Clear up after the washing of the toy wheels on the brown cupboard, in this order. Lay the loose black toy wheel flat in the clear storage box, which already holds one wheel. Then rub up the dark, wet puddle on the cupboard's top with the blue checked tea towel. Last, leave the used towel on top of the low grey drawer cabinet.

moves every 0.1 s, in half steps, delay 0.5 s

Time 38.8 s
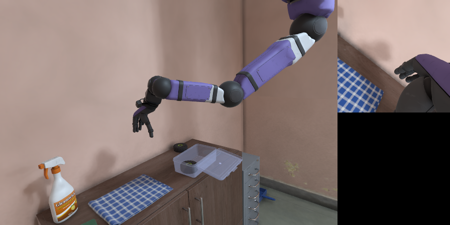C513 R465571466500600500430500572093t515490622i521603619m504605623r487605619l472601598e554533439

hold
Rt500498500i500502499
Rt500491498i500510495m500506497r500503499
Rt499482493i500522487m500513492r500506497l499506496
Rt500479487i500522483m500519487r500519488l499511492
Rt501483487i500516485m500518486r500524482l498517485
Rt499491490m500511491r500515487l498515485
Rt500496494m500508492r500505494
Rm500504496r500503496l499504494
Rt501500500i500498502m500500499r500501499
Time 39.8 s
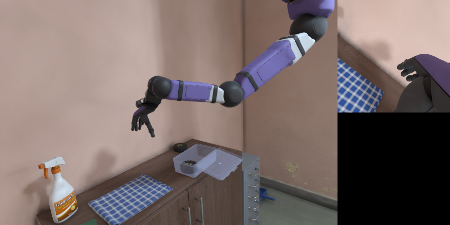C513 R465571466500600500430500572093t514477618i521620611m504615617r487610617l471605596e554533439

R502502511t500508506i500489509m500489510r500490509l503491510
R506502527t500510509i500487511m500488510
R511506556t500512508i500488509m500489509r500489509l502492509
R516508584500502500500t500509506i500495504m500495504
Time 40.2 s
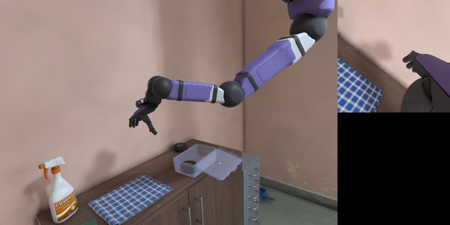C513 R465571466500600500430500572093t515463605i521631599m504631604r487629602l469622580e554533439

R521510607500504500500t500504502i500497502m500497502
R525510614500504500500
R527508614500504500500t500501500
R530508614500506500500t500499500i500498501m500499501
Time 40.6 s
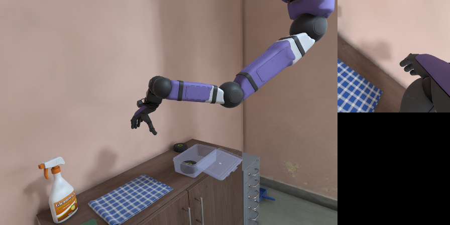C513 R466571469500600500430500572093t515471612i521620609m504621612r487621610l471614588e554534440

R530508614500508500500t501506503i500496502m500497501
R532508613501510501500t500501500i500499500m500501500
R534508613501512501500t500500499i500502499m500501500
R536508612500512500500
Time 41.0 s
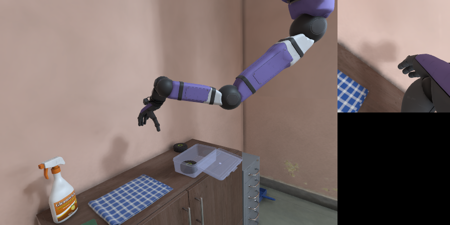C513 R471573494500600500432500573093t514478616i521615612m504617615r487617613l471612590e557539454

R537506610500514500500
R540506610500516500500
R542506609503518500500
R544504609503518500500
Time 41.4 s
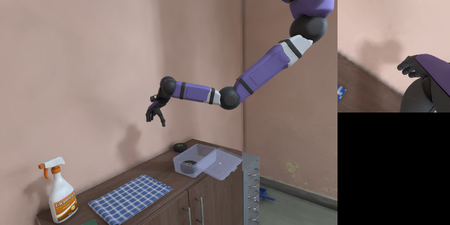C513 R477575514500600500436500577093t515480617i521613613m504616616r487617613l471612590e560541463

R546504608501520501500
R547504609500522500500
R547502606500522500500
R550502604500524500500
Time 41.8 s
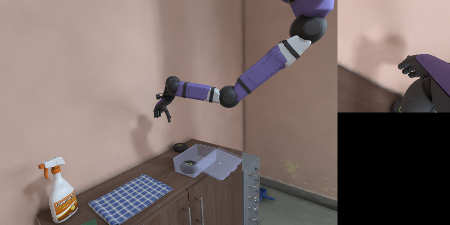C513 R485576537500600499445501583093t515479616i521615612m504617616r487617613l471612590e563541474

R553502604501524501500
R550502601501524501500
R543502583500520500500
R529500558500514500500
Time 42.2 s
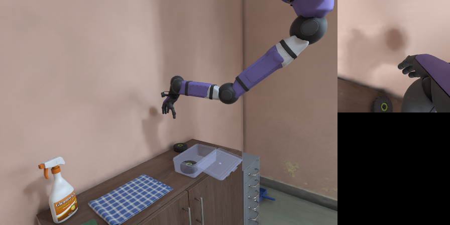C513 R496577562500600500459500591093t515479616i521615612m504617616r487617613l471612590e566538487

R515500530501508499500
R505500511
hold
hold
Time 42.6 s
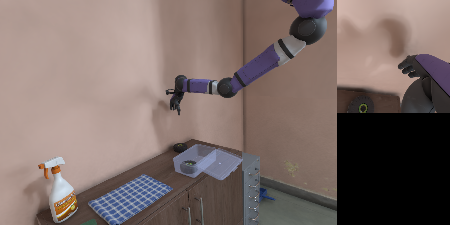C513 R506578580500600500473500596093t515479616i521615612m504617616r487617613l471612590e568534496

hold
R500504500
R500512500e501514499
R500522500e501526499
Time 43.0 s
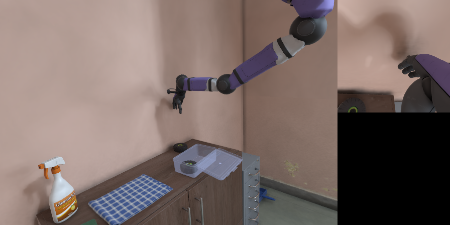C513 R509578586500600500478500598093t515479616i521615612m504617616r487617613l471612590e568531500

R500534500e501538499
R500540500e501544499
R500550500e503550500
R500560500e504552499
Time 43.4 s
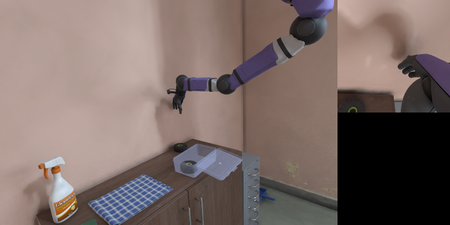C513 R509578586500600500478500598093t515479616i521615612m504617616r487617613l471612590e568531500

R500558500e504552499
R500552500e504550499
R499546501e501548499
R500546500e501548499
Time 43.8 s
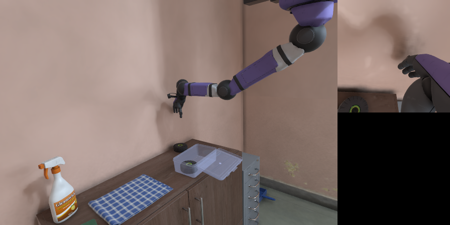C513 R509586586500600500478500598093t515479616i521615612m504617616r487617613l471612590e568538500

R500546500e501548499
R500546500e501548499
R500544500e500548500
R500546500e501548499
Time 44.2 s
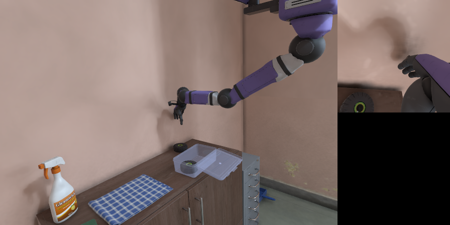C513 R509597586500600500478500598093t515479616i521615612m504617616r487617613l471612590e568548500

R500546500e501548499
R500548500e501548499
R500548500e501548499
R500546500e500546500
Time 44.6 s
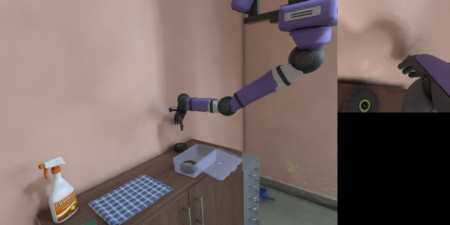C513 R509607586500600500478500598093t515479616i521615612m504617616r487617613l471612590e568558500

R500546500e501546499
R499544501e501546499
R500542500e500546500
R500534500e499544501
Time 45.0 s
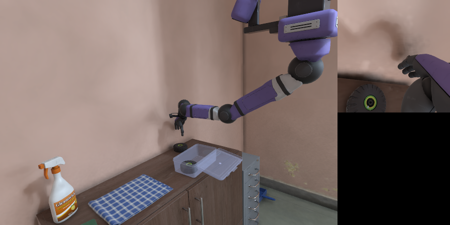C513 R509618586500600500478500598093t515479616i521615612m504617616r487617613l471612590e568570500

R500522500e500532500
R499510501
hold
hold
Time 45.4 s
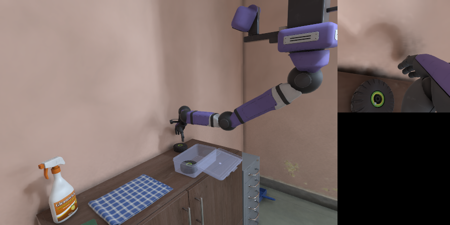C513 R509627586500600500478500598093t515479616i521615612m504617616r487617613l471612590e568579500

R501504499
hold
Rt500501501i500499501m500498501r500499501l500499501
R500510500t500503501
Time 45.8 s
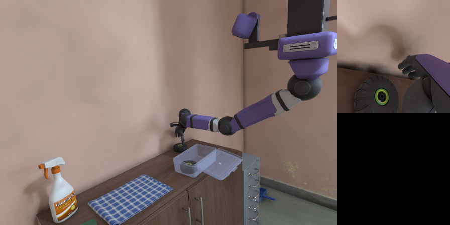C513 R508630586500600500478500598093t515479616i521615612m504617616r487617613l471612590e568583500

R499526501t500501500
R497546503i500499501
R497560506500500503500
R497558503
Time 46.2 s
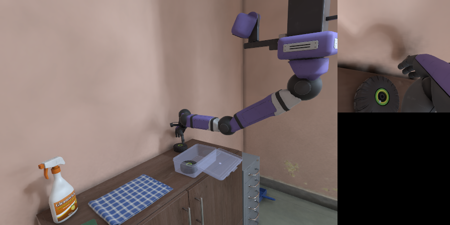C513 R509630586500600500478500598093t515479616i521615612m504617616r487617613l471612590e568583500

R500548503
R497528503
R499512501
hold
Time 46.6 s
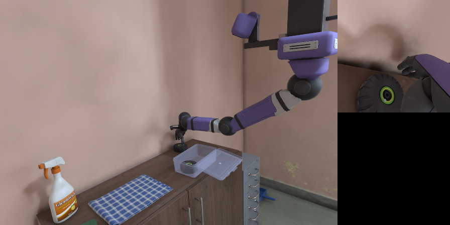C513 R508638587500600500478500598093t515480616i521614613m504615617r487616614l471611591e569585500

Rt500501501i500497502m500499501r500496502l500499501
Rt500509505i500488506m500490506r500488506l500491507
Rt500511506i500487507m500488506r500486505l500489508
Rt500510504i500500499m500488504r500488503
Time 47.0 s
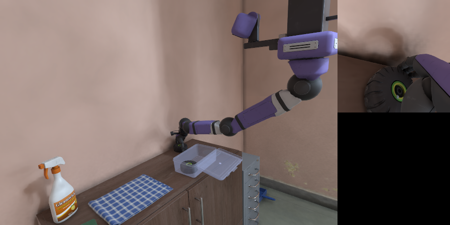C513 R508645587500600500478500598093t515480616i521614613m504615617r487616614l471611591e570585501

Rt501503501i500502499m500501500r500496501l501496503
Rt501502499i500495502m500501500
Rt501510501i500489504m500498500
Rt500516502i500488504m500495501
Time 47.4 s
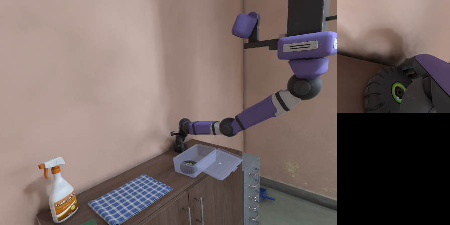C513 R508645587499600500478500598093t515485619i521607617m504609621r487608618l471606595e570585501

Rm500496500
Rt500521502i499485504m500493501r500495500l500496502
Rt501523503i499480505m500490501r500492500l500494503
hold
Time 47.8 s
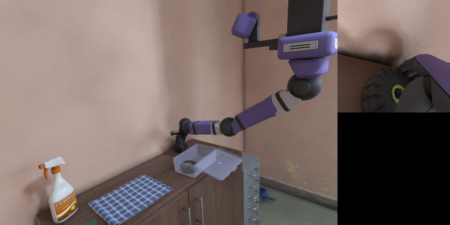C513 R508645587499600500478500598093t515489621i521605618m504605623r488602619l472600600e570585501

Rt501524502i499482504r500498500
R501504499
R501500499
R501490499e500486500
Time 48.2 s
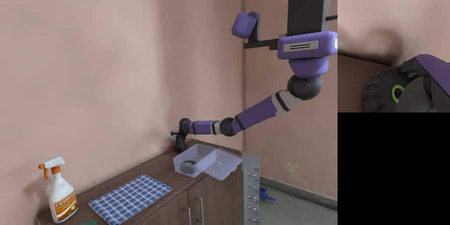C513 R508645587499600500478500598093t515491622i522605618m504601623r488599620l472597601e570585501

R500476500e500472500
R499458501i499486504m501494500r500498500e500460500
R499448501e500456500
R500444500e499454499
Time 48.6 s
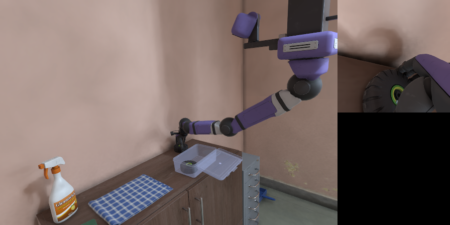C513 R508645587499600500478500598093t515490622i522603619m504599623r487596619l472594602e570585501

R500450500e500454500
R500452500e500454500
R500454500e500454500
R499454501e500454500
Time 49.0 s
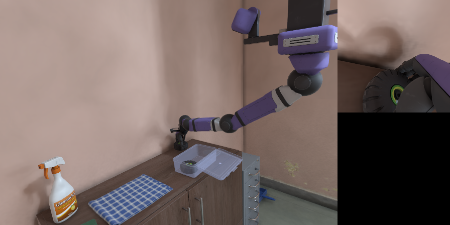C513 R508637587499600500478500598093t515490622i522603619m504599623r487596619l472594603e570578501

R500454500e500456500
R500454500e500456500
R500456500e500456500
R500458500e500456500
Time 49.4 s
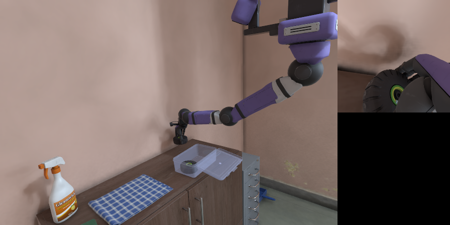C513 R508628587499600500478500598093t515490622i522603619m504599623r487596619l472594603e570571501

R500456500e500456500
R500458500e500456500
R500458500t500525502i498486503r501498501e500456500
R500456500e500456500
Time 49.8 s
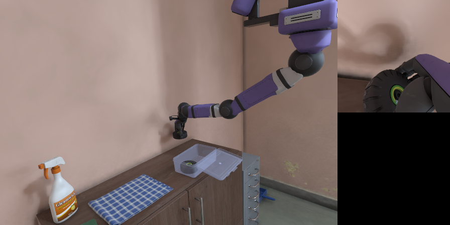C513 R508618587499600500478500598093t515490622i522603619m504599623r487596619l472594603e570560501

R500460500e500456500
R500472500r501499500e501458501
R500486500
hold
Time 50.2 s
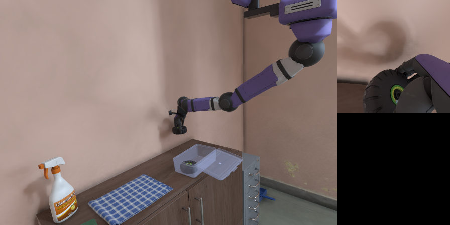C513 R508610587499600500478500598093t515490622i522603619m504599623r487596619l472594603e570553501

hold
hold
hold
R501498499
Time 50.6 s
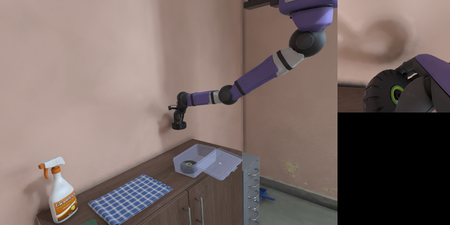C513 R508603587499600500478500598093t515490622i521603619m504599623r488596620l472594603e570544501

R507502488
R515508472500498500500
R526516446
R538520426500496500500
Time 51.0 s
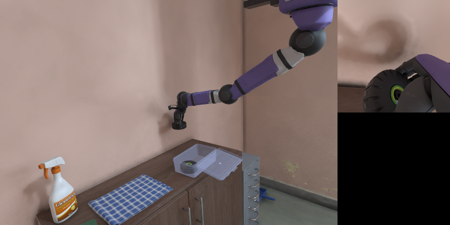C513 R508603587499600500478500598093t515490622i521603619m504599623r488596620l472594603e570543501

R545524411i498487503r500498500
R550526407500496497500
R548526405500494497500
R548526405499494499500
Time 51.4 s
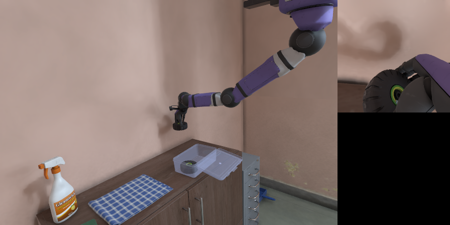C513 R510604583499600500477500597093t515490622i521603619m504599623r488596620l472594603e572547498

R550526407499496499500
R547528407499496499500
R545534411499496499500
R542538419
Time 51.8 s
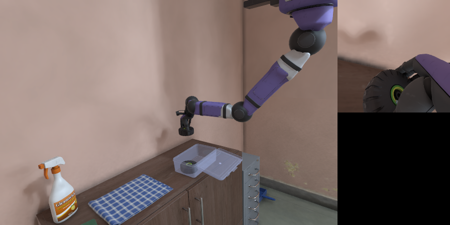C513 R520609562500600501474499597093t515490622i521604619m504599623r488596619l472594603e583566482

R530532442
R518522464
R508512485t499525502i499488503m501493500r500497501
hold
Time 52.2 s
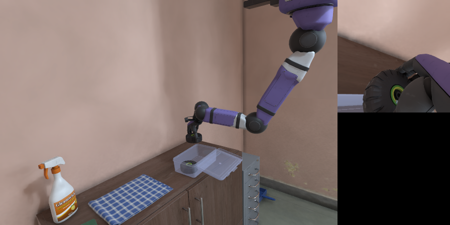C513 R529614546499600500471500596093t515490622i521604619m504599623r488596619l472594603e592574472

R500500500
Rr501498500
R500502500
R497512503500498500500
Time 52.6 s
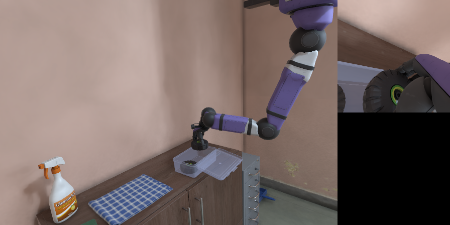C513 R534620535500600500471500596093t515490622i521604619m504599623r487596619l472594603e601579464

R497526506
R497544506
R498556504
R499562501
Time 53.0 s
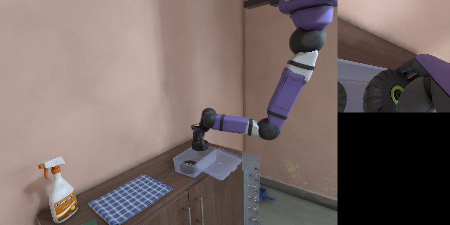C513 R534620534500600500471500596093t515490622i521603619m504600623r488596619l472594603e602579464

R500562500
R500558500
R501550499
R500538500
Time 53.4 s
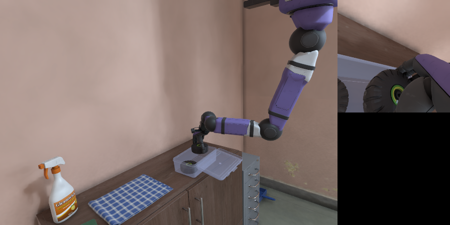C513 R534627535500600500470500595093t515490622i521603619m504600623r488596619l472594603e604580464

R499526499
R500514500
Rt501525502r500497501
hold
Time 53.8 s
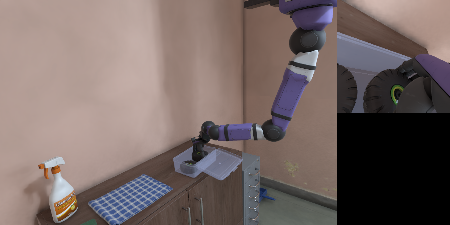C513 R534640535501600500470501595093t515490622i521603619m504600623r488596619l472594603e607581463

hold
Rt500519503i499491503m500494501r500498500
Rt500506501i500497501m500498500r500499500
Rt500499500i500501500m500501500r500501500l500501500
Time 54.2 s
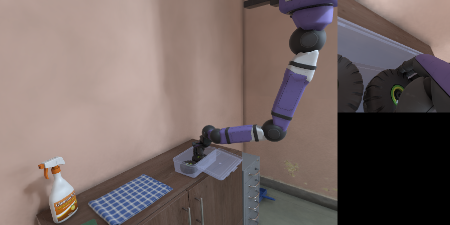C513 R534644535500600500470500595093t515490622i521603619m504600623r488596619l472594603e608581463

R500500500t500498500i500501499m500502500r500503500l500502499
Rt499497499i500505497m500503500r500504500l500503499
Rt499497498i500503498m500504500r500504500l500503499
Rm500504500r500503500l500503499
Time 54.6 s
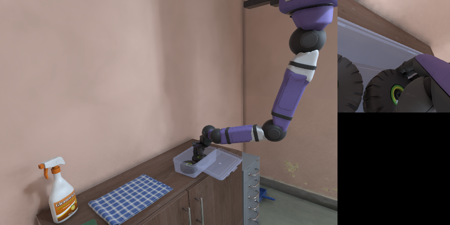C513 R534644535500600500470500595093t516490622i521605619m504600623r487596620l472594603e608581463

Rt500500499i500498500m500505498r500508498l500505497
Rt500501500
Rt500501501i500498501l500504498
Rt500501501l500504498
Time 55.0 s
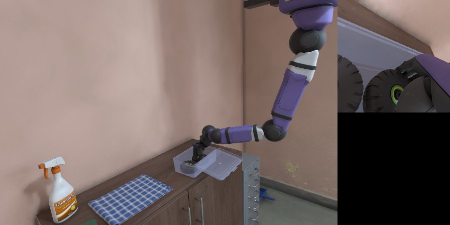C513 R534644535500600500470500595093t515487621i521608617m504602623r487600620l472596601e608581463

hold
hold
R500482500l500501499
R500460500
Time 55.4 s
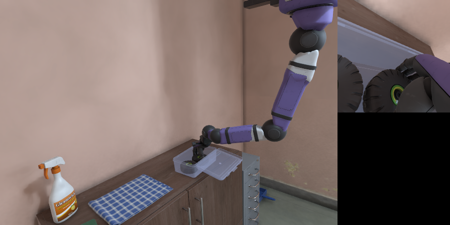C513 R534644535500600500470500595093t515486620i521607617m504608621r487608618l472601599e608581463

R499428501
R497404500501500499500t500497498i500504498m500504498r500505498l500504497
R493388498501498499500t502489495i500513491m500513492r501508495l500510492
R488392490500494500500t501486493i500511492m500511492r500513491
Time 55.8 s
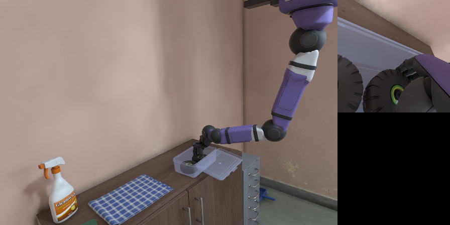C513 R534643535500600500470500595093t515487621i521606617m504608621r487608618l472604597e608581463

R470422474499480499500t498490494i500510493m500509493
R450454459499468499500t499495495r500507495l499505495
R439476450500462497500
R438480448499460499500r500501499
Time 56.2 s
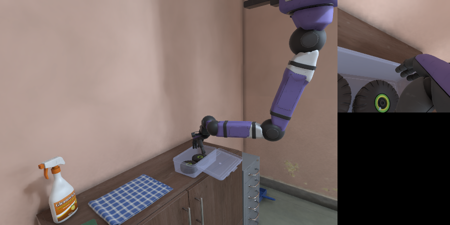C513 R534628535500600501470499595093t515485619i521609616m504611620r487611616l472607595e606580463

R435480448500460500500
R435478448501460501500
R435478445501460504500
R435478445503460506500
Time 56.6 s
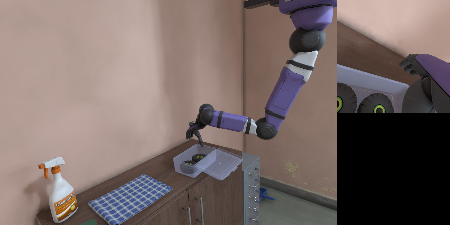C513 R526613529500600501455499589093t512473613i522621608m504622611r487623608l471616587e599578464

R438480446505462509500
R437478444505462511500
R435478443504462513500
R433478440504462513500
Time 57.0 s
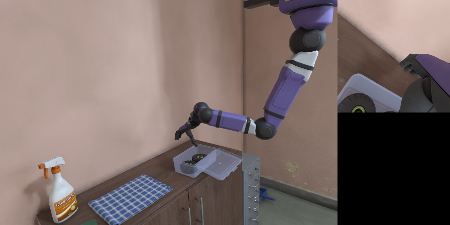C513 R513609519500600502431499573093t515471611i521621608m504623611r487623607l470617585e597578462

R424476434503464509500
R416474428500468503500
R406470426496474496500
R408470428495478489500
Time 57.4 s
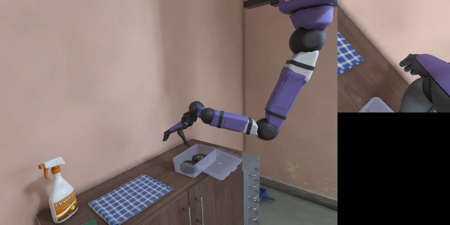C513 R499605508494600505414493551093t515471611i521622608m504623611r487623607l470617585e599578462

R408470428495482486500
R408470428496484487500
R409470426497486491500
R410470428499486496500
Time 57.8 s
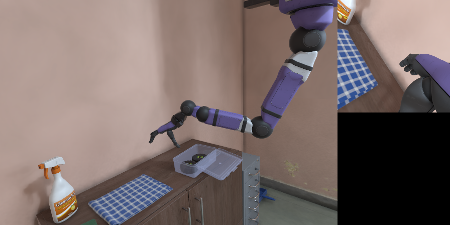C513 R483600494490599505405489529093t515471611i521622608m504623611r487623607l470617585e594576463

R413472428499486499500
R417474432499488501500
R437478447500492503500
R459486465500494503500
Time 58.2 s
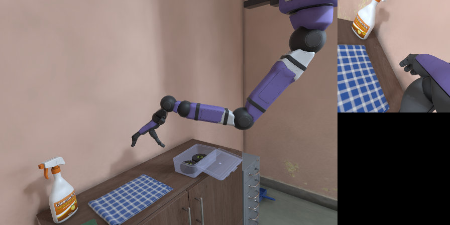C513 R464594480499600501401499517093t515471611i521622608m504623611r487623607l470617585e574565463

R481496485
hold
R500500500500500500500
hold
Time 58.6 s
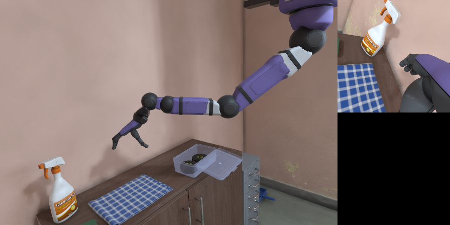C513 R446589465501600500400501507093t515471611i521622608m504623611r487623607l470617585e558549460

R500500500
R500506500
R500516500e500516500
R500526500e500528500
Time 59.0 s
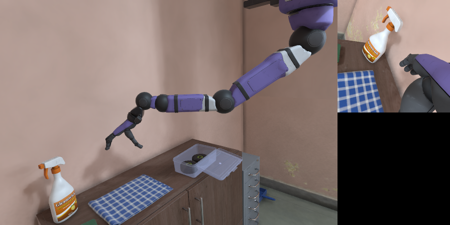C513 R443587462500600500400500505093t515471611i521622608m504623611r487623607l470617585e553543458

R503536500e500540500
R500544500e501542499
R500554500e500546500
R500556500e500546500
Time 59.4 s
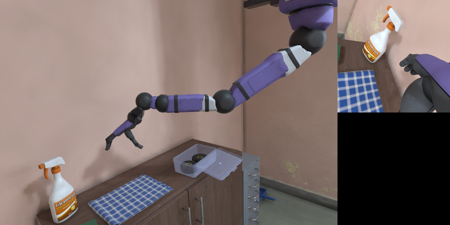C513 R443588462500600500400500505093t515471611i521622608m504623611r487623607l470617585e553543458

R500548500e500546500
R500544500e500546500
R500542500e500546500
R500544500e500546500
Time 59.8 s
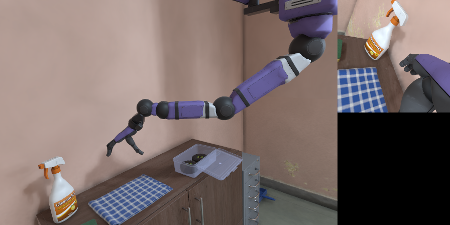C513 R443597462500600500400500505093t515471611i521622608m504623611r487623607l470617585e553550458

R500546500e500546500
R500546500e500546500
R500546500e500544500
R500542500e500542500
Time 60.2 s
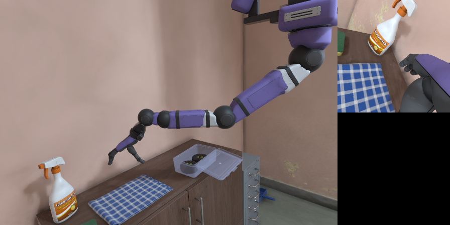C513 R443607462500600500400500505093t515471611i521622608m504623611r487623607l470617585e553560458

R500540500e500542500
R500540500e500542500
R500542500e500542500
R500542500e500542500
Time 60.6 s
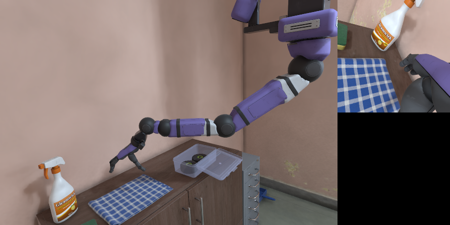C513 R443616462500600500400500505093t515471611i521622608m504623611r487623607l470617585e553569458

R500542500e500542500
R500542500e500542500
R500542500e500542500
R500540500e500542500
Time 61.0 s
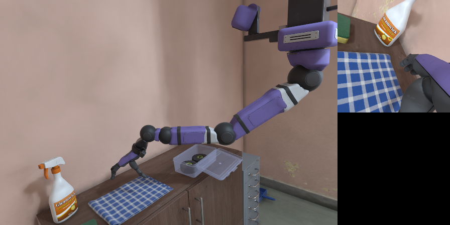C513 R443625462500600500400500505093t515471611i521622608m504623611r487623607l470617585e553578458

R500540500e500542500
R500536500e500542500
R500526500e500538500
R500514500e500524500
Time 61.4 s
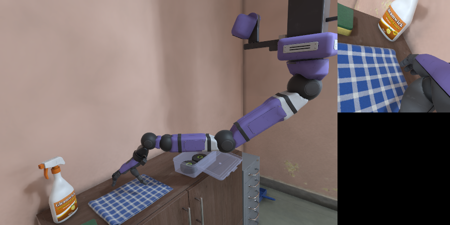C513 R443634462500600500400500505093t515471611i521622608m504623611r487623607l470617585e553587458

hold
hold
hold
R500502500
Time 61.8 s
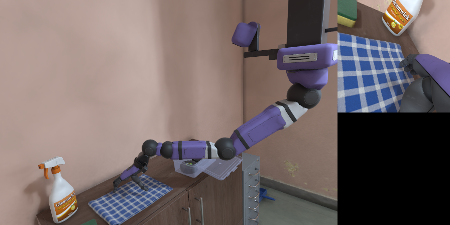C513 R443642462500600500400500505093t515471611i521622608m504623611r487623607l470617585e553597458

hold
R500508500
R500524500
R500538500
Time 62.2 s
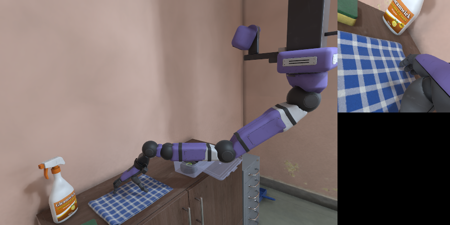C513 R443642462500600500400500505093t515471611i521622608m504623611r487623607l470617585e553598458

R500542500
R500538500
R500528500
R506528500
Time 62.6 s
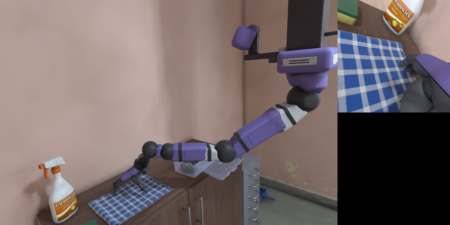C513 R443644462500600500400500505093t515471611i521622608m504623611r487623607l470617585e553598458

R508524500t500505503m500501500
R510522499t500503502i500497502r500494505l501495505
Rt500508505i500494503m500500501
R510520499t500513508i499491504m500498501
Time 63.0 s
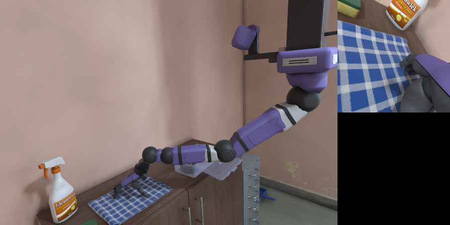C513 R442649462500600500400500505093t515468609i521622608m504622611r487623607l470617585e553598458

hold
Rm500498501l500499501
Rt501510507i500497502r500496502
Rt501509506l500499501
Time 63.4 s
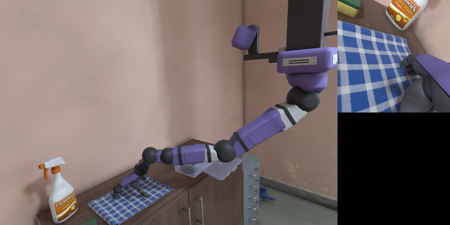C513 R441649462499600501400499506093t515468608i521620609m504622611r487620610l471615588e553598458

Rt501508505i500498502m500498502r500496503l500498501
Rt501508503r500495503l500498502
R508526500m500498502r500495503l500498502
Rt502502501m500498502r500495503l500498502
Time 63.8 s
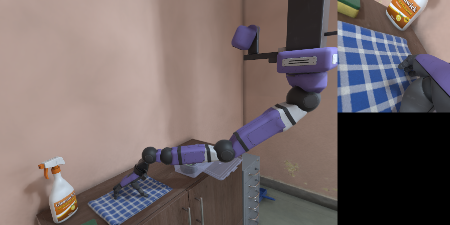C513 R441649462500600501400500506093t514470610i521615611m504621611r487620611l471612590e553598458

R510522502i500500501r500497501l500500499
R510518502t502500501i501501500m501498503r500501499l500504497
R508516500t501504502i500499500m501500500r500497501l500501500
R507514499t501511504i500495502m500498501r500496502l500498502
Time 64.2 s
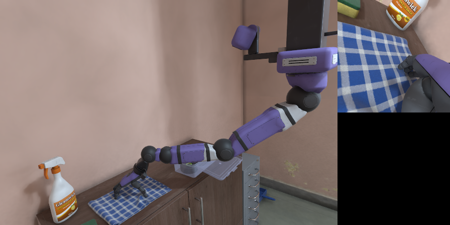C513 R442648462502600500400502506093t513476615i521615612m503620612r487618613l471610592e552596458

Rt501520506i500491503m500495501
R507514499t502530508i500488505m500492503
Rt502535508i500487504m500491502
Rt503533507i500489503m500493502r500498501
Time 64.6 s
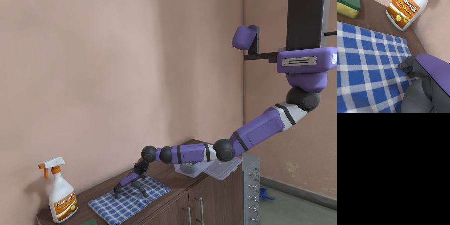C513 R442648463501600501400501505093t514475615i521615612m504620614r487617613l471611591e552597458

R506518500t503531505i500491502l500499501
R506518500m500498502r500498501
R504518499t502528503i500495502m500498502r500498502l500498501
R504518499t502527502i500495502m500497502r500497502l500498502
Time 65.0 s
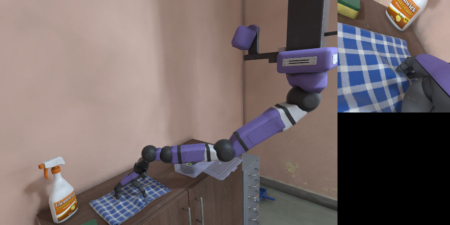C513 R442647463501600500400501505093t514485618i521605616m504613615r487613615l471608594e552597458

R504516499t502526501i500495502m500496502r500497502l500497502
Rt502525501i500495502m500496502r500497502l500497502
Rt501524500i500495502m500494503r500496502l500496503
R503518500t502527500i500490503m500490504r500491501l500493504
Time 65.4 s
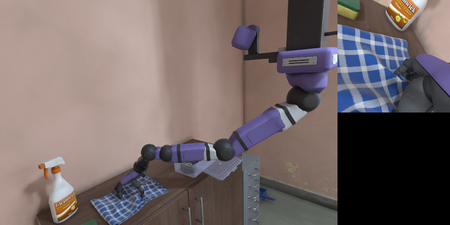C513 R442647463503600500400503505093t515493621i521597618m504609617r487611616l471607594e552597458

Rt502526499i500490503m500491504r500491501
R506518500t503530493i500483501m500483501r500486500l501489505
Rt503525492i499486500r500487500l501489505
R507518499t502516494i499489500m500488499r500490500
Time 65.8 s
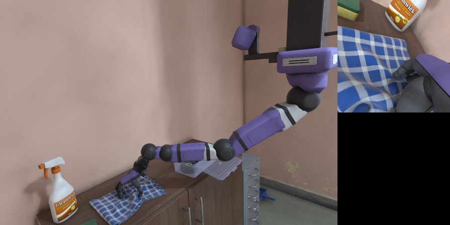C513 R442646462502600500400502505076t514506623i521591621m504604620r487607619l471603597e552597458

Rt501509497i500487498m500486499r500489500l500491503
R508518500t500502500i500489498m500488499r500489500l500490503
R508520500t499495502i500495498r500490500l500491502
R510520499t499490503i500501500m500496500r500493500l500494501
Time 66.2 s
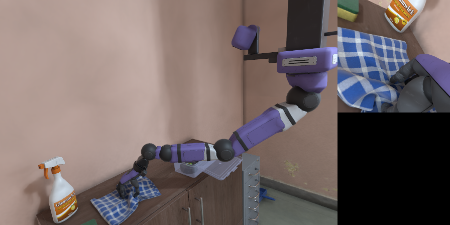C513 R442646463501600500400501505039t516531620i521578624m504592623r487594620l472593602e552597458

Rt499493503i500499500m500493500r500491500l500492501
R513522499t499494502m500494500
Rt499493502i501502500m500495500r500497500l500497500
Rt499488503i501507501m500497501r500504500l500504500
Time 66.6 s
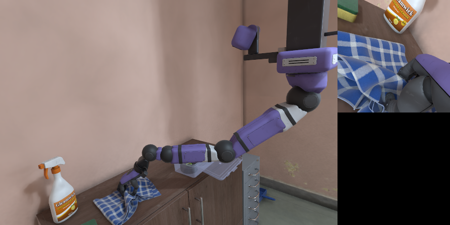C513 R441646463498600501400498505019t517540617i520567622m504580622r488578620l472579607e553598458

Rt499485503i501510501m500499501r500507500l500507499
Rt499485503i500510501
Rt499485502i500508500m500498500
Rt499485502i500506500
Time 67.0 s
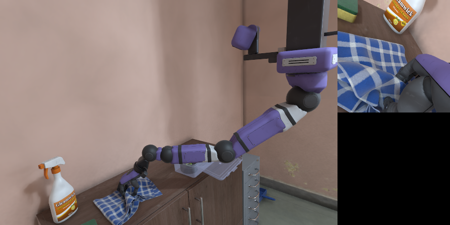C513 R441646462498600501400498505024t516534619i520567622m504578622r488570620l472572608e553599458

Rt499485502m500497500
Rt500492502i500497500m500495500r500496500l500496501
Rt500495502i500495500
R514524500t500498501i500495500m500495500
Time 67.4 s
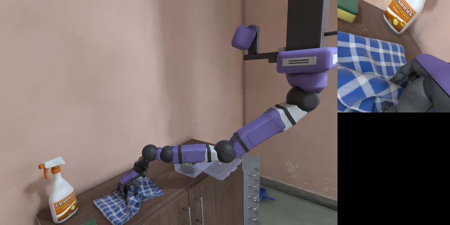C513 R441646462498600501400498505037t515525620i521576623m504579623r487577620l472579607e553598458

Rt500498501i500496500
Rt500501501
Rt501508499i500493499m500496499r500495500l500496500
Rt502520495i499487498m500492499l500495500
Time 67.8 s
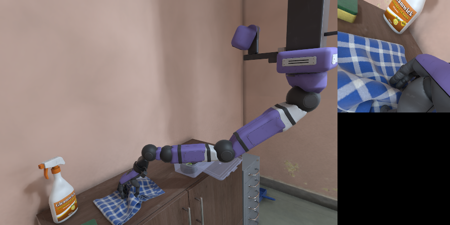C513 R441646462499600501400499505041t515521621i521577623m504577623r487575620l472577607e553598458

R513522499t502523493i499485497m500491498r500496500
Rt502521493i500486497m500491498r500497500l500497500
Rt502516494i500487497m500491499r500495500l500496500
R511520500i500487497m500492499r500495500l501495500
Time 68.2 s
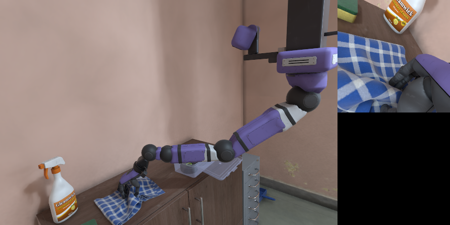C513 R441646463499600501400499505035t515523621i521572623m504575623r488572620l472574608e553598458

R510522499t502514494i499485496m500492499r500495500l501495500
Rt502516492i499484495m500493498r500495499l500495500
Rt502517491i500483495m501493498r500495499l500496500
Rt502518491i500483495m501493498r500495499l500496500
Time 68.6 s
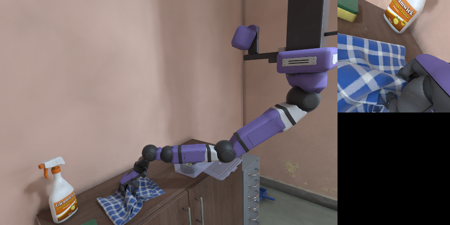C513 R441646463499600501400498505007t517543616i521562621m504567621r488567620l472569608e553598458

R513524499t502519490i500482494m500493498
Rt502520490i499481494m500492498r500496500l500497500
Rt502521489r500495500l500497500
R513522496t502522489i498481493m500492498
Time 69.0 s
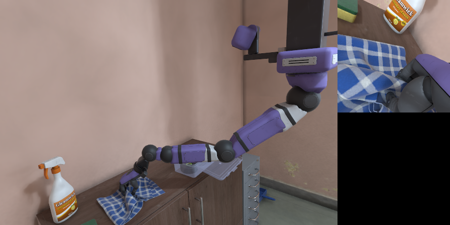C513 R441646463498600500400498505003t517543617i520560622m504561621r487561620l472562608e553598458

Ri498481493m500491498r501495499l500498500
hold
Rt502523488i500479493
Rm501492497r500496499l500499500
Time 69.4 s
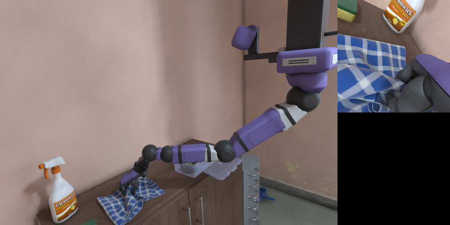C513 R441646463498600500400498506002t517542618i522559622m504559621r487559620l472558608e553598458

Ri497479492m501491496r500495499l500498500
Rt502528486i493479491m501488496r500492499l500496499
hold
Ri498477491r502492497
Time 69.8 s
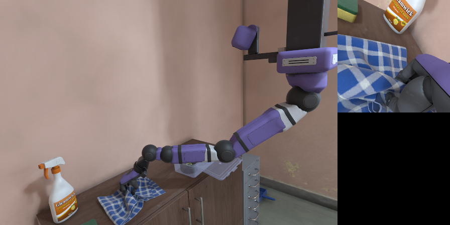C513 R441646463498600501400498505002t518542618i523560622m504558622r487557620l472556607e553598458

Rr502491496
hold
Rr501493497
hold
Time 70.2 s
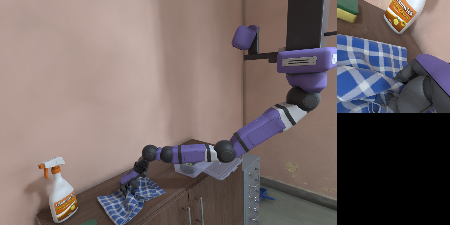C513 R441646462498600501400498505001t517542619i523559622m504557622r486555621l472553607e553598458

hold
R513522499
R513514499e503494500
R513502499e503482500
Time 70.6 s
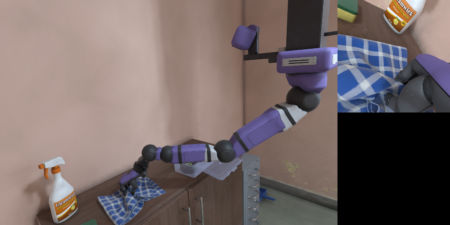C513 R441646463498600501400498505001t517542620i520560622m504556622r487553620l472552606e553598458

R511488500e503470500
R506470500e503462500
R500452500e500456500
R497444500e500454500
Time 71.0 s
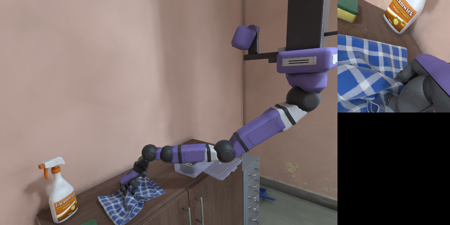C513 R441646463499600501400499505001t517542620i520560622m504556622r487553620l472552606e553598458

R500448500e500456500
R500452500e500456500
R500456500e500456500
R500458500e500456500
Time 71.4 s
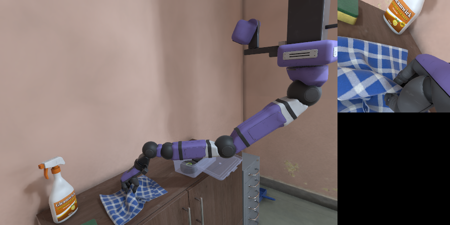C513 R443642462500600500400500505001t517542620i520560622m505556623r488551619l472552606e554593458

R500458500e500456500
R500456500e500456500
R499456501e500456500
R500454500e500456500
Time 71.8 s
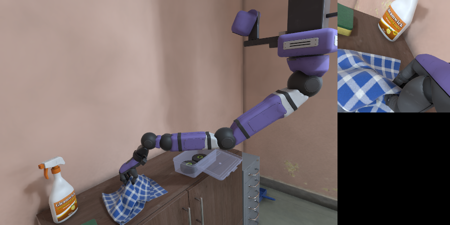C513 R443631462500600500400500505001t517542620i520560622m505556623r488551619l472552606e553584458

R500454500e500456500
R500458500e500456500
R500458500e500456500
R500456500e500456500
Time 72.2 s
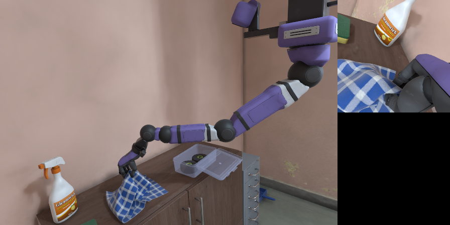C513 R443621462500600500400500505001t517542620i520560622m505556622r488551619l472552606e553572458

R500456500e500456500
R500456500e500456500
R500456500e500456500
R500456500e500456500
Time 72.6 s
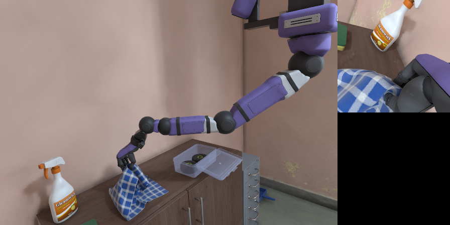C513 R443612462500600500400500505001t517542620i520560622m505556622r488551619l472552606e553563458

R500456500e500454500
R500456500e500454500
R500460500e500454500
R500470500e500458500
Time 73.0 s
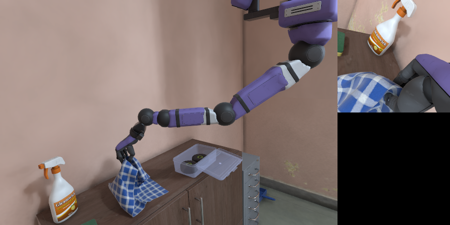C513 R443603462500600500400500505001t517542620i520560622m505556622r488551619l472552606e553554458

R500480500e500472500
hold
hold
hold
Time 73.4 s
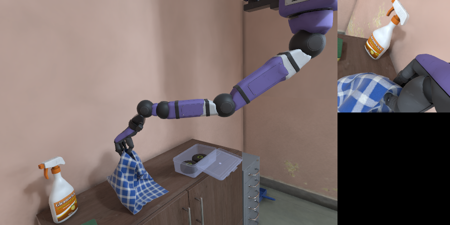C513 R443594462500600500400500505001t517542620i520560622m505556622r488551619l472552606e554545458

hold
hold
hold
hold
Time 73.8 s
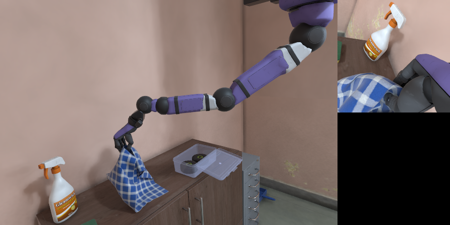C513 R443592462500600500400500505001t518542620i520560622m505556622r488551619l472552606e554541458

R500496500
R500490500e500490500
R500480500e499478499
R497468500e499466499
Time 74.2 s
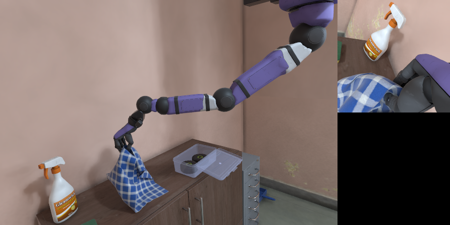C513 R443592462500600500400500505001t518542620i520560622m505556622r488551619l472552606e554541458

R499458499e499462499
R500446500e500458500
R500446500e500456500
R500454500e500456500
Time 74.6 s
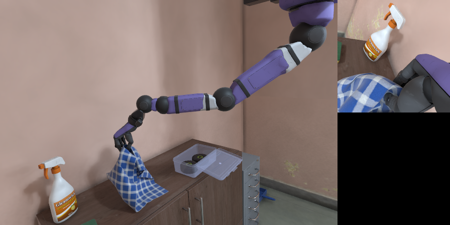C513 R443590462500600500400500505001t518542620i520560622m505556622r488551619l472552606e554541458

R500458500e500456500
R500458500e500456500
R500454500e500456500
R500454500e500456500
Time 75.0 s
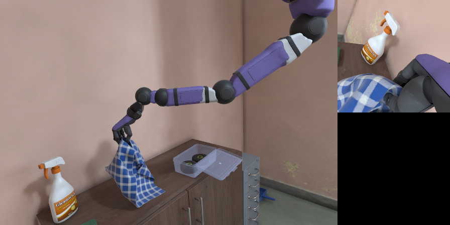C513 R443581462500600500400500505001t518542620i520560622m505556622r488551619l472552606e553533458

R500454500e500456500
R500456500e500456500
R500456500e500456500
R500458500e500456500
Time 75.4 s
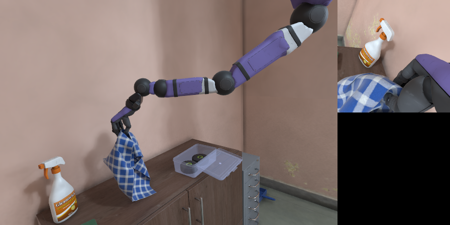C513 R443571462500600500400500505001t518542620i520560622m505556622r488551619l472552606e553522458

R500456500e500456500
R500454500e500456500
R499456501e500456500
R500458500e500456500
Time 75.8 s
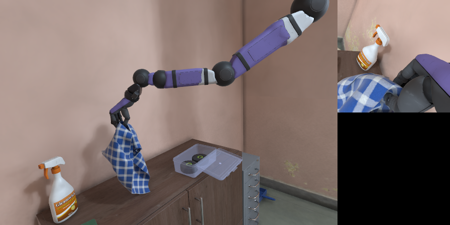C513 R443562462500600500400500505001t518542620i520560622m505556622r488551619l472552606e553515458

R500462500e500456500
R500472500e500460500
R500488500
hold
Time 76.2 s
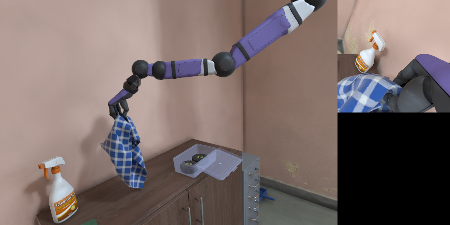C513 R443552462500600500400500505001t518542620i520560622m505556622r488551619l472552606e553504458

hold
hold
hold
hold
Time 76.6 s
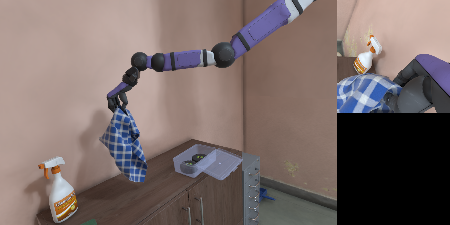C513 R443547462500600500400500505001t518542620i520560622m505556622r488551619l472552606e553497458

hold
hold
hold
hold
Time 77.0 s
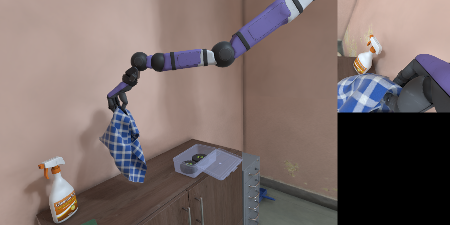C513 R443547462500600500400500505001t518542620i520560622m505556622r488551619l472552606e553496458

hold
hold
R510490510500502503500
R523482522501504504500
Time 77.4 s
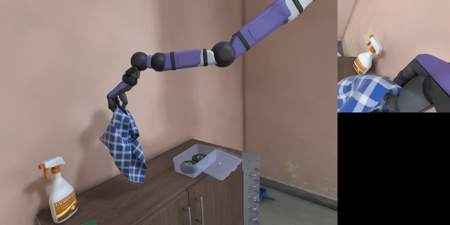C513 R443547462500600500400500505001t518542620i520560622m505556622r488551619l472552606e553496458

R547470541501508507500
R563458556500510511500
R576456569500512514500
R578458572502512517500
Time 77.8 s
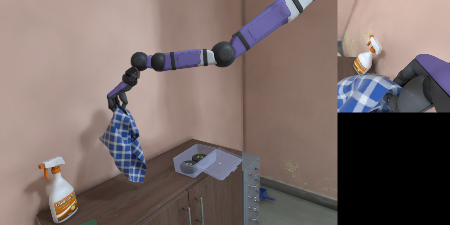C513 R443546463499600500400499506001t518542620i520560622m505556622r488551619l472552606e554498458

R582462573504514519500
R585468574504514519500
R587476575504516519500
R587484578504516519500
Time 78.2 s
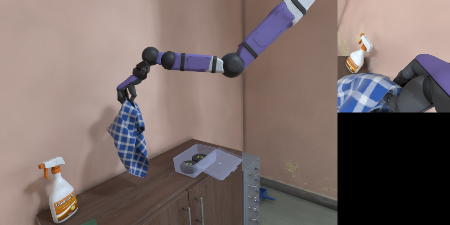C513 R455538473492600501401492512001t518542620i520560622m505556623r488551619l472552606e566511462

R588490577505518517500
R588492577505518514500
R585496574504518510500
R585498579503520506500
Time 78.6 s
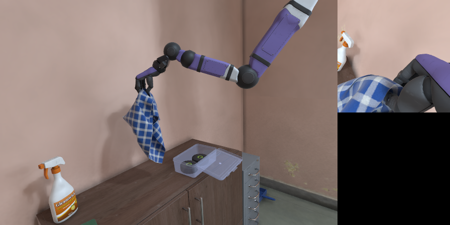C513 R472531488478597505405478522001t517542620i520560622m505556623r488551619l472552606e583523465

R585498576500522503500
R585498576500522500500
R585498576500522500500
R585498576500522500500
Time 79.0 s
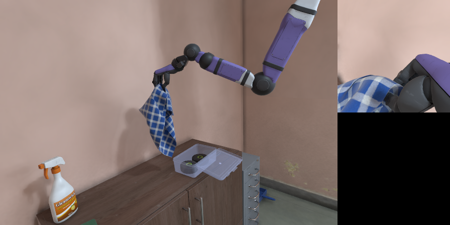C513 R490530504469594512411467533001t517542620i520560622m505556623r488551619l472552606e599530466

R585500576500522500500
R584500578500524500500
R585500576501524499500
R585500576501524499500
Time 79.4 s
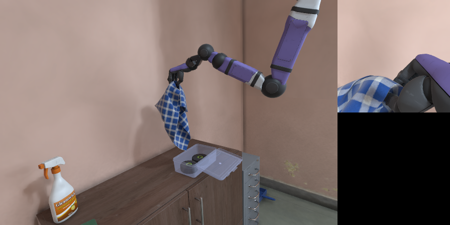C513 R505529518470594516417466544001t517542620i520560622m505556623r488551619l472552606e607533466

R587502578500524500500t503528484
R585502579500526500500
R587502578500526500500
R585504576501524499500
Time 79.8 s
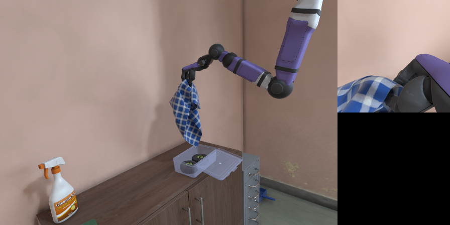C513 R525529535473594521427466559001t517542620i520559622m505556623r488551619l472552606e615535466

R587512578500524497500
R581522575497524497500
R574544568493522496500
R563566559490518493500
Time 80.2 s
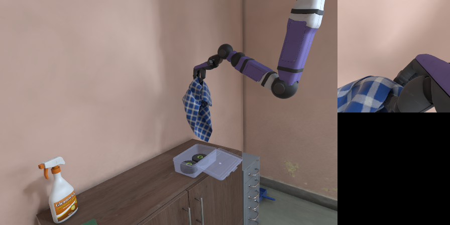C513 R541530549476594525437466569001t517542620i520559622m505556623r488551619l472552606e619535467

R543588540485512490500
R522602523479506487500
R507610510475502485500
R498612504475502485500
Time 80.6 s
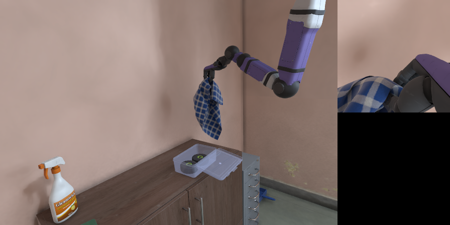C513 R558534564482595527449467580001t517541620i520559622m505556623r488550619l472552606e621535468

R494614497479500487500
R492612494485498490500
R493606493490498495500
R492598491494498497500
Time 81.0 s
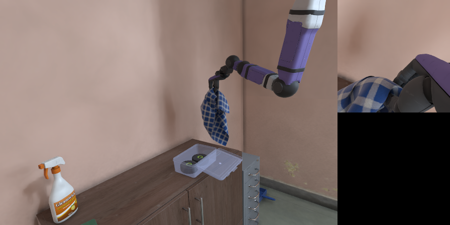C513 R566553571491598516453482586001t517541620i520559622m505556623r488550619l472552606e622535470

R493592487499498499500
R491588487500496500500
R492588486500496500500
R489582485
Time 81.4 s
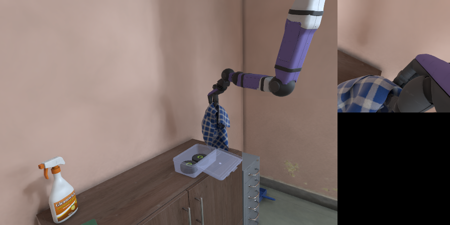C513 R565579570499600501451499587001t517541620i520559622m505556623r488550619l472552606e620534473

R491566487500498500500
R495546491
R497522497501498501500
R499508499
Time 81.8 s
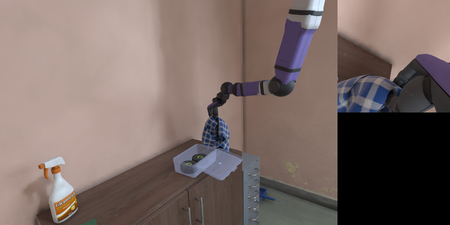C513 R563598568500600500449500586001t517541620i520559622m505556623r488550619l472552606e619534473

hold
hold
hold
hold
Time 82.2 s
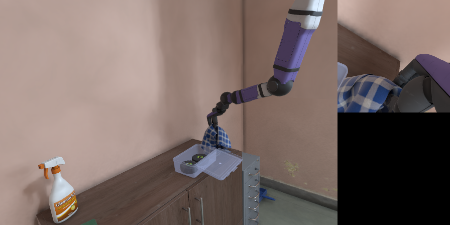C513 R562608566500600499448500586001t517541620i520559622m505556623r488550619l472552606e618533474

hold
hold
hold
hold
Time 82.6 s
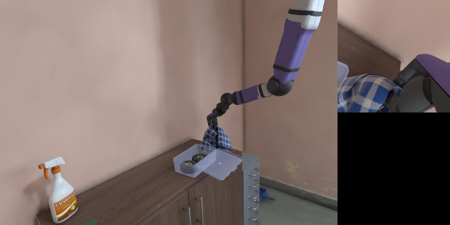C513 R562608566500600500448500585001t517541620i520559622m505556623r488550619l472552606e618533474

hold
hold
hold
R500502500
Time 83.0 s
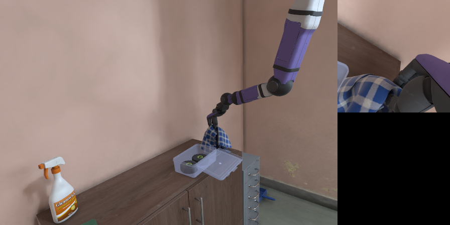C513 R562608566500600500448500585001t517541620i520559622m505556623r488550619l472552606e618533474

R500512500e500512500
R500526500e500526500
R500540500e500538500
R500550500e497542503
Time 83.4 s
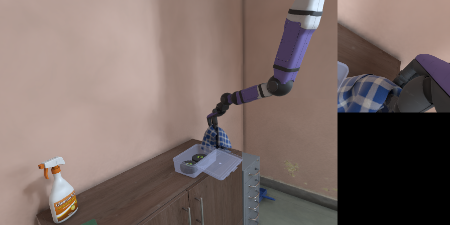C513 R562608566500600500448500585001t517541620i520559622m505556623r488550619l472552606e618533474

R500554500e497544503
R500548500e499544501
R500544500e500544500
R500542500e499544499
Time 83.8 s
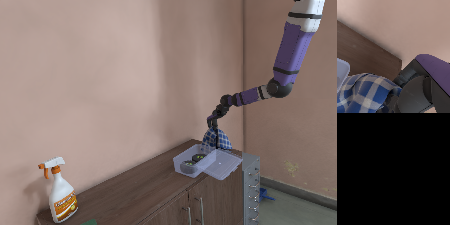C513 R562612566500600500448500585001t517541620i520559622m505556623r488550619l472552606e618536474

R500546500e500544500
R500544500e499544499
R500542500e499544499
R500542500e500544497
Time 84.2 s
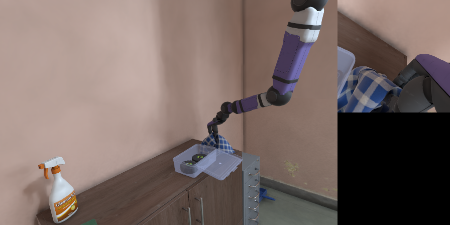C513 R562624566500600500448500585001t517541620i520559622m505556623r488550619l472552606e618547475

R500544497e499544499
R500540497e500544497
R501528499e502542496
hold
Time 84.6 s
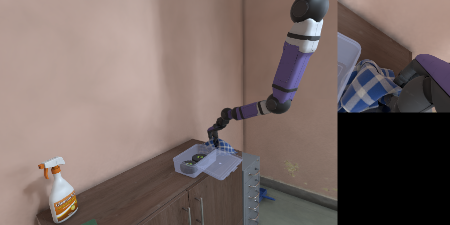C513 R562633566500600500448500585001t517541620i520559622m505556623r488550619l472552606e618556475

R500504500
hold
hold
hold
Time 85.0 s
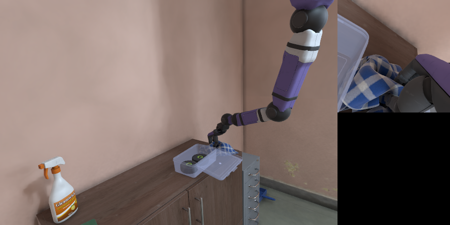C513 R562640566500600500448500585001t517541620i520559622m505556623r488550619l472552606e618563475

hold
hold
hold
hold
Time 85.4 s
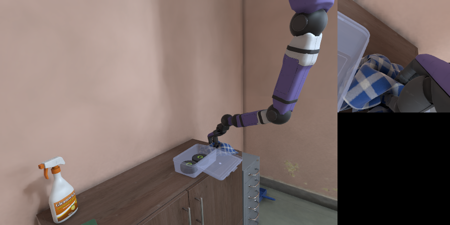C513 R562640566500600500448500585001t517541620i520559622m505556623r488550619l472552606e618566474

hold
hold
hold
hold
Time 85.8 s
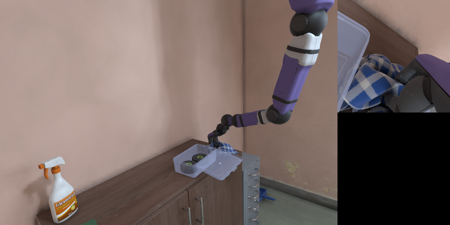C513 R562640566500600500448500585001t517541620i520559622m505556623r488550619l472552606e618566474

hold
hold
hold
hold
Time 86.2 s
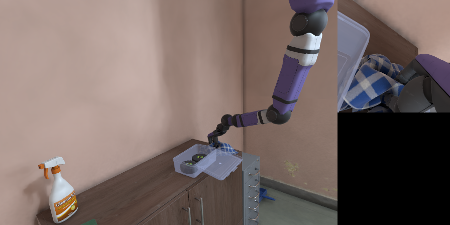C513 R562640566500600500448500585001t517541620i520559622m505556623r488550619l472552606e618566474

hold
R499504499
R492510494
R483516488499500499500
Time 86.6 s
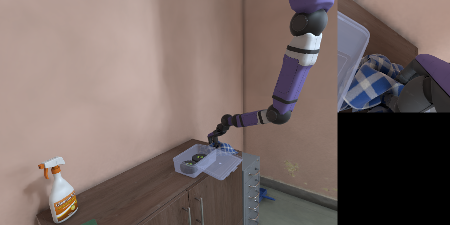C513 R562640566500600500448500585001t517541620i520559622m505556623r488550619l472552606e618566474

R492512477
R507504469
R522504463
R531506468
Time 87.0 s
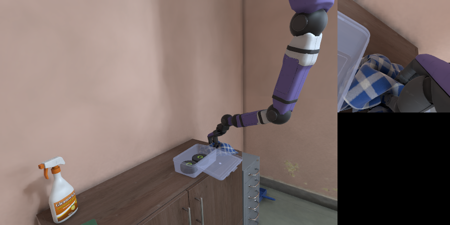C513 R561641566500600500448500585001t517541620i520559622m505556623r488550619l472552606e618565474

R539506483
R541506500
R535506520
R523504533
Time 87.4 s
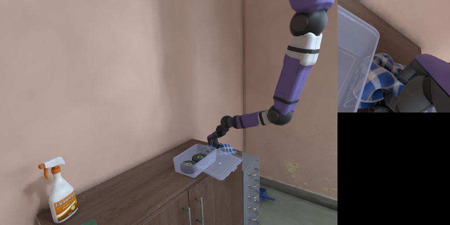C513 R561642561500600500448500585001t517541620i520559622m505556623r488550619l472552606e618566472

R506504541
R493504542
R479502539
R472502537
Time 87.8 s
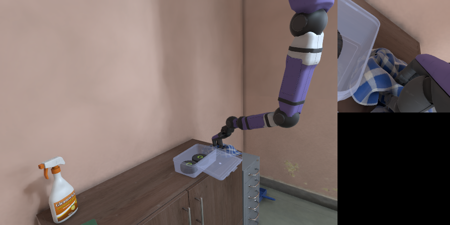C513 R569643560500600500448500585001t517541620i520559622m505556623r488550619l472552606e623567467

R464504531
R458504525
R451504518
R449504512
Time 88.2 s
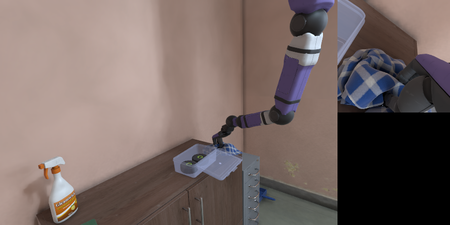C513 R569643567500600499448501585001t517541620i520559622m505556623r488550619l472552606e621566473

R446504501
R451504488
R470506471
R496506460
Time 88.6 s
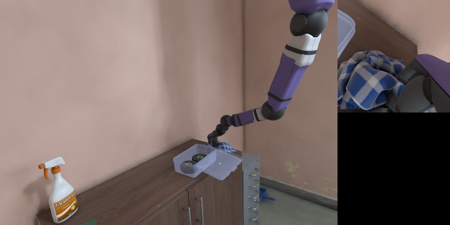C513 R561644573500600499448501585001t517541620i520559622m505556623r488550619l472552606e615563482

R521508453
R538506456
R548508455
R552508456
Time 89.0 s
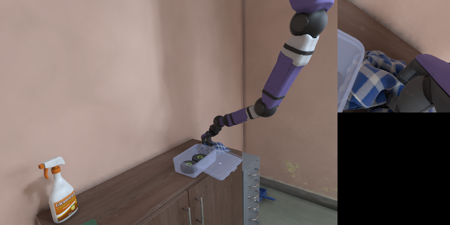C513 R551644573500600500448500585001t517541620i520559622m505556623r488550619l472552606e609560487

R554508455
R557508455
R557508452
R555508457
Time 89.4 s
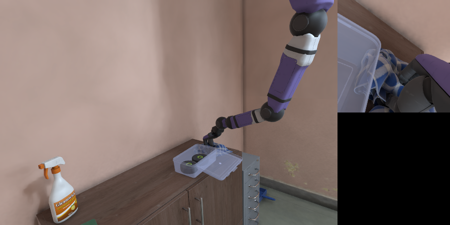C513 R555644565500600500448500585001t517541620i520559622m505556623r488550619l472552606e613564479

R556508475
R555508500
R547508530
R531506551
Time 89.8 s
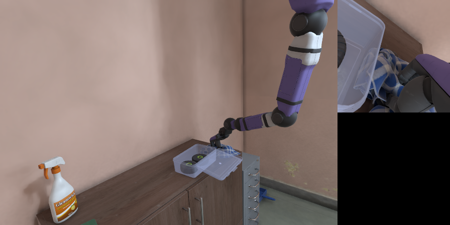C513 R565644557500600500448500585001t517541620i520559622m505556623r488550619l472552606e621567468

R509504563
R494504563
R480504560
R468504557
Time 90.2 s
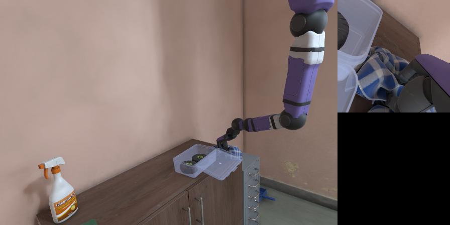C513 R575644555500600500448500585001t517541620i520559622m505556623r488550619l472552606e626569461

R456504549
R449504542
R444504531
R440504523
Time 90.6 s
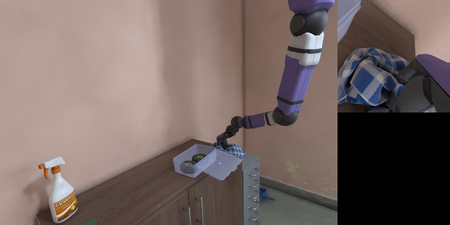C513 R576645567500600499448501585001t517541620i520559622m505555623r488549619l472552606e623567471

R436504513
R433504502
R437506485
R444506470
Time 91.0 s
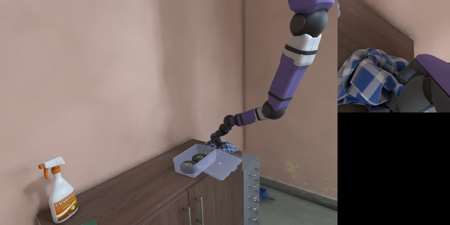C513 R566645577500600499448501585001t517541620i520559622m505555623r488549619l472552606e615561486

R469506455
R498506445
R529508443
R546508446
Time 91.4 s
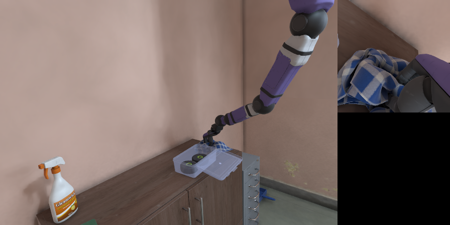C513 R554645580500600500448501585001t517541620i520559622m505555623r488549619l472552606e609557492

R554510449
R555510451
R549508459
R542510466
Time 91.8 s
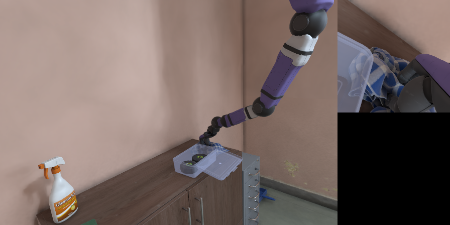C513 R549645571500600500448500585001t517541620i520559622m505555623r488549619l472552606e607559487

R526508478
hold
hold
hold
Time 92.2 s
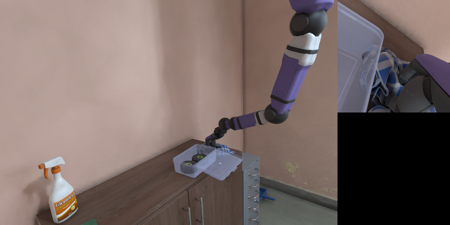C513 R559645563500600500448500585001t517541620i520559622m505555623r488549619l472552606e616565475

hold
hold
hold
hold
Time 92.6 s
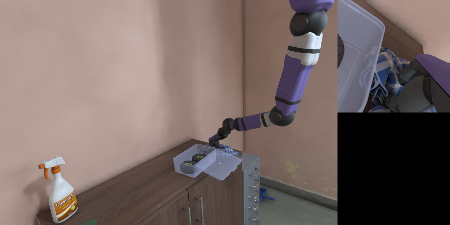C513 R562645560500600500448500585001t517541620i520559622m505555623r488549619l472552606e620567470

hold
hold
hold
hold
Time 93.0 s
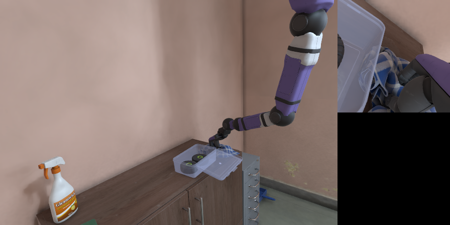C513 R562645560500600500448500585001t517541620i520559622m505555623r488549619l472552606e620567470

hold
hold
hold
R510492502499502499500
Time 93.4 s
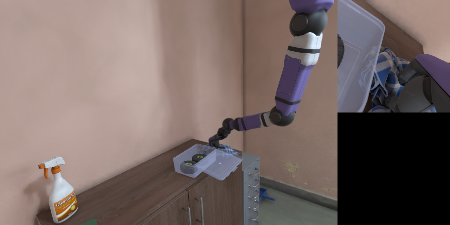C513 R562645560500600500448500585001t517541620i520559622m505555623r488549619l472552606e620567470

R518478508499504499500
R526450516500506500500
R528424524500508500500
R523402525
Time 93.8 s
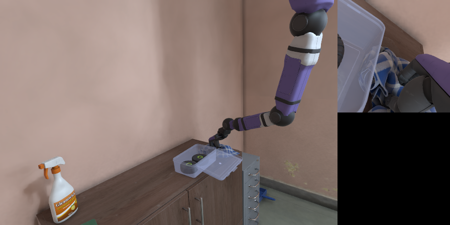C513 R562645560500600500448500585001t517541620i520559622m505555623r488549619l472552606e620567470

R515392519500504500500
R509390513500504500500
R507390513
R512390522503504500500
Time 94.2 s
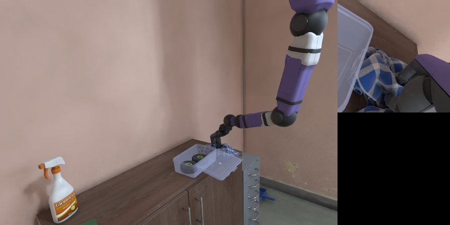C513 R566638562500600500450500587001t517541620i520559622m505555623r488549619l472552606e621567469

R517394530507506502500
R524400540510508505500
R528406550512510507500
R538416561514512506500
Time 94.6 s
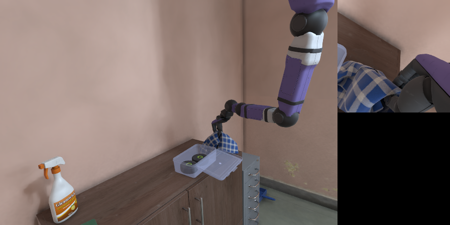C513 R569616565500600500454500589001t517541620i520559622m505555623r488549619l472552606e622567468

R542428568514512506500
R547442579511514503500
R551456587508516503500
R552472591504516502500
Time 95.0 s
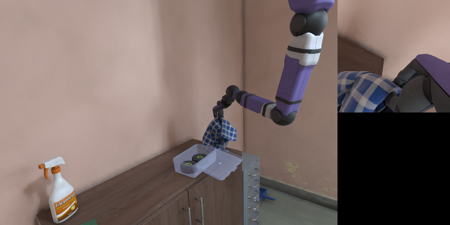C513 R574592574497600507459492591001t517541620i520559622m505555623r488549619l472552606e621566473

R556486595503516500500
R556492598501514499500
R556496595500514500500
R558498597500514500500
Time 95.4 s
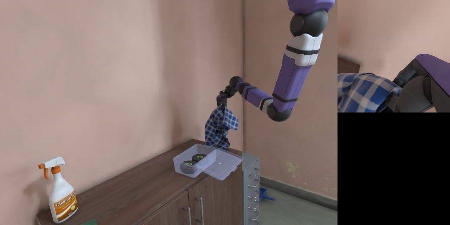C513 R583580590495599515468484593001t517541620i520559622m505556623r488549619l472552606e621563483

R556500595501514499500
R555498594501512499500
R551500587503512500500
R540500566503508500500
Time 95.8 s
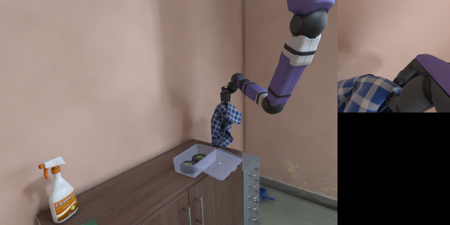C513 R593578607497599516477483596001t517541620i520559622m505556623r488549619l472552606e621559494

R523500542500506500500
R512500519
hold
hold
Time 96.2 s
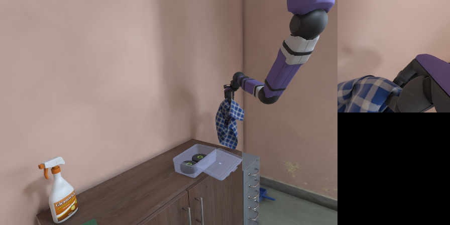C513 R607577629498599517487483598001t517541620i520559622m505556623r488549619l472552606e624547512

R497500500
hold
hold
hold
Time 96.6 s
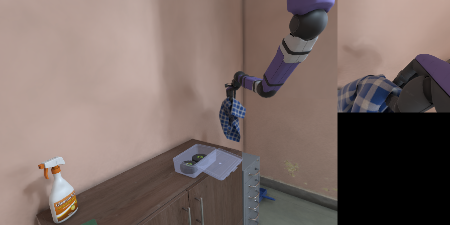C513 R610577634499599516489483598001t517541620i520559622m505556623r488549619l472552606e624543517

hold
hold
hold
hold
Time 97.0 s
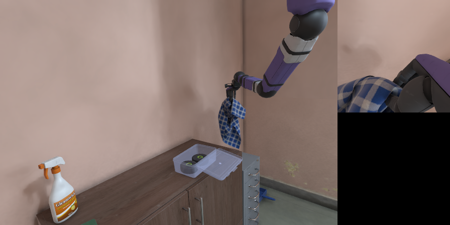C513 R610578634499599517489483598001t517541620i520559622m505556623r488549619l472552606e624543517

hold
hold
hold
hold
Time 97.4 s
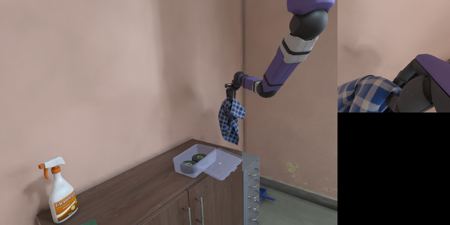C513 R610578634499599517489483598001t517541620i520559622m505556623r488549619l472552606e624543517

hold
hold
hold
hold
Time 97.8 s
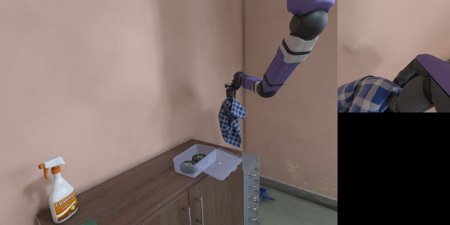C513 R610578634499599517489483598001t517541620i520559622m505556623r488549619l472552606e624543517

hold
hold
hold
hold
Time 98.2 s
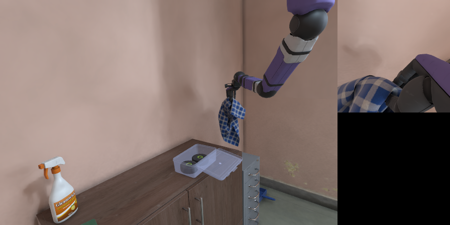C513 R610578634499599517489483598001t517541620i520559622m505556623r488549619l472552606e624543517

hold
hold
hold
hold
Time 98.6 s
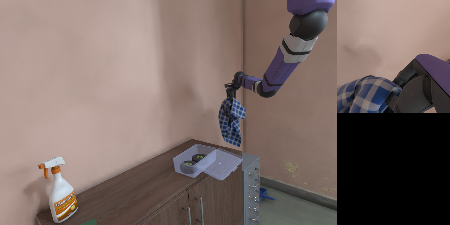C513 R610578634499599517489483598001t517541620i520559622m505556623r488549619l472552606e624543517

hold
hold
hold
hold
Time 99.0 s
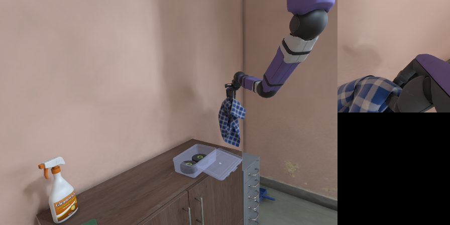C513 R610578634499599517489483598001t517541620i520559622m505556623r488549619l472552606e624543517

hold
hold
hold
hold
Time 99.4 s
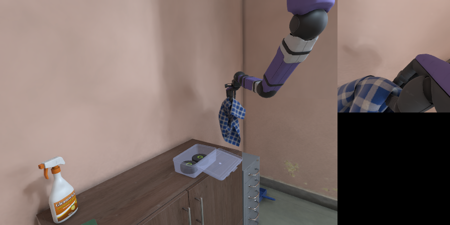C513 R610578634499599517489483598001t517541620i520559622m505556623r488549619l472552606e624543517

hold
hold
hold
hold
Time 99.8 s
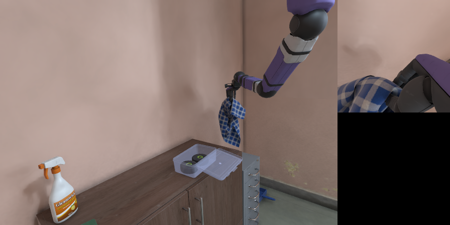C513 R610578634499599517489483598001t517541620i520559622m505556623r488549619l472552606e624543517

hold
hold
hold
hold
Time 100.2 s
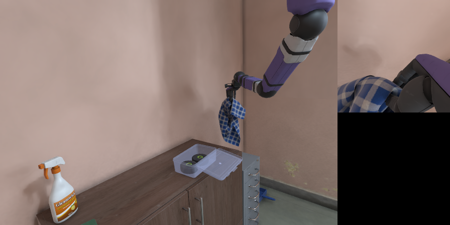C513 R610578634499599517489483598001t517541620i520559622m505556623r488549619l472552606e624543517

hold
hold
hold
hold
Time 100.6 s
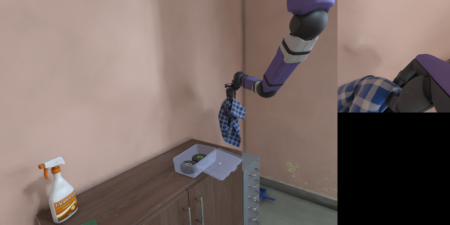C513 R610578634499599517489483598001t517541620i520559622m505556623r488549619l472552606e624543517

R500502500
R500506500e500508500
R500516500e500518500
R500524500e500528500
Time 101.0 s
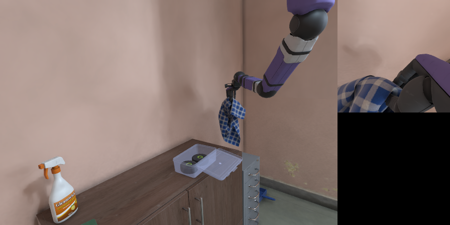C513 R610578634499599517489483598001t517541620i520559622m505556623r488549619l472552606e624543517

R500532500e500536500
R500540500e500542500
R500550500e501546499
R500556500e500548497
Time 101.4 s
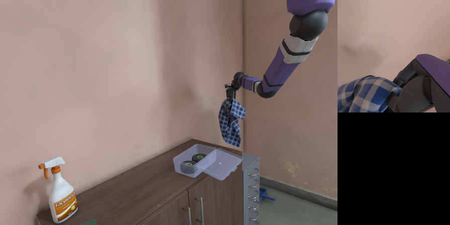C513 R610579634499599517489483598001t517541620i520559622m505556623r488549619l472552606e624543517

R500556500e500548497
R500548500e501546499
R500544500e500544500
R500542500e500544500
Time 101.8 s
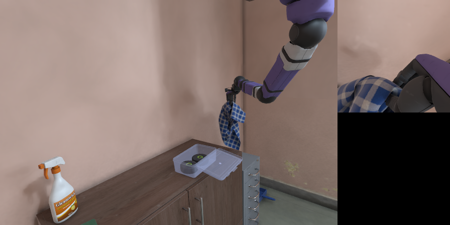C513 R610586634499599517489483598001t517541620i520559622m505556623r488549619l472552606e624550517

R500544500e500544500
R500542500e500544500
R500544500e500544500
R500542500e500544500
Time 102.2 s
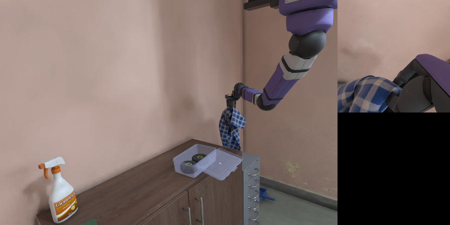C513 R610597634499599517489483598001t517541620i520559622m505556623r488549619l472552606e624560516

R500544500e500544500
R501542501e500544500
R500544500e500544500
R500542500e500544500
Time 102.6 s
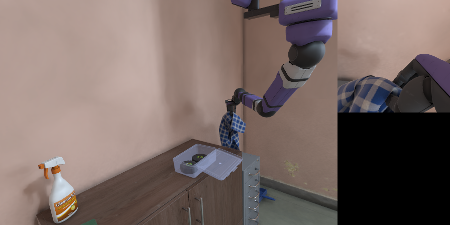C513 R610606634499599517489483598001t517541620i520559622m505556623r488549619l472552606e624569516

R500540500e500544500
R500542500e500544500
R500544500e500544500
R500546500e500544500
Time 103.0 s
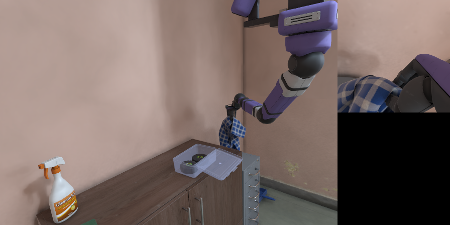C513 R610617634499599517489483598001t517541620i520559622m505556623r488549619l472552606e624580516

R500544500e500544500
R500542500e500544500
R499540501e500544500
R500544500e500546500
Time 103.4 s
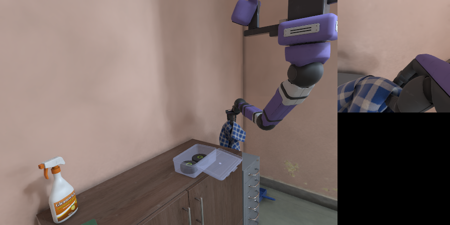C513 R610626634499599517489483598001t517541620i520559622m505556623r488549619l472552606e624589516

R500546500e500546500
R500544500e500546500
R500544500e500546500
R500540500e500546500
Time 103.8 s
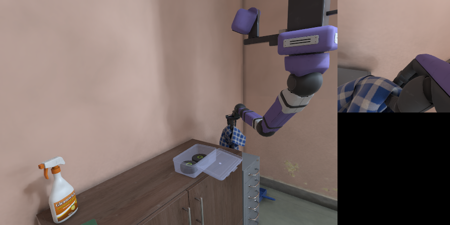C513 R610634634499599517489483598001t517541620i520559622m505556623r488549619l472552606e624596516

R500534500e500544500
R500526500e500534500
R499516501e500520500
hold
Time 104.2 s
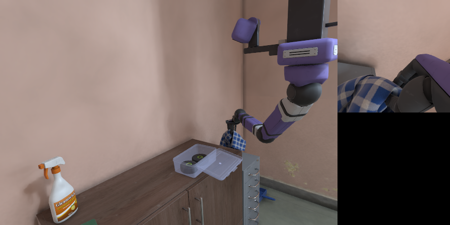C513 R610643634499599517489483598001t517541620i520559622m505556623r488549619l472552606e624606516

hold
hold
hold
hold
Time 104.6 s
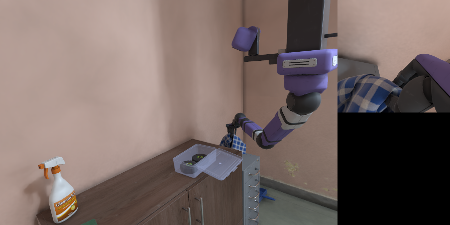C513 R610650634499599517489483598001t517541620i520559622m505556623r488549619l472552606e624615517

hold
hold
R501516501
R501534501
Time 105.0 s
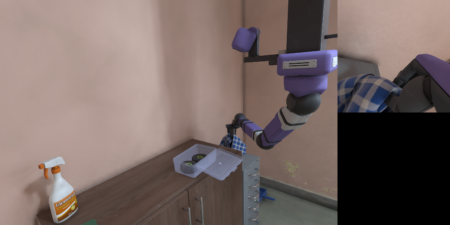C513 R610650634499599517489483598001t517541620i520559622m505556623r488549619l472552606e624615517

R500562503
R499582501501500501500
R499588501
R499580501
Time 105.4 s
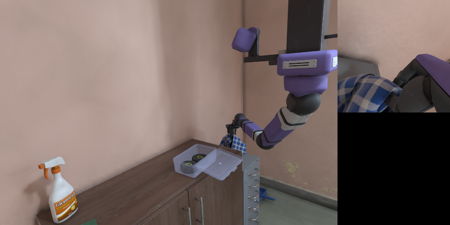C513 R610651634499599517489483598001t517541620i520559622m505556623r488549619l472552606e624615517

R500568503
R499558501
R500548500
R500538500
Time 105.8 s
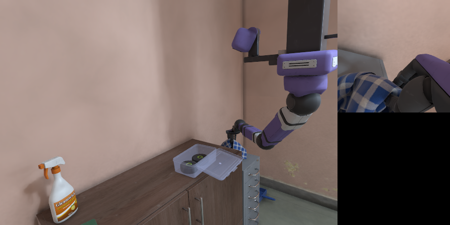C513 R610664635498599517489483598001t517541620i520559622m505556623r488549619l472552606e624615516

R500520500
hold
R500502497500498500500
hold
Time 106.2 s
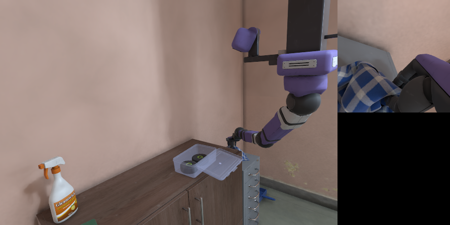C513 R610678635498599517489483598001t517541620i520559622m505556623r488549619l472552606e624613519

hold
hold
Ri500478492m500491496r500498499l501499500
Rt501515493i500490497m499501499r499508502l498507502
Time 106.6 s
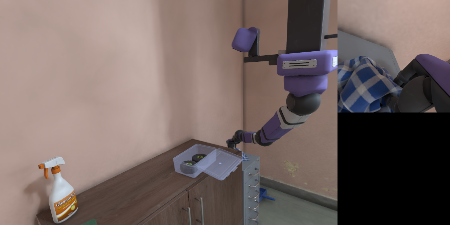C513 R610681635498598517489483598001t517541620i520559622m505556623r488549619l472552606e624612520

Rt499488502i502513502m499514501r499524503l497522502
Rt499468502i502525501m500531500r499533501l499532499
Rt499464502i501531500m500528500r501531498l502530496
Rt499473500i500520499l502513497
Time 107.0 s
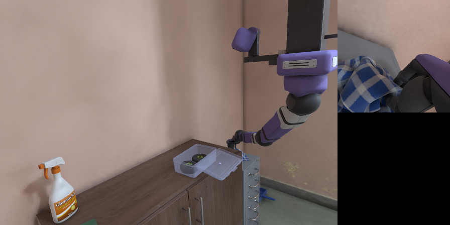C513 R610681635498598517488483598001t517541620i520559622m505556623r488549619l472552606e624612520

Rt499490499m500507499l501508497
Ri500501500r500502500
R500498500t500496500i500503500m500505500r500504500l501505498
R500486500t500488500i500510498m500512500r500510500l501508497
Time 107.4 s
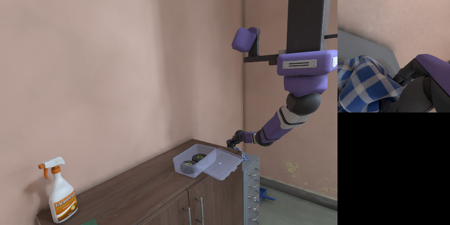C513 R610681635498598517488483598040t516522623i521576624m504578624r486578621l470578607e624612520

R500470500r500508500
R500444500i500507498l500505498
R500420497r500503500l499503499
R502404490
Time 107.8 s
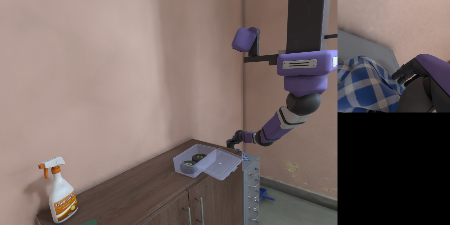C513 R610681635498598517488483598071t515505622i521590623m504591623r487591619l472591603e624612520

R504402477
R506406462500500500500
R505412449
R505422441
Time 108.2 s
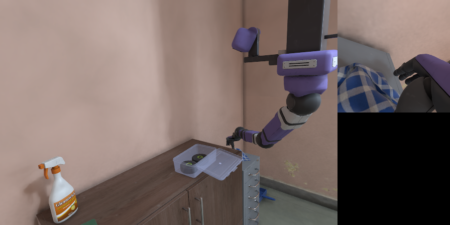C513 R610672635498598517488482598092t515494622i521600620m504601623r487600619l472598600e624614518

R506430442
R507448455
R505466470
R502484487
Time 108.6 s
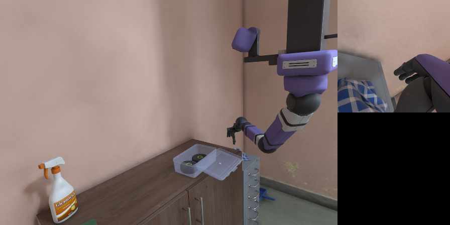C513 R610650628498598518489482598093t515493622i521600620m504602623r487602619l471599600e625621510

hold
hold
hold
hold
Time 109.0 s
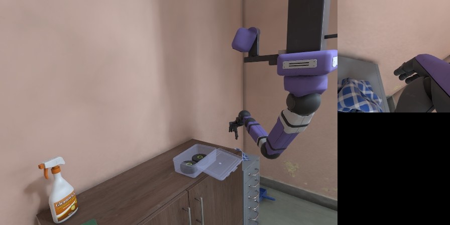C513 R612639618498598518489482598093t515493622i521600620m504602623r487602619l471599600e626625505

hold
hold
hold
hold
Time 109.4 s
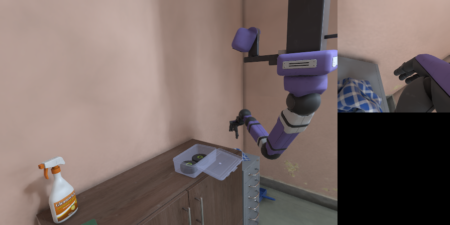C513 R611638618498598518489482598093t515493622i521600620m504602623r487602619l471599600e626625505

hold
hold
hold
hold
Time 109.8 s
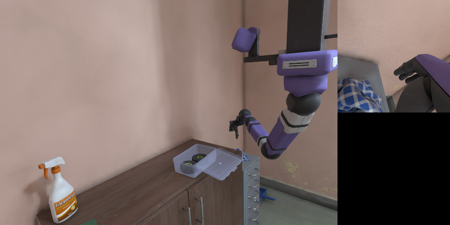C513 R611638618498598518489482598093t515493622i521600620m504602623r487602619l471599600e626625505

hold
hold
hold
hold
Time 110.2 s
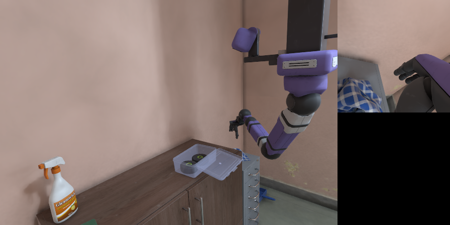C513 R611638618498598518489482598093t515493622i521600620m504602623r487602619l471599600e626625505

hold
hold
hold
hold
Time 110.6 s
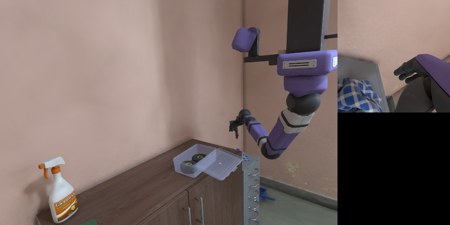C513 R611638618498598518489482598093t515493622i521600620m504602623r487602619l471599600e626625505

hold
hold
hold
hold
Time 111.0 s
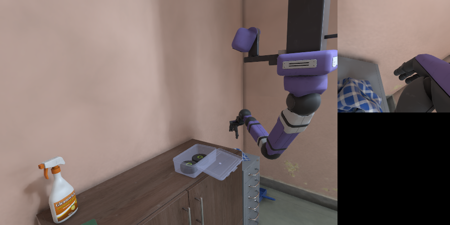C513 R611638618498598518489482598093t515493622i521600620m504602623r487602619l471599600e626625505

done
